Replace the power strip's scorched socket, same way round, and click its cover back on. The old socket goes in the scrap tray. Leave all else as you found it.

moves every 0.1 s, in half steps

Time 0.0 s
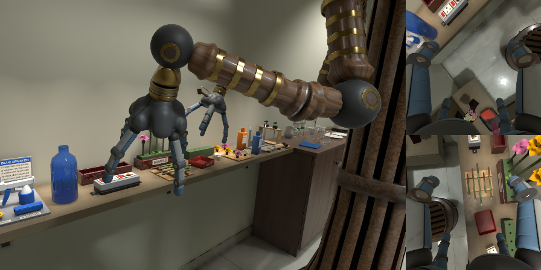C511 R501554546466590472503531595196t500390679i609500679m500609679r391500679e624509536 L469548406481592534566487574195t500610679i610500679m500390679r390500679e583505400

R502498500 L502498500
B501504500
L504498502 B502513500
B504525500
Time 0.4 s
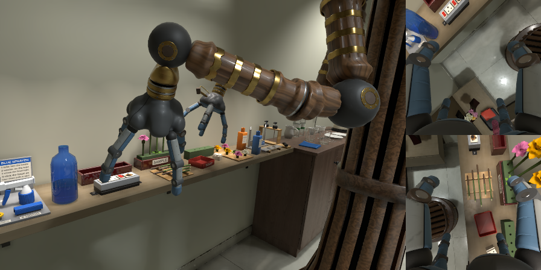C511 R499554544466589471503532595196t500390679i609500679m500609679r391500679e622509535 L467548404481592534566487574195t500610679i610500679m500390679r390500679e581505398

B506536500
B507544501
B508548501
B508548500
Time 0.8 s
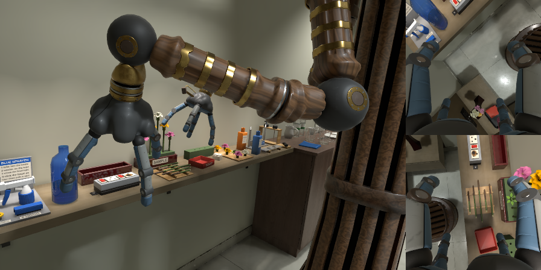C511 R483554530466590472503531595196t500390679i609500679m500609679r391500679e608509522 L451549390481592534566487574195t500610679i610500679m500390679r390500679e568505386

B507544500
R509498505 B506536500
B504526500
B502515500
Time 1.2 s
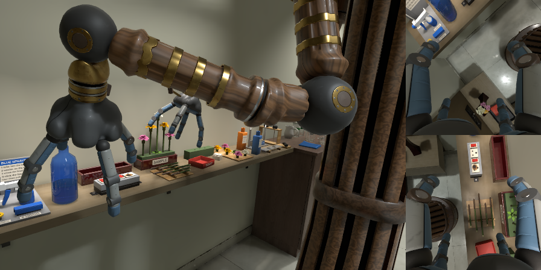C511 R473554519466590472503531595196t500390679i609500679m500609679r391500679e596510511 L440549380481592534566486574195t500610679i610500679m500390679r390500679e556505374

hold
hold
hold
hold
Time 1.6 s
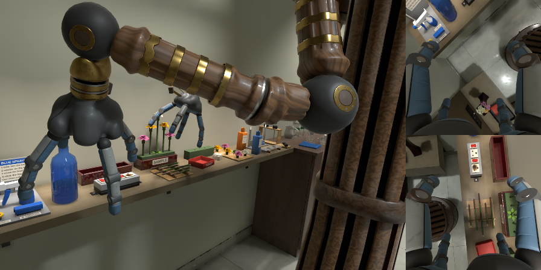C511 R473554520466589471503531595196t500390679i609500679m500609679r391500679e595510510 L441548380481592534566487574195t500610679i610500679m500390679r390500679e555505373

hold
hold
hold
hold
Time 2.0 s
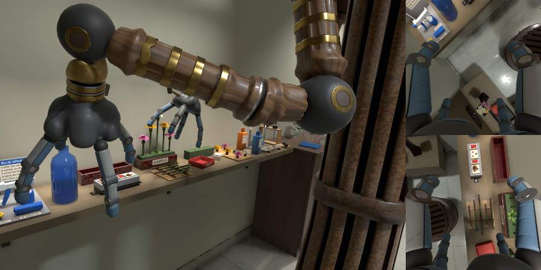C511 R472554519466590472503531595196t500390679i609500679m500609679r391500679e595509510 L440549379481592534566486574195t500610679i610500679m500390679r390500679e554505373

hold
hold
Rt500503500i495500501m500495501r505500501
Rt500526507i479500506m500479506r521500506
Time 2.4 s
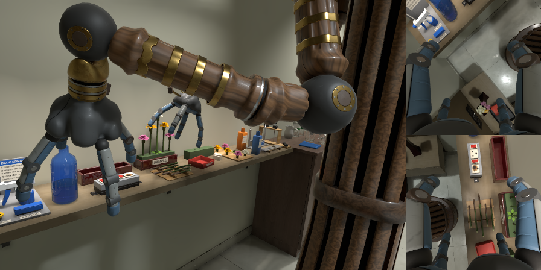C511 R473554520466590472503531595194t500393679i606500680m500606680r394500680e595509510 L441548380481592534566487574195t500610679i610500679m500390679r390500679e555505373

Rt500533508i479500505m500479505r521500505
Rt500534506i479500504m500479504r521500504
Rt500534502i486500502m500478503r522500503
Rt500529499i489500500m500478501r522500501
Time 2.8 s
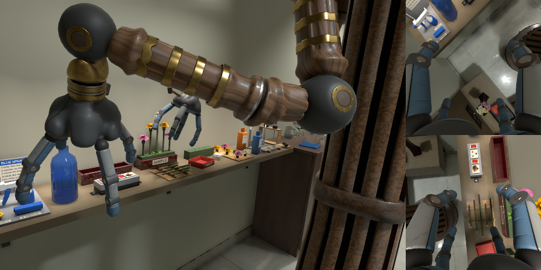C511 R473554520466590472503531595119t500439687i582500685m500578686r422500686e595509510 L441548380481592534566487574195t500610679i610500679m500390679r390500679e555505373

Rt500522497i492500499m500478500r522500500
Rt500514496i493500499m500479499r521500499
Rt500513494i493500498m500479497r521500497
Rt500510494i493500498m500479496r521500496
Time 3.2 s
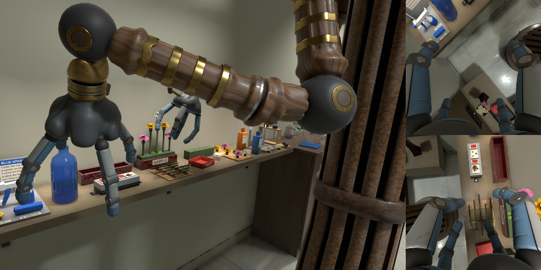C511 R473554520466590472503531595071t500461681i572500683m500551684r449500684e595509510 L441548380481592534566487574195t500610679i610500679m500390679r390500679e555505373

Ri493500498m500482495r520500495
Ri493500498m500487496r520500494
Ri493500498r519500493
Ri493500498r519500492
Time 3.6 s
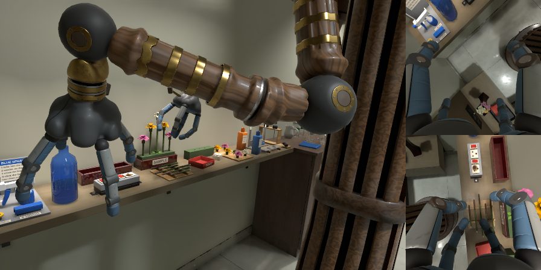C511 R473554520466590472503531595051t500465678i563500681m500536679r473500676e595509510 L441548380481592534566487574195t500610679i610500679m500390679r390500679e555505373

R504498500i496500498r518500491
Rr517500490
R504498500i499500499r517500489
Rr516500488
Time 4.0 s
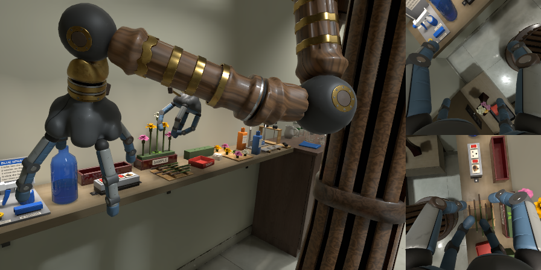C511 R473554519466590472503531595051t500465678i560500679m500535679r495500664e595510510 L441548380481592534566487574195t500610679i610500679m500390679r390500679e555505373

Rr515500487
Rr514500486
Rr513500486 Li502500499r498500499
Rr512500485 Li512500495r488500495
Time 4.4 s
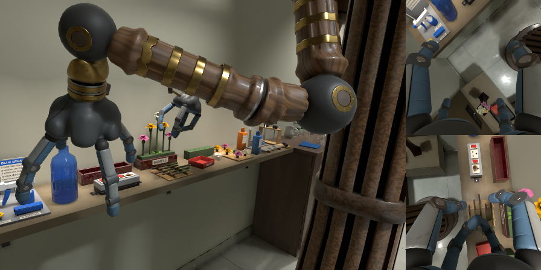C511 R473554519466590472503531595051t500465678i559500679m500535679r512500647e595510510 L441548380481592534566487574195t500610679i611500678m500390679r389500678e555505373

Rr511500485 Li521500490r479500490
Rr510500484 Li525500486r475500486
Rr509500484 Li518500489r482500489
Rr507500485 Li514500490r486500490
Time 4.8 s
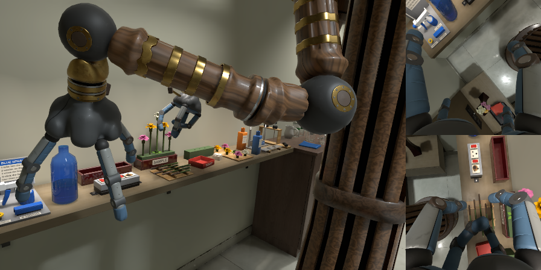C511 R473554519466590472503531595051t500465678i559500679m500535679r524500627e595510510 L441548380481592534566487574195t500610679i637500665m500390679r363500665e555505373

Rr504500488 Li510500492r490500492
Rr501500491 Li507500494r493500494
Rr500500493
Rr499500495 L503500508500504500500t500495500m500506500
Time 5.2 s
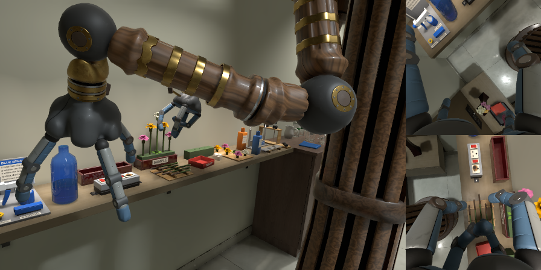C511 R473554519466590472503531595051t500465678i559500679m500535679r526500616e595510510 L441549380481592534566487574195t500609679i645500658m500390679r355500658e555505373

L500502520498510500500t500489500m500511500
L498504540494516503500t500488500m500512500
L494508563492526503500t500491500m500511500
L491512577490534503500t500494500m500511500
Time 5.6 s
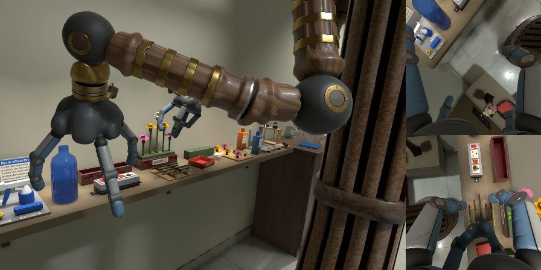C511 R473554519466590472503531595051t500465678i559500679m500535679r526500614e595510510 L439550390485593533578490562170t500595679i646500658m500406679r354500658e553505373

L490514587490538503500t500495500m500511500
L491514591490540505500t500495500m500511500
L491514593490540505500t500493500m500511500e461506508
L493514591488540503500t500492500m500511500e455506516
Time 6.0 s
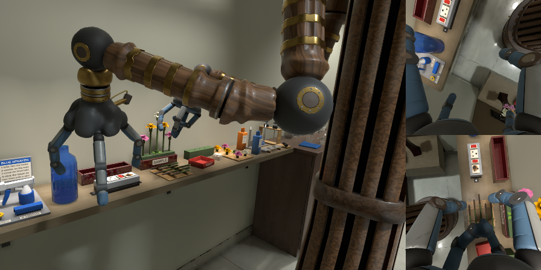C511 R473554519466590472503531595051t500465678i559500679m500535679r526500614e595510510 L437554410492596528593497536149t500588679i646500658m500419679r354500658e545506374

L493514593488540503500t500492500m500512500e455510531
L491514593490540505500t500492500m500512500e454512543
L491516593490540505500t500492500m500512500e457512552
L491516593490540505500t500492500m500505500e458512566
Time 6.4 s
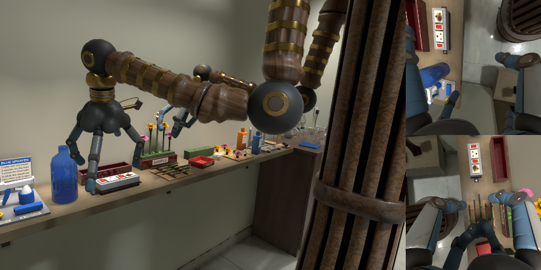C511 R473554519466590472503531595051t500465678i559500679m500535679r526500614e595510510 L434558431498598522600501506124t500577679i646500658m500433679r354500658e535508383

L489516592490540505500t500492500m500505500e464512584
L490514587490536505500t500492500m500504500e474512599
L495514575490530503500t500489500e489508612
L498514566490528503500t500497499i500500501m500507499r500500501e502502624
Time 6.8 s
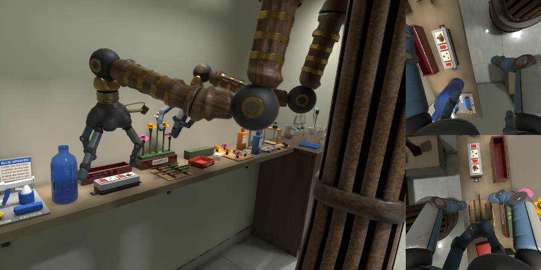C511 R473554519466590472503531595051t500465678i559500679m500535679r526500614e595510510 L432562448501599515598502478109t500566679i646500657m500437679r354500657e530511403

L497514571490530505500t500485497i496500504m500524494r504500504e505494636
L492516581490534505500t500497500i501500500m500499500r499500500e499488633
L491518589488538505500i501500499m500493501r499500499e489482616
L489520592486538505500
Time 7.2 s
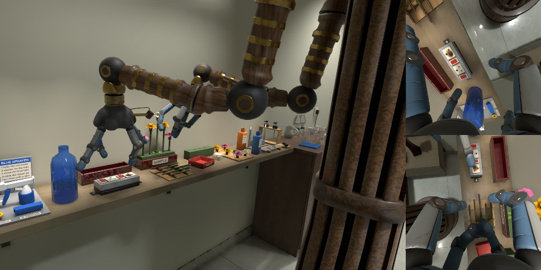C511 R473554520466590472503531595051t500465678i559500679m500535679r526500614e596510510 L430567466502600508588502452101t500561679i645500659m500441678r355500659e530509430

L490520585488536505500t500501500
L491520573490532505500i503500497r497500497
L493520555494526505500
L496516541496518504500
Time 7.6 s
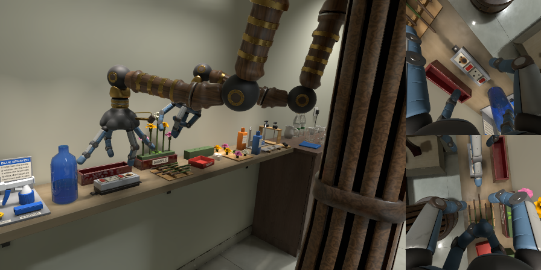C511 R473554520466590472503531595051t500465678i559500679m500535679r526500614e596510510 L428572481501600501574500433104t500562679i643500660m500439678r357500660e526505443

L498514524496510502500
L501510514498506502500r498500498
R502498500 L502506504r496500496
L502502500
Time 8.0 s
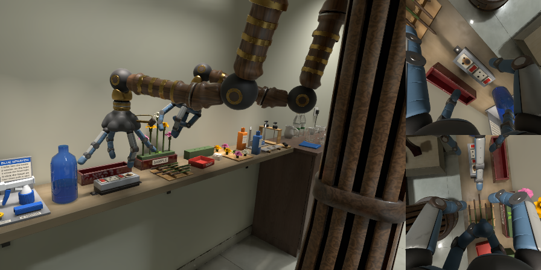C511 R473554520466590472503531595051t500465678i559500679m500535679r526500614e596510510 L428574484500600499572500430104t500562679i643500660m500439678r357500660e525504445

hold
hold
hold
hold
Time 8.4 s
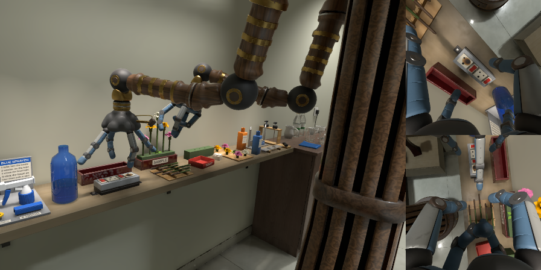C511 R473554520466590472503531595051t500465678i559500679m500535679r526500614e596510510 L428574484500600500572500430104t500562679i643500660m500439678r357500660e525504445

hold
L504496498
hold
hold
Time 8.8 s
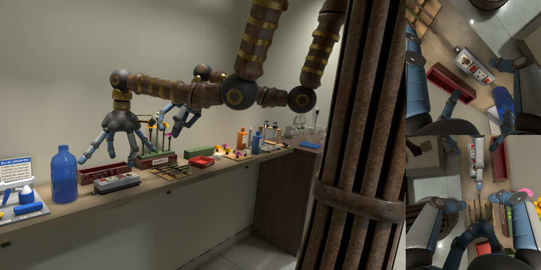C511 R473554520466590472503531595051t500465678i559500679m500535679r526500614e596510510 L428574484500600500572500430104t500562679i643500660m500439678r357500660e526504445

hold
L502518500t500497500i503500497m500503500r497500497
L502538500t500491500m500508500
L502548500t500488500m500511500
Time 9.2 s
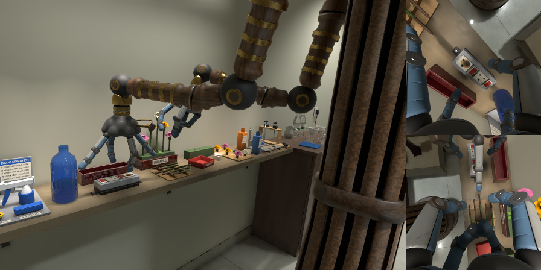C511 R473554520466590472503531595051t500465678i559500679m500535679r526500614e596510510 L428580484500600500572500430093t500556679i643500661m500443679r358500661e525504445

L502552500t500488500m500511500
L502546498t500489500m500511500
L502536498t500496499i503500497m500505499e495496511
L502528500t500485495i500500499m500522493r499500499
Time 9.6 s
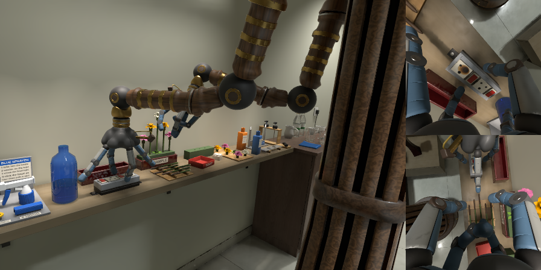C511 R473554520466590472503531595051t500465678i559500679m500535679r526500614e596510510 L428589484500600500572500430070t500544678i642500661m500455678r358500661e524504445

L502522502t500498500i504500497m500503500r496500496
L502516498t500493498i503500497m500509497r497500497
L504512496t500493497i499500501m500511496r502500501
L504506498t500504502i505500496m500496503r497500497
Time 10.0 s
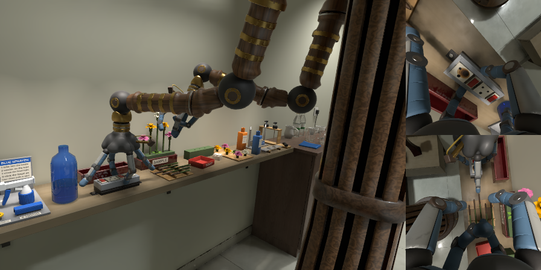C511 R473554520466590472503531595051t500465678i559500679m500535679r526500614e596510510 L428593484500600500572500430053t500536676i639500663m500463675r363500665e524504446

Lt500508503i505500496m500493504r497500497
Lt500508504m500492504r494500495
Lt500503501i503500497m500497501
Lt500497500m500503500r491500493
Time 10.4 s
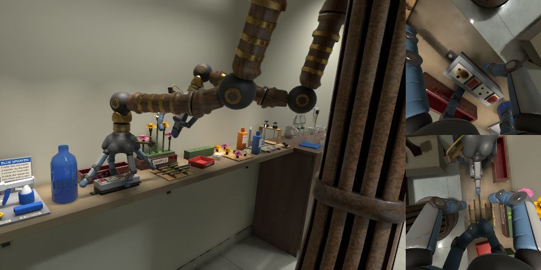C511 R473554520466590472503531595051t500465678i559500679m500535679r526500614e596510510 L428593484500600500572500430068t500544679i645500659m500456680r361500664e524504445

Lt500491499m500510499
Lt500487500m500513500
Lt500497500m500502499
Lt500495497i497500502m500513494r502500502
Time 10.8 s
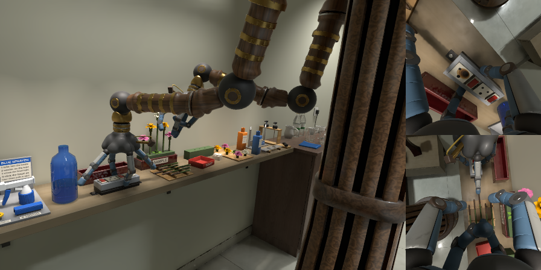C511 R473554520466590472503531595051t500465678i559500679m500535679r526500614e596510510 L428593484500600500572500430055t500536679i645500658m500461680r355500658e524504445

Lt500482489i492500506m500531483r507500506
Lt500470481i492500506m500546470
Lt500470482i492500506m500547469r508500506
L502494498t500470482i492500506m500548469r508500506
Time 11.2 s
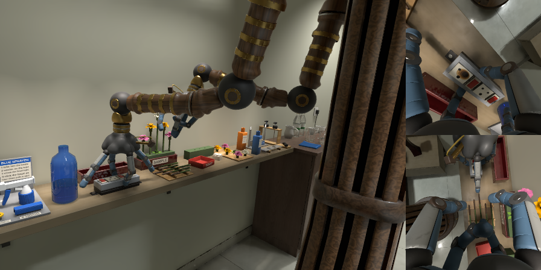C511 R473554520466590472503531595051t500465678i559500679m500535679r526500614e596510510 L428594484500600500572500430050t500533677i636500665m500463678r363500665e524504445

L502486498i492500505r508500506
L502478500i492500505r508500505
L504474500i492500505r508500505
L504476500i493500504r508500505
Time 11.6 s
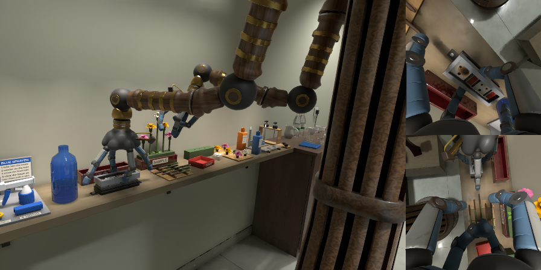C511 R473554520466590472503531595051t500465678i559500679m500535679r526500614e596510510 L428589484499600500572500430050t500533677i626500671m500463678r373500671e524504445

L502472500i493500504r508500505
L502466498i493500504
L507454491502500504500
L516446480503500510500i494500503
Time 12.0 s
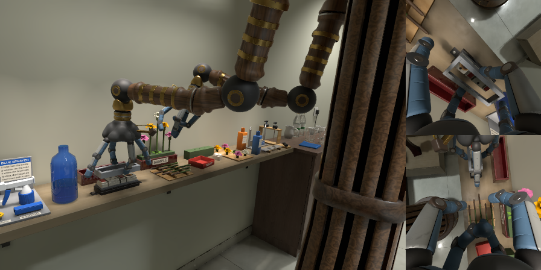C511 R473554520466590471503531595051t500465678i559500679m500535679r526500614e596510510 L429581483497600501572503431050t500533677i619500675m500463678r379500676e526505442

R497502494500496504500 L519448468504500516500
R491504489501492506500 L516452462506500518500
R487506487503492506500 L514454458506500520500
R478512482503488510500 L504452457506500523500
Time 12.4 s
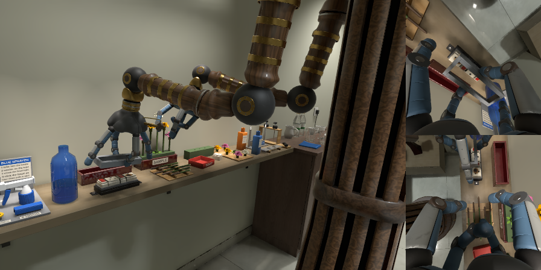C511 R470555518464588470496530595051t500465678i559500679m500535679r526500614e595509510 L431570475482598504571516431050t500533677i616500677m500463678r380500676e532510420

R469520475502482516500 L494450454507500525500
R463524469502478520500 L489448453509500525500e504498393
R454530464504472524500 L479444450509500529500
R444536457505466530500 L466438443509500533500
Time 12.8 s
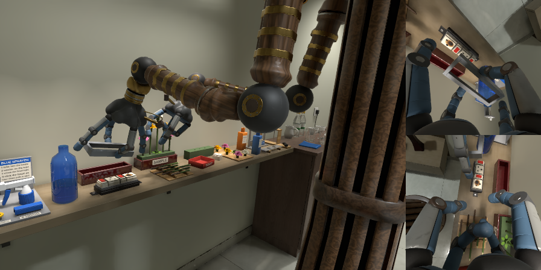C511 R460562510457583465473526593051t500465678i559500679m500535679r526500614e593509510 L426558464461592509565534433050t500533677i616500677m500463678r380500676e532510394

R437540452505464532500 L450436445509502535500
R437544452505464534500 L438440446509502535500
R437546454505464534500 L427444451509500533500
R441546456505464532500 L421448455509500531500
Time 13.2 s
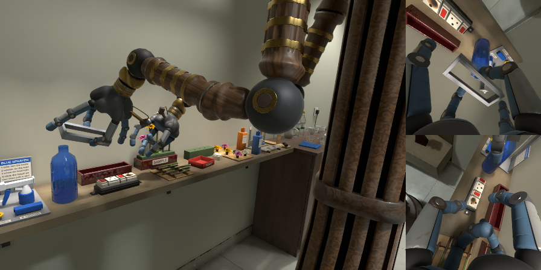C511 R445572499450574454443512581051t500465678i560500679m500535679r526500614e584507512 L411545453440578516554554435050t500533677i616500677m500463678r380500676e534507379

R448542463505470528500 L422454463507500529500e497496486
R459538470502476522500 L429462471507500525500
R472532479502482516500 L442470478506500520500
R485524485503490512500 L456478482503500514500
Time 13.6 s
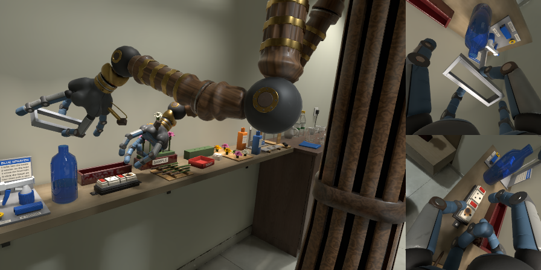C511 R436580492449568447429502571051t500465678i560500679m500535679r526500614e573503515 L395537447428567519544565438050t500533677i616500677m500463678r380500676e533507379

R493516493501494506500 L471486491501500510500
R500508498 L485490495
R502502500 L496494498500498504500
hold
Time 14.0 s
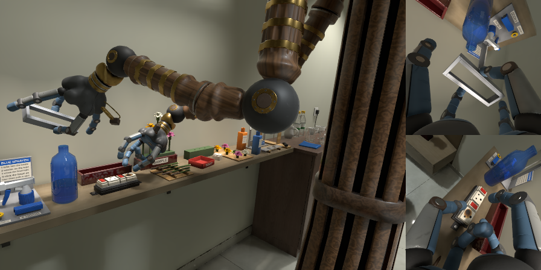C511 R436582491449567446428500569051t500465678i560500679m500535679r526500614e570502515 L391535446426564519542566438050t500533677i616500677m500464678r380500676e533508381

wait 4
L504498502
hold
L504498502
hold
hold
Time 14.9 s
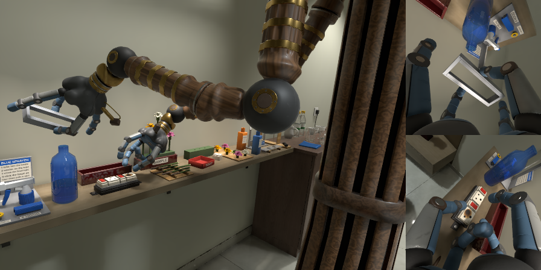C511 R436582491449567446428500569051t500465678i560500679m500535679r526500614e570502515 L392536446426564519542567438050t500533677i616500677m500464678r380500676e533508381

R502516500
R500534502502502502500
R498540502
R500538500
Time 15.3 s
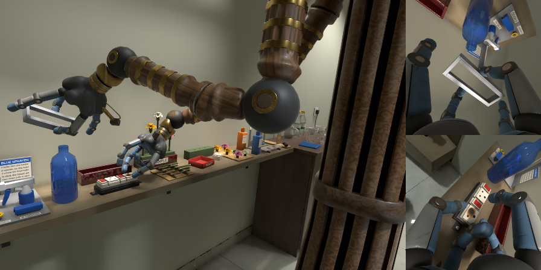C511 R435589492448567447428499570051t500465678i560500679m500535679r526500614e567500516 L392536446426564519542567438050t500533677i616500677m500464678r380500676e533508381

R504528500
R504514502500500500500
R504504502
R502500500
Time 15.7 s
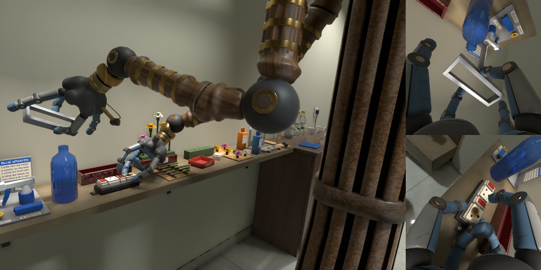C511 R435593492448567447428500570051t500465678i560500679m500535679r526500614e565499516 L392536446426564519542567438050t500533677i616500677m500464678r380500676e533508380

hold
hold
Rt500508501m500492500
hold
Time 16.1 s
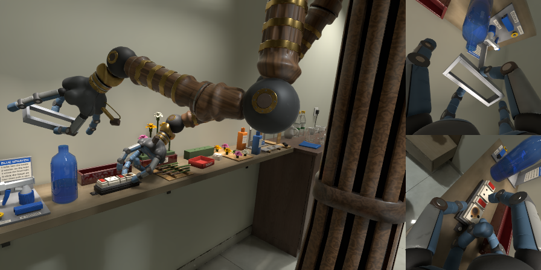C511 R435593491448567447428500570043t500469679i560500679m500532679r526500614e565499516 L391536446426564519542567438050t500533677i616500677m500464678r380500676e533508381

Rt500506500
Rt500503499m500496499
Rt500505498m500494498
Rt500506497m500491497
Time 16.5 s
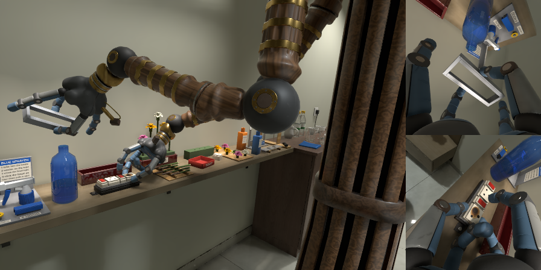C511 R435593491448567447428500570039t500471680i560500679m500530680r526500614e565499516 L392536446426564519542567438050t500533677i616500677m500464678r380500676e533508381

Rt500507497m500489496
Rt500508496m499487495
Rt500509496m499486494
Rm499485493
Rt500510495m499484492
hold
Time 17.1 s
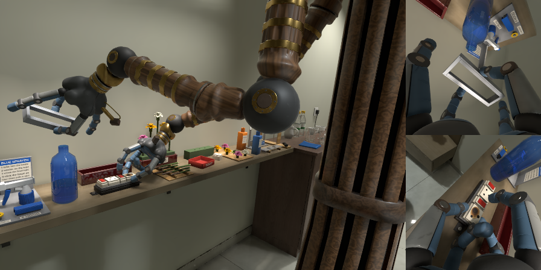C511 R435593492448567447428499570037t500472679i560500679m500528679r526500614e565499516 L392536446426564519542567438050t500533677i616500677m500464678r380500676e533508381

R504496500
R504486500
R504474502
R504464502
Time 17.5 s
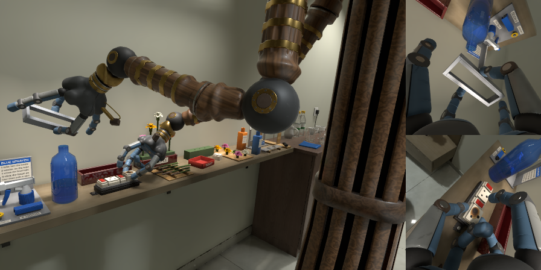C511 R435589492448567447429500570037t500472679i560500679m499528679r526500614e567500516 L391536446426564519542567438050t500533677i616500677m500464678r380500676e533508380

R509460507500502500500
R524464524500508500500
R544472542500514498500
R562476562500518498500
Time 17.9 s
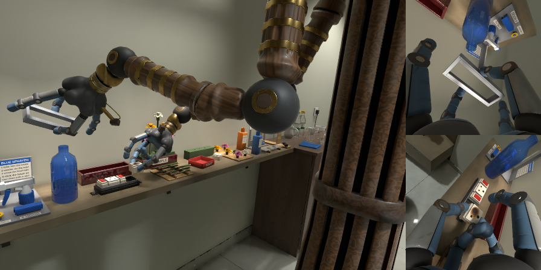C511 R442582499445568452434500575037t500472679i560500679m499528679r526500614e577504515 L391536446426564519542567438050t500533677i616500677m500464678r380500676e533508380

R574480577500522498500
R580484583502526496500
R581488585502526496500
R579490585502526496500
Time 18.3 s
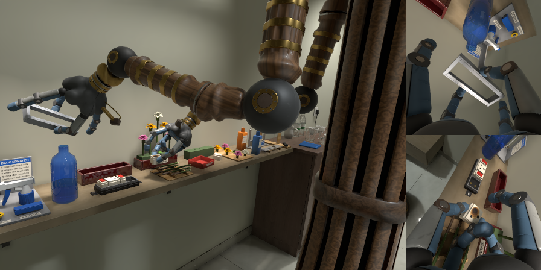C511 R459579517439570464450501586037t500472679i560500679m499528679r526500614e597510510 L392536446426564519542567438050t500533677i616500677m500464678r380500676e533508381

R579492585502526496500
R581494585502526496500
R581496587502526496500
R581496585502526496500
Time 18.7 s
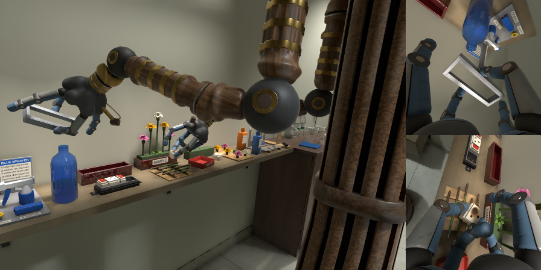C511 R476578537435572477468501595037t500472679i560500679m499528679r526500614e611511504 L392536446426564519542567438050t500533677i616500677m500464678r380500676e533508381

R581498585502526496500
R581502585502528496500
R578504583502526496500
R572506575502524496500
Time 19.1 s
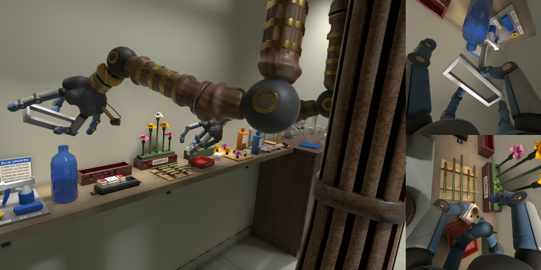C511 R493578555434575491487501599037t500472679i560500679m499528679r526500614e620511499 L392536446426564519542567438050t500533677i616500677m500464678r380500676e533508381

R563506568502522496500
R549510553502516496500
R536512539502512498500
R522512520
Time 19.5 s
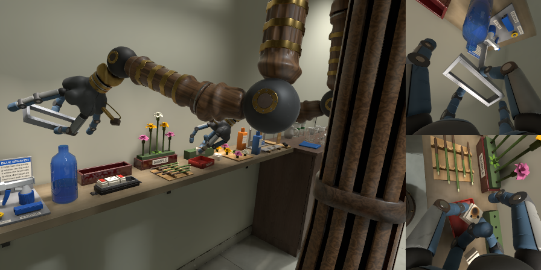C511 R502581566435576498498501600037t500472679i560500679m499528679r526500614e623511497 L392536446426564519542567438050t500533677i616500677m500464678r380500676e533508381

R511508509502504500500
R504504504
hold
hold
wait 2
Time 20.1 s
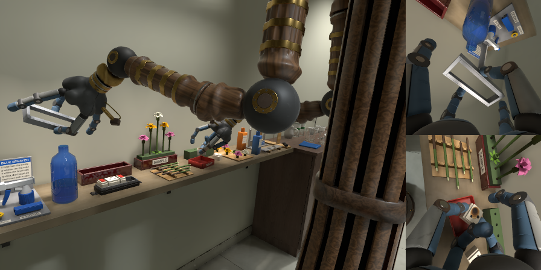C511 R503582567435576500499500600037t500472679i560500679m499528679r526500614e623511496 L392536446426564519542567438050t500533677i616500677m500464678r380500676e533508381

R506518499
R508536501
R506544501
R504544500
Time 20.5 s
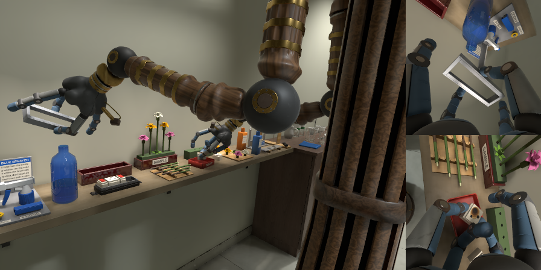C511 R504589567435576500499500600037t500472679i560500679m499528679r526500614e623511497 L392536446426564519542567438050t500533677i616500677m500464678r380500676e533508381

R504532500
R504516500
R502504500500500498500
R502500500
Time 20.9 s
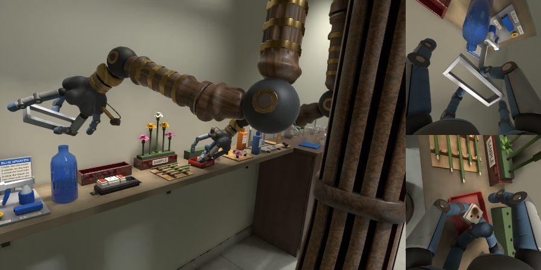C511 R504594567436576500499500600037t500472679i560500679m499528679r526500614e622511498 L392536446426564519542567438050t500533677i616500677m500464678r380500676e533508381

hold
hold
Rt500491500m500507500
Rt500485499m500509500
Rt500487497m500509499
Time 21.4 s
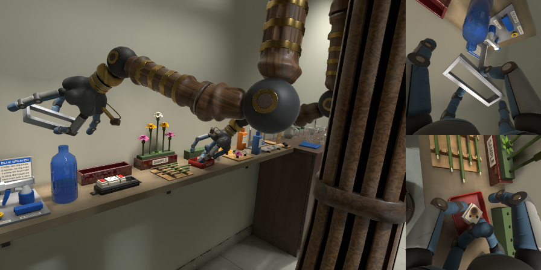C511 R504594567436577499499500600048t500464679i560500679m499532679r526500614e622511498 L392536446426564519542567438050t500533677i616500677m500464678r380500676e533508381

Rt500493499m500506500
Rt500503501m501501500
Rt500506502m501499501
Rt500506501m501498500
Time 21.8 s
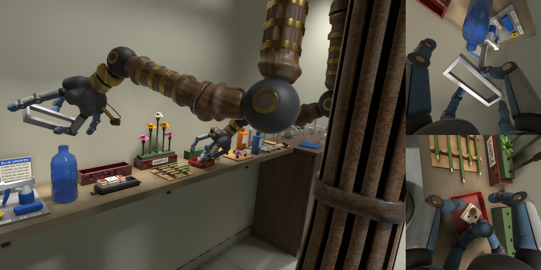C511 R504594567436577499499500600056t500461678i560500679m500536679r526500614e622511498 L392536446426564519542567438050t500533677i616500677m500464678r380500676e533508381

hold
Rt500502500m500499500
hold
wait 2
R502482500
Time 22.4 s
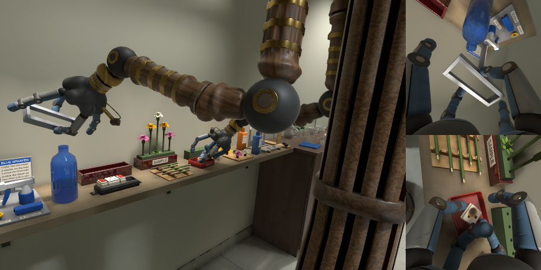C511 R504594567436577499499500600050t500465679i560500679m500535679r526500614e622511498 L392536446426564519542567438050t500533677i616500677m500464678r380500676e533508381

R504464502
R509456509500504502500
R520456518500510504500
R536462539501518506500
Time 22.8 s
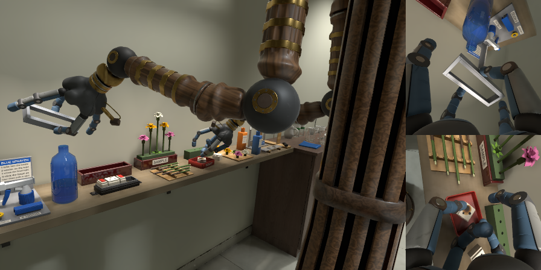C511 R506585569435576502503500600050t500465679i560500679m500535679r526500614e624511496 L392536446426564519542567438050t500533677i616500677m500464678r380500676e533508381

R552472557503526510500
R561482568503532512500
R565492570501534512500
R558500563503532510500
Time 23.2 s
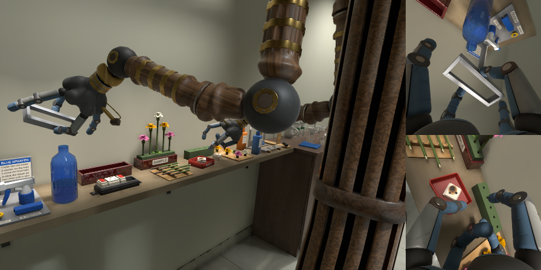C511 R518580584432571518525500597050t500465679i560500679m500535679r526500614e629510491 L392536446426564519542567438050t500533677i616500677m500464678r380500676e533508381

R550506555503528508500
R536512541503520506500
R527516528502514504500
R515516515502508502500
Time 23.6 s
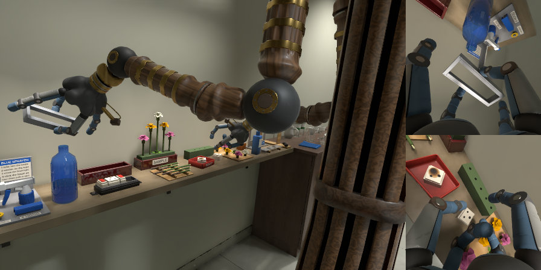C511 R526583594432567530541500591050t500465679i560500679m500535679r526500614e630509489 L392536446426564519542567438050t500533677i616500677m500464678r380500676e533508381

R509512505500504502500
R504506502
hold
hold
hold
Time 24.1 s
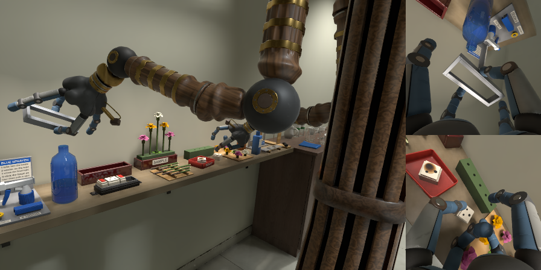C511 R527585595432567531542500591050t500465679i560500679m500535679r526500614e630509489 L392536446426564519542567438050t500533677i616500677m500464678r380500676e533508381

hold
hold
R500500498
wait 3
R498516498
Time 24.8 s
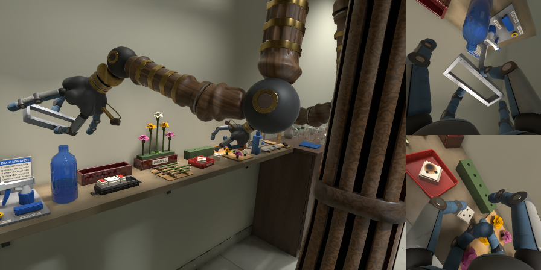C511 R527585595432567531542500591050t500465679i560500679m500535679r526500614e630509489 L392536446426564519542567438050t500533677i616500677m500464678r380500676e533508381

R494534499
R496544500
R498542500
R502530500
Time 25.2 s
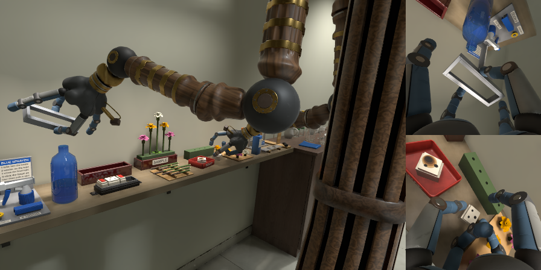C511 R525593594432567531542500591050t500465679i560500679m500535679r526500614e627510492 L392536446426564519542567438050t500533677i616500677m500464678r380500676e533508381

R504516498
R504506498
R502502500
hold
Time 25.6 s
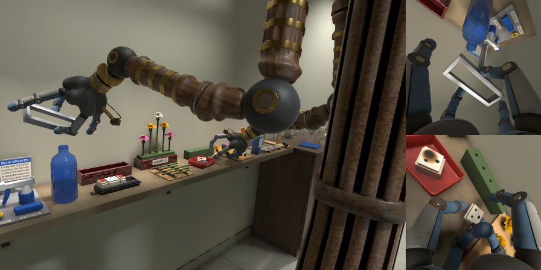C511 R526596594432567531542500591050t500465679i560500679m500535679r526500614e627510492 L392536446426564519542567438050t500533677i616500677m500464678r380500676e533508381

hold
Rt500508500m500492500
hold
Rt500506500
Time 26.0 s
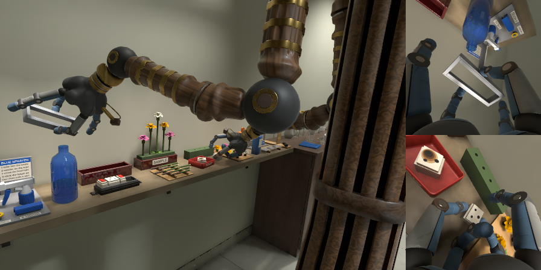C511 R525596594432567531542500591040t500471679i560500679m500530679r526500614e627510492 L392536446426564519542567438050t500533677i616500677m500464678r380500676e533508381

hold
Rt500504499m500494498
Rt500505499m500492497
Rt500506498m500490496
Rt500507497m501488495
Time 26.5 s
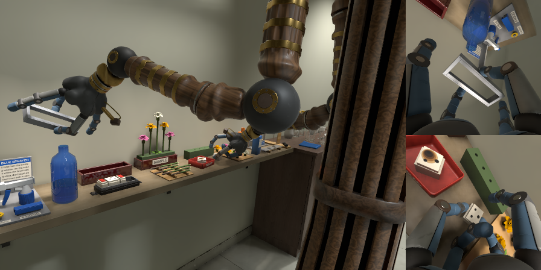C511 R525596594432567531542500591038t500472680i560500679m500529680r526500614e627510492 L392536446426564519542567438050t500533677i616500677m500464678r380500676e533508381

Rm501486494
Rt500508496m501485494
hold
hold
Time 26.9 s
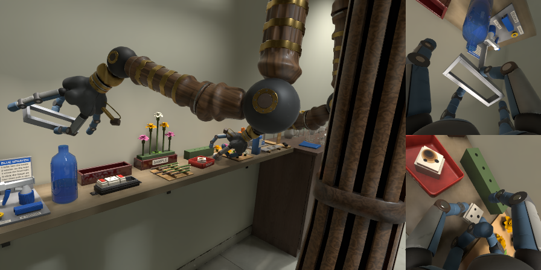C511 R525596594432567531542500591037t500472680i560500679m501528680r526500614e627510492 L392536446426564519542567438050t500533677i616500677m500464678r380500676e533508381

R500482498
R495464492502498500500
R479456472502490500500
R459458450500482500500
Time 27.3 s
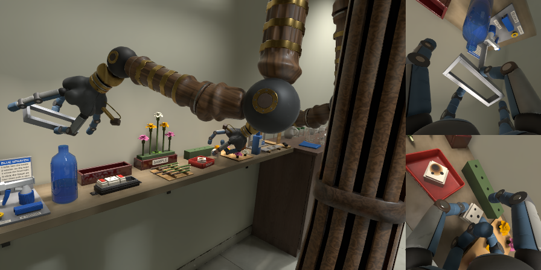C511 R522589590431567528537499593037t500471680i560500679m501528680r526500614e629510490 L392536446426564519542567438050t500533677i616500677m500464678r380500676e533508381

R439464432498476500500
R430472420500472500500
R426478417500470502500
R426482417500470502500
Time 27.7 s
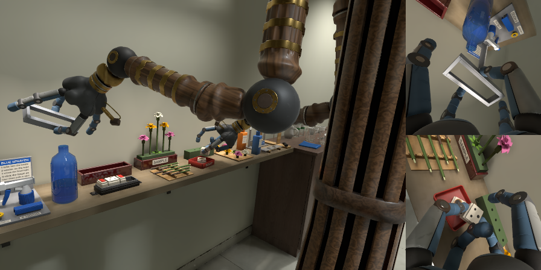C511 R506583572427567513517499598037t500471680i560500679m501528680r526500614e629510491 L392536446426564519542567438050t500533677i616500677m500464678r380500676e533508381

R426486417500470500500
R425488415498468500500
R427490415498468500500
R426490417500470502500
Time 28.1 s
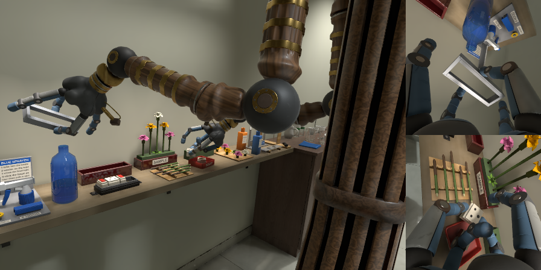C511 R489581553426567496494499600037t500471680i560500679m501528680r526500614e624511495 L392536446426564519542567438050t500533677i616500677m500464678r380500676e533508381

R426492417500470502500
R426492417498470500500
R425494415498468500500
R425496415500468500500
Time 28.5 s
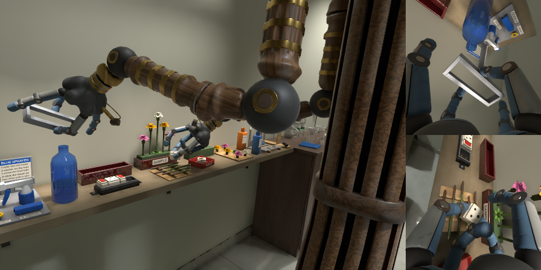C511 R472580533429567479471499596037t500471680i560500679m501528680r526500614e615511501 L392536446426564519542567438050t500533677i616500677m500464678r380500676e533508381

R426498417500470500500
R426498417498470500500
R428498417498470500500
R426500417500470500500
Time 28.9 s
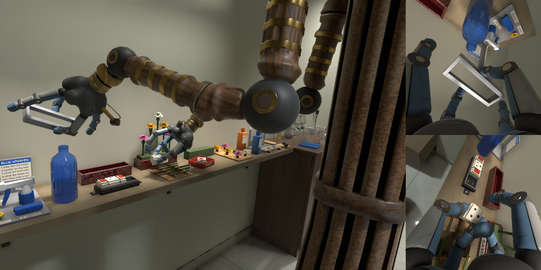C511 R455580514436567463450500587037t500471680i560500679m501528680r526500614e600510509 L392536446426564519542567438050t500533677i616500677m500464678r380500676e533508381

R426502417500470500500
R430504420500472500500
R439506432500476500500
R450506445500480502500
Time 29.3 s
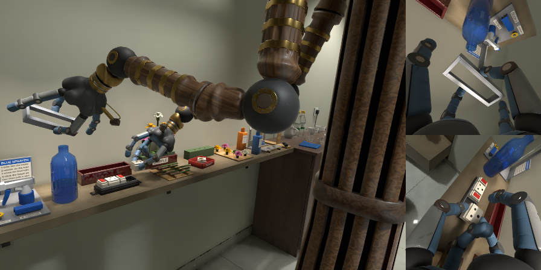C511 R440582497445567451434500575037t500471680i560500679m501528680r526500614e580505515 L391536446426564519542567438050t500533677i616500677m500464678r380500676e533508381

R466506461498484502500
R479508474498490500500
R489508487500496500500
R497506494500498500500
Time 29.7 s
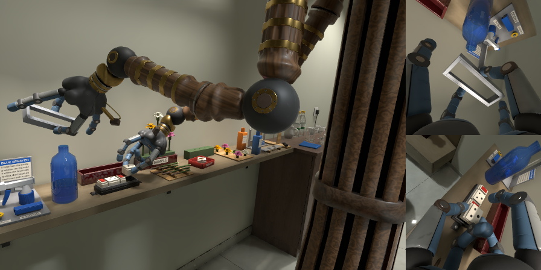C511 R435584491448567447429500570037t500471680i560500679m501528680r526500614e570501516 L391536446426564519542567438050t500533677i616500677m500464678r380500676e533508380

hold
hold
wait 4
R504498502
hold
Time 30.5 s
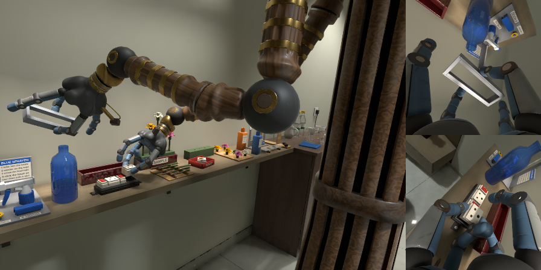C511 R435584491448567447429500570037t500471680i560500679m501528680r526500614e569501516 L391536446426564519542567438050t500533677i616500677m500464678r380500676e533508381

hold
hold
R500500500508500497500
R498504500518502494500
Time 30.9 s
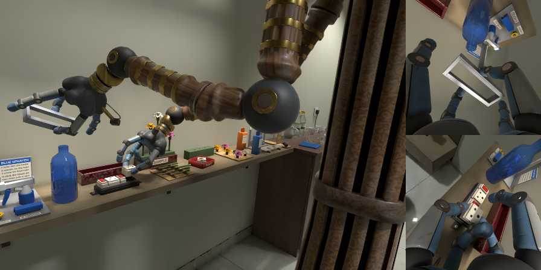C511 R435585492449570450429498570037t500471680i560500679m501528680r526500614e569501516 L392536446426564519542567438050t500533677i616500677m500464678r380500676e533508381

R500508498522502496500
R503508494522500500500
R503506494518500500500
R502506498512500501500
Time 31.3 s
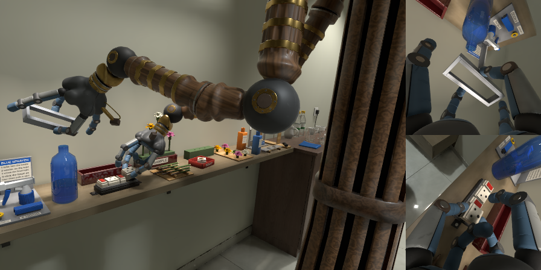C511 R435587491450577461429489569037t500471680i560500679m501528680r526500614e570502514 L392536446426564519542567438050t500533677i616500677m500464678r380500676e533508381

R502506500
R504506500
R502502498
R500500496498500502500
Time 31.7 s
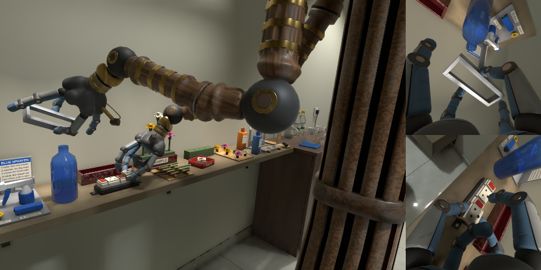C511 R434589491449577462429488569037t500471680i560500679m501528680r526500614e570502514 L391536446426564519542567438050t500533677i616500677m500464678r380500676e533508381

R501498494496500504500
R508498495496500504500
R508500499490500503500
R506504503482500500500
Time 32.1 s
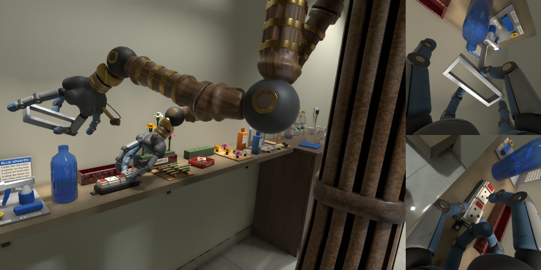C511 R435589490447574457429490570037t500472680i560500679m501528680r526500614e570502514 L392536446426564519542567438050t500533677i616500677m500464678r380500676e533508381

R505508506476500500500t500502499m498499499
R505510506474498501500t500503498m497498498
R507510505476498502500t500504498m497497497
R505506508482500506500t500504498m498493495
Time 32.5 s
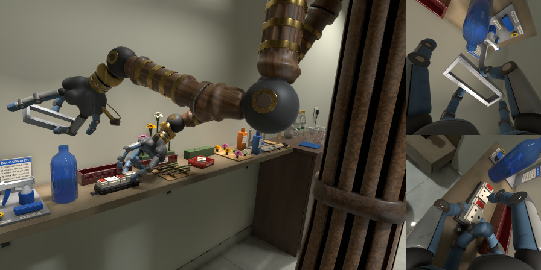C511 R435591491447564445429502570039t500473679i560500679m499531679r526500614e566499517 L391536446426564519542567438050t500533677i616500677m500464678r380500676e533508381

R505504506492500503500m499489495
R502502504502500498500m501487495
R500502502507500493500
R500502500509500491500
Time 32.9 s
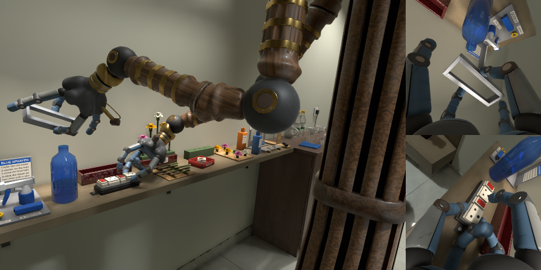C511 R435593492449566446429502570038t500471679i560500679m501528678r526500614e564498517 L392536446426564519542567438050t500533677i616500677m500464678r380500676e533508380

hold
Rt500503499m499499501 Lt500471483m499548468
Rt500505499m498499502
Rt500507498m498497501
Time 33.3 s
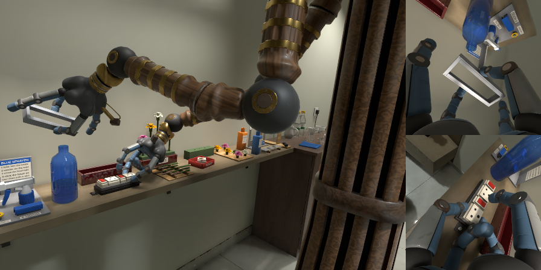C511 R435593492450568447429502570039t500471680i560500679m500530681r526500614e563498517 L392536446426564519542567438050t500533677i616500677m499464678r380500676e533508381

Rt500495499m498501501
Rt500487498m499503499
Rt500488496m499506498
Rt500491499m500509499
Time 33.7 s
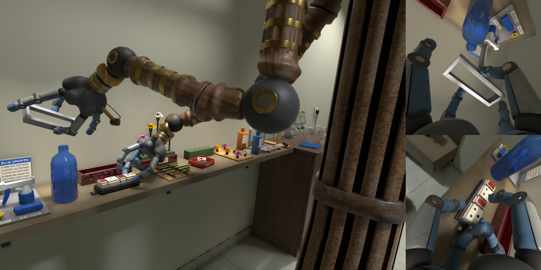C511 R435593492450568447429502570053t500460677i560500679m499533679r526500614e563498517 L391536446426564519542567438050t500533677i616500677m499464678r380500676e533508381

Rt500500501m501505499
Rt500504503m501500500
Rt500506502 Lm501548468
hold
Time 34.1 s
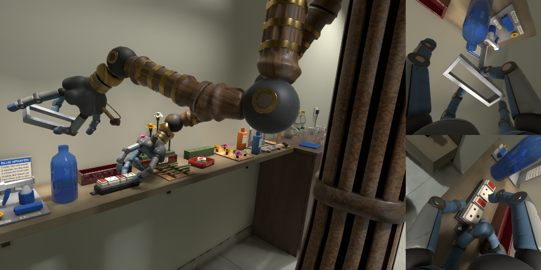C511 R435593492450568447429502570052t500464679i560500679m500535679r526500614e563498517 L392536446426564519542567438050t500533677i616500677m499464678r380500676e533508380

Rt500502500
hold
hold
R504482502 L518502504500500496500t500472484m501547470
R506464503500502500500 L535510511499500492500
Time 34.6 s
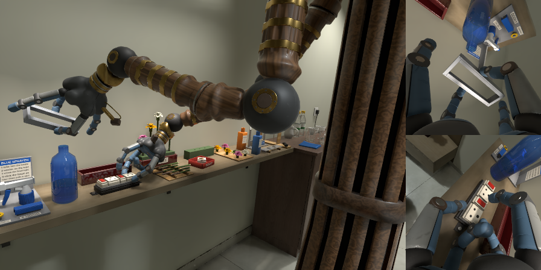C511 R435591492450568447429502570051t500465679i560500679m500535679r526500614e564499517 L393536447426565519543566438050t500533677i616500677m500464678r380500676e533508380

R515452511500506500500 L558520516497500488500t500473485m500545471
R528444523500510502500 L575528525494502482500
R544438540500516504500 L584536532494502477500e498498496
R557436553498522504500 L586544540493500473500m500544472e493502511
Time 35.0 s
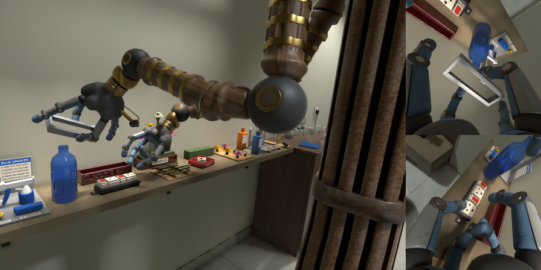C511 R440580497445568451435501576051t500465679i560500679m500535679r526500614e579505515 L408543452435574517550558436050t500533677i616500677m500464678r380500676e534506376

R564438558498524504500 L583552544491500469500e493508531
R564440562498526504500 L575556547491502467500t500474486
R564444562498526502500 L563558552491502465500
R564446560498526502500 L556562557490500463500m500544473
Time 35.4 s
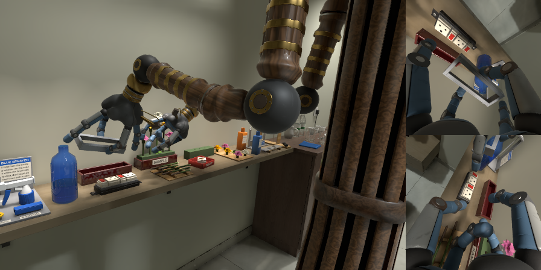C511 R454566511435566463451501587051t500465679i560500679m500535679r526500614e599510508 L424556461455588512561541432050t500533677i616500677m500464678r380500676e533509384

R558452555500522504500 L544566560490500463500
R549460547500520504500 L532566559489500465500
R536472535500514502500 L518562557491500467500
R526480524500510502500 L505558554491500469500
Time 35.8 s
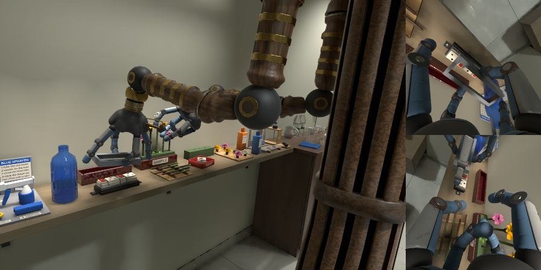C511 R464557521429565473464500593051t500465679i560500679m500535679r526500614e611511503 L432571474480598506569518430050t500533677i616500677m500464678r380500676e532511411

R518486516500508502500 L497554547491500475500
R513492511 L490548539494500480500
R508496503500502500500 L487538527496500484500
R504498500 L490526519497500490500
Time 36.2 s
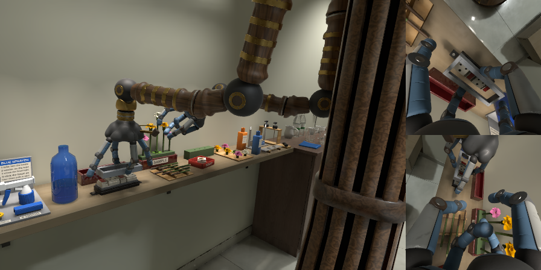C511 R467555524427564475468500595051t500465679i560500679m500535679r526500614e614511501 L430583483498600501571503429050t500533677i616500677m500464678r380500676e526506437

L495516509
L498510502498500500500
L500504500
hold
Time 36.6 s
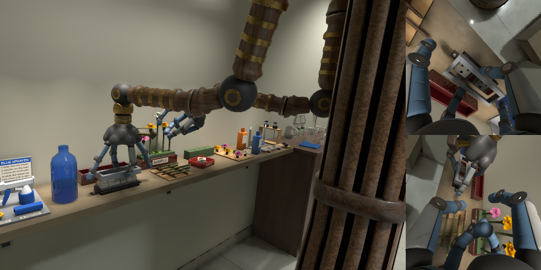C511 R467555524427564476468499595051t500465679i560500679m500535679r526500614e614511501 L429586484500600500571500429050t500533677i616500677m500464678r380500676e524505441

hold
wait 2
R502498498 L500498498
hold
L502498498
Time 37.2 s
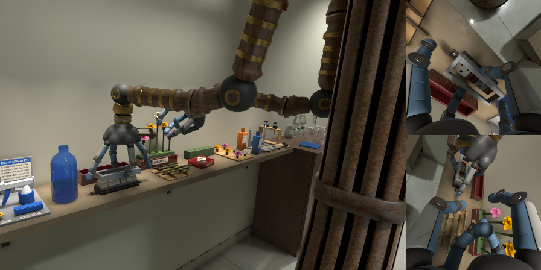C511 R466555524427564476468500595051t500465679i560500679m500535679r526500614e614511501 L429586484499600500571500429050t500533677i616500677m500464678r380500676e524505441

R502498498
hold
hold
L500504498504500502500
L499512494508498503500
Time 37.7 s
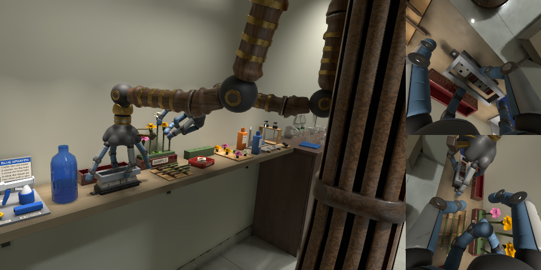C511 R466555524427564476468500595051t500465679i560500679m500535679r526500614e614511501 L429587484499600502571502430050t500533677i616500677m500464678r380500676e524505440

L501516492511498505500
L501518492511498505500
L503516494508500503500
L504512496e504500500
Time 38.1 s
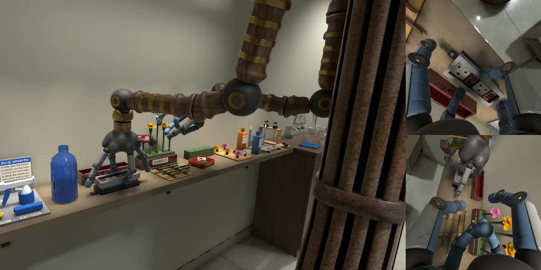C511 R466555524427564476468500595051t500465679i560500679m500535679r526500614e614511501 L429591483496600508571509431050t500533677i616500677m500464678r380500676e526507435

L504506500
L507502507
L507500505498500502500
L506502503496500504500
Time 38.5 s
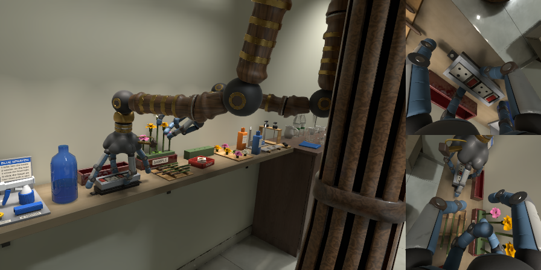C511 R466555524427564476468500595051t500465679i560500679m500535679r526500614e614511501 L429592483495600507571509430050t500533677i616500677m499464678r380500676e527507435

L502502504496500504500
L499498506496498502500
L497498508496498496500
L497500506493500491500
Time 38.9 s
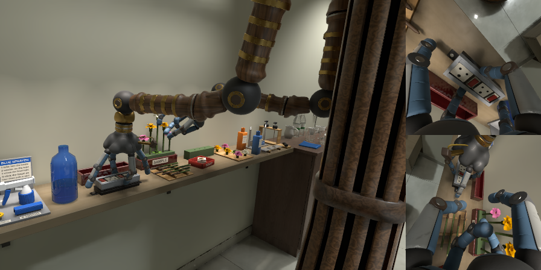C511 R466555524427564476468499595051t500465679i560500679m500535679r526500614e614511501 L428592484496600504572506431050t500534677i616500677m499464678r380500676e526506438

L498498504491500491500
L500498502491500493500
L502500500
L504504498500500500500
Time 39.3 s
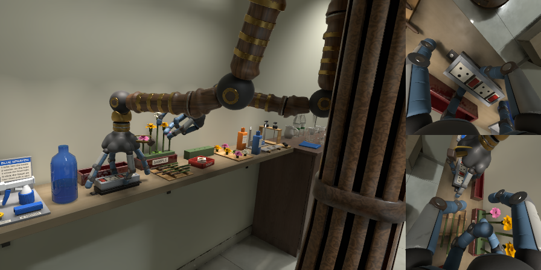C511 R466555524427564476468500595051t500465679i560500679m500535679r526500614e614511501 L428593484500600499572500430050t500534677i616500677m500464678r380500676e522504444

L506508495
L504512496
L504518498
R500500500 L504524498
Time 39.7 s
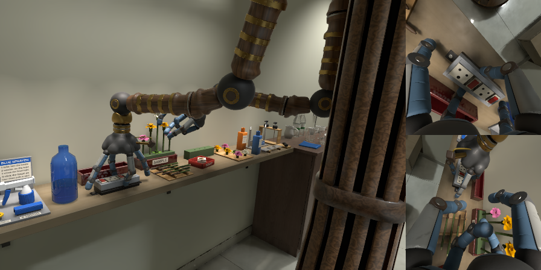C511 R467555524427564476468499595051t500465679i560500679m500535679r526500614e614511501 L428594484499600500572500430050t500533677i616500677m499464678r380500676e522504443

L504524498t500473484m501543474
L504524498
hold
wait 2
L506514495
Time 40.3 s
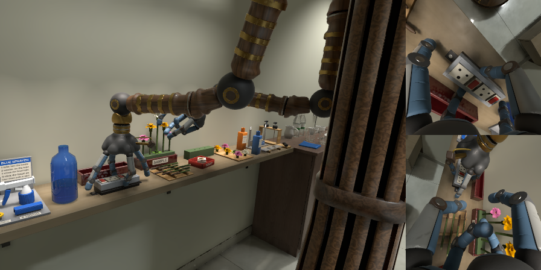C511 R467555524427564476468500595051t500465679i560500679m500535679r526500614e614511501 L428594484499600500572500430050t500534676i616500677m499465677r380500676e522504444

L506506495
L506500495
L506496497
L506496497
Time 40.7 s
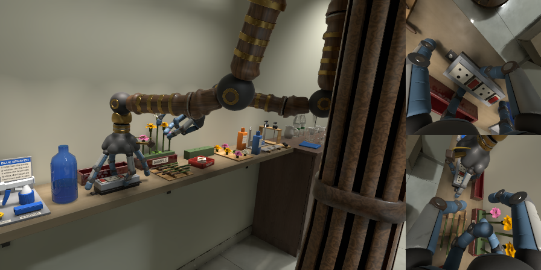C511 R466556524427564476468500595051t500465679i560500679m500535679r526500614e614511501 L428594484500600500572500430050t500534676i616500677m499465677r380500676e523504443

hold
hold
hold
L502498500500500500500
hold
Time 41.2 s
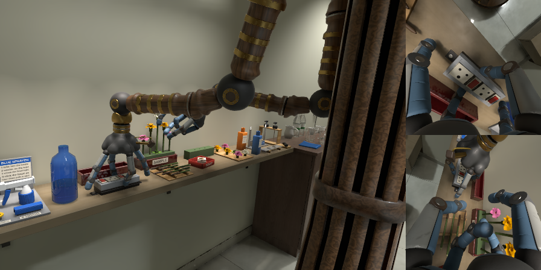C511 R466555524427564476468500595051t500465679i560500679m500535679r526500614e614511501 L428594484499600500572500430050t500534676i616500677m499464677r380500676e523504443

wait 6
Lt500473486m500541476
Lt500487495m500521491
Lt500501500m500501500
Lm500499500
Lt500501500m500499500
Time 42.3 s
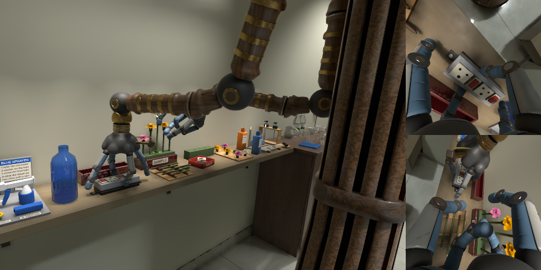C511 R466555524427564476468500595051t500465679i560500679m500535679r526500614e614511501 L428594484500600500572500430054t500536677i616500677m499463678r380500676e523504443

Lt500501499m500499499
Lt500503499m500498499
hold
Lt500501500
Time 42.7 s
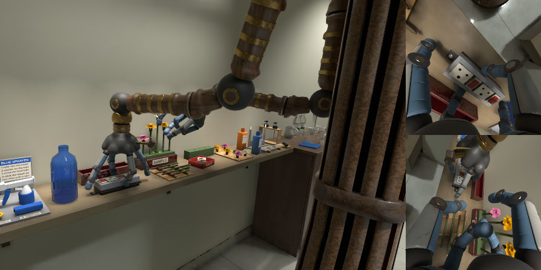C511 R466555524427564476468500595051t500465679i560500679m500535679r526500614e614511501 L428594484500600500572500430059t500539676i616500677m499460677r380500676e523504443

L502486498t500500501i507500497m500498501r494500497
L504468498t500502502i518500490m501497501r486500491
L507454489500500504500t500503502i520500488r482500488
L510450479501500508500t500503502i518500488m501498501r484500488
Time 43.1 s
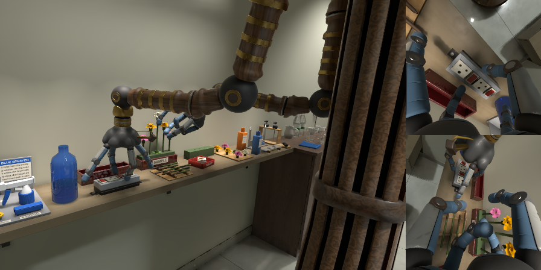C511 R466555524427564475468500595051t500465679i560500679m500535679r526500614e614511501 L429586483497600500572502430064t500541678i633500667m500458678r364500666e524505440

L513454467503500514500t500503501i513500491r488500491
L514462454504500520500i509500493m500499500r493500494
L513464446504500522500i505500495m500499500r496500496
L507464445506500523500i502500498r497500498
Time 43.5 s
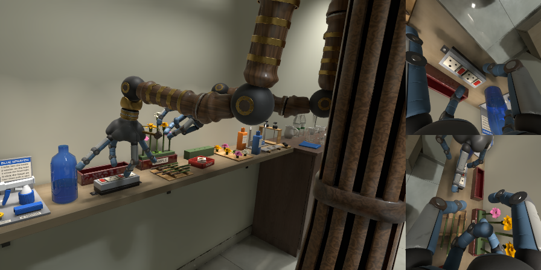C511 R466555524427564475468500595051t500465679i560500679m500535679r526500614e614511501 L431578473482598503571515431068t500544679i641500662m500457679r356500659e531510419

L503466443507500525500i503500497
L500468442507500527500i503500497e520496377
L496464434507502531500i505500496e535490388
L490460423509502535500i503500497e547484383
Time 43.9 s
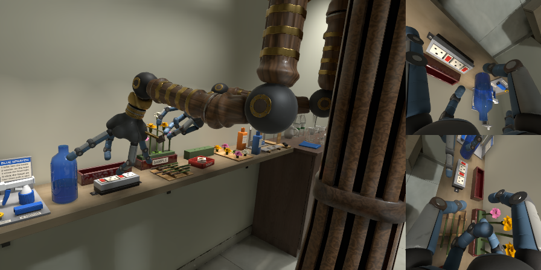C511 R466555524427564475468500595051t500465679i560500679m500535679r526500614e614511501 L428570460460591508565534432068t500544679i642500662m500456679r354500657e536510391

L484458417510500539500
L474458416510500541500i505500496
L468460423510502539500i505500496
L465466431507502535500
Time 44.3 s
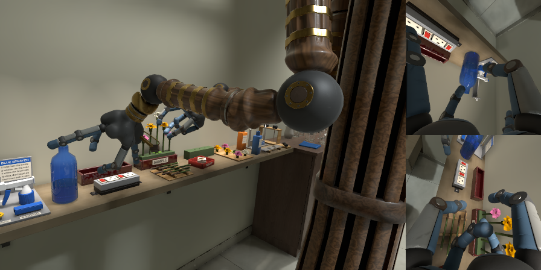C511 R466555523427564476468499595051t500465679i560500679m500535679r526500614e614511501 L422560442436576514551555435068t500544679i644500660m500456679r354500657e545504367

L467472447505500530500i503500497
L472480463504500522500
L479486474504500516500
L488492483
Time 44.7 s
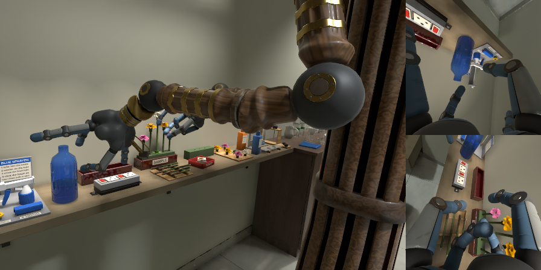C511 R466555524427564476468500595051t500465679i560500679m500535679r526500614e614511501 L415556435426565516543564436068t500544679i646500658m500456679r354500657e550500361

L495494492500500504500
hold
hold
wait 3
L504498502
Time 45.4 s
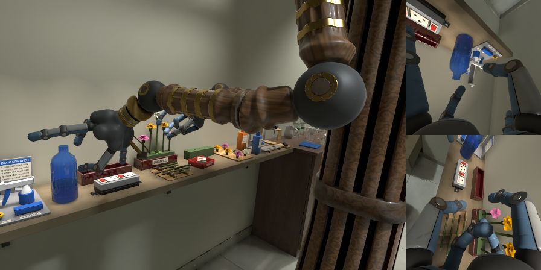C511 R466555524427564476468499595051t500465679i560500679m500535679r526500614e614511501 L414556434425565516542565436068t500544679i646500658m500456679r354500657e550500361

hold
hold
hold
hold
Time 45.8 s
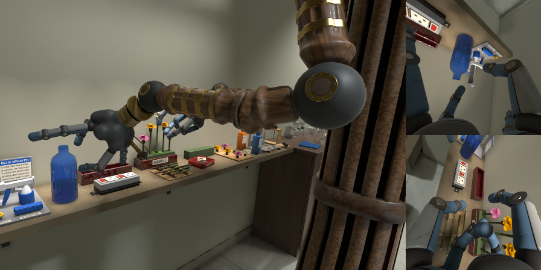C511 R466555524427564476468499595051t500465679i560500679m500535679r526500614e614511501 L415556434425565516542565436068t500544679i646500658m500456679r354500657e550500361

hold
hold
hold
hold
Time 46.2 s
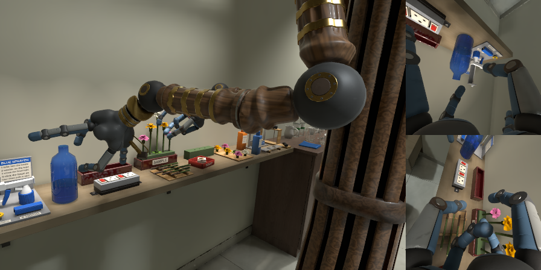C511 R466555524427564476468499595051t500465679i560500679m500535679r526500614e614511501 L415556434425565516542565436068t500544679i646500658m500456679r354500657e550500361

done
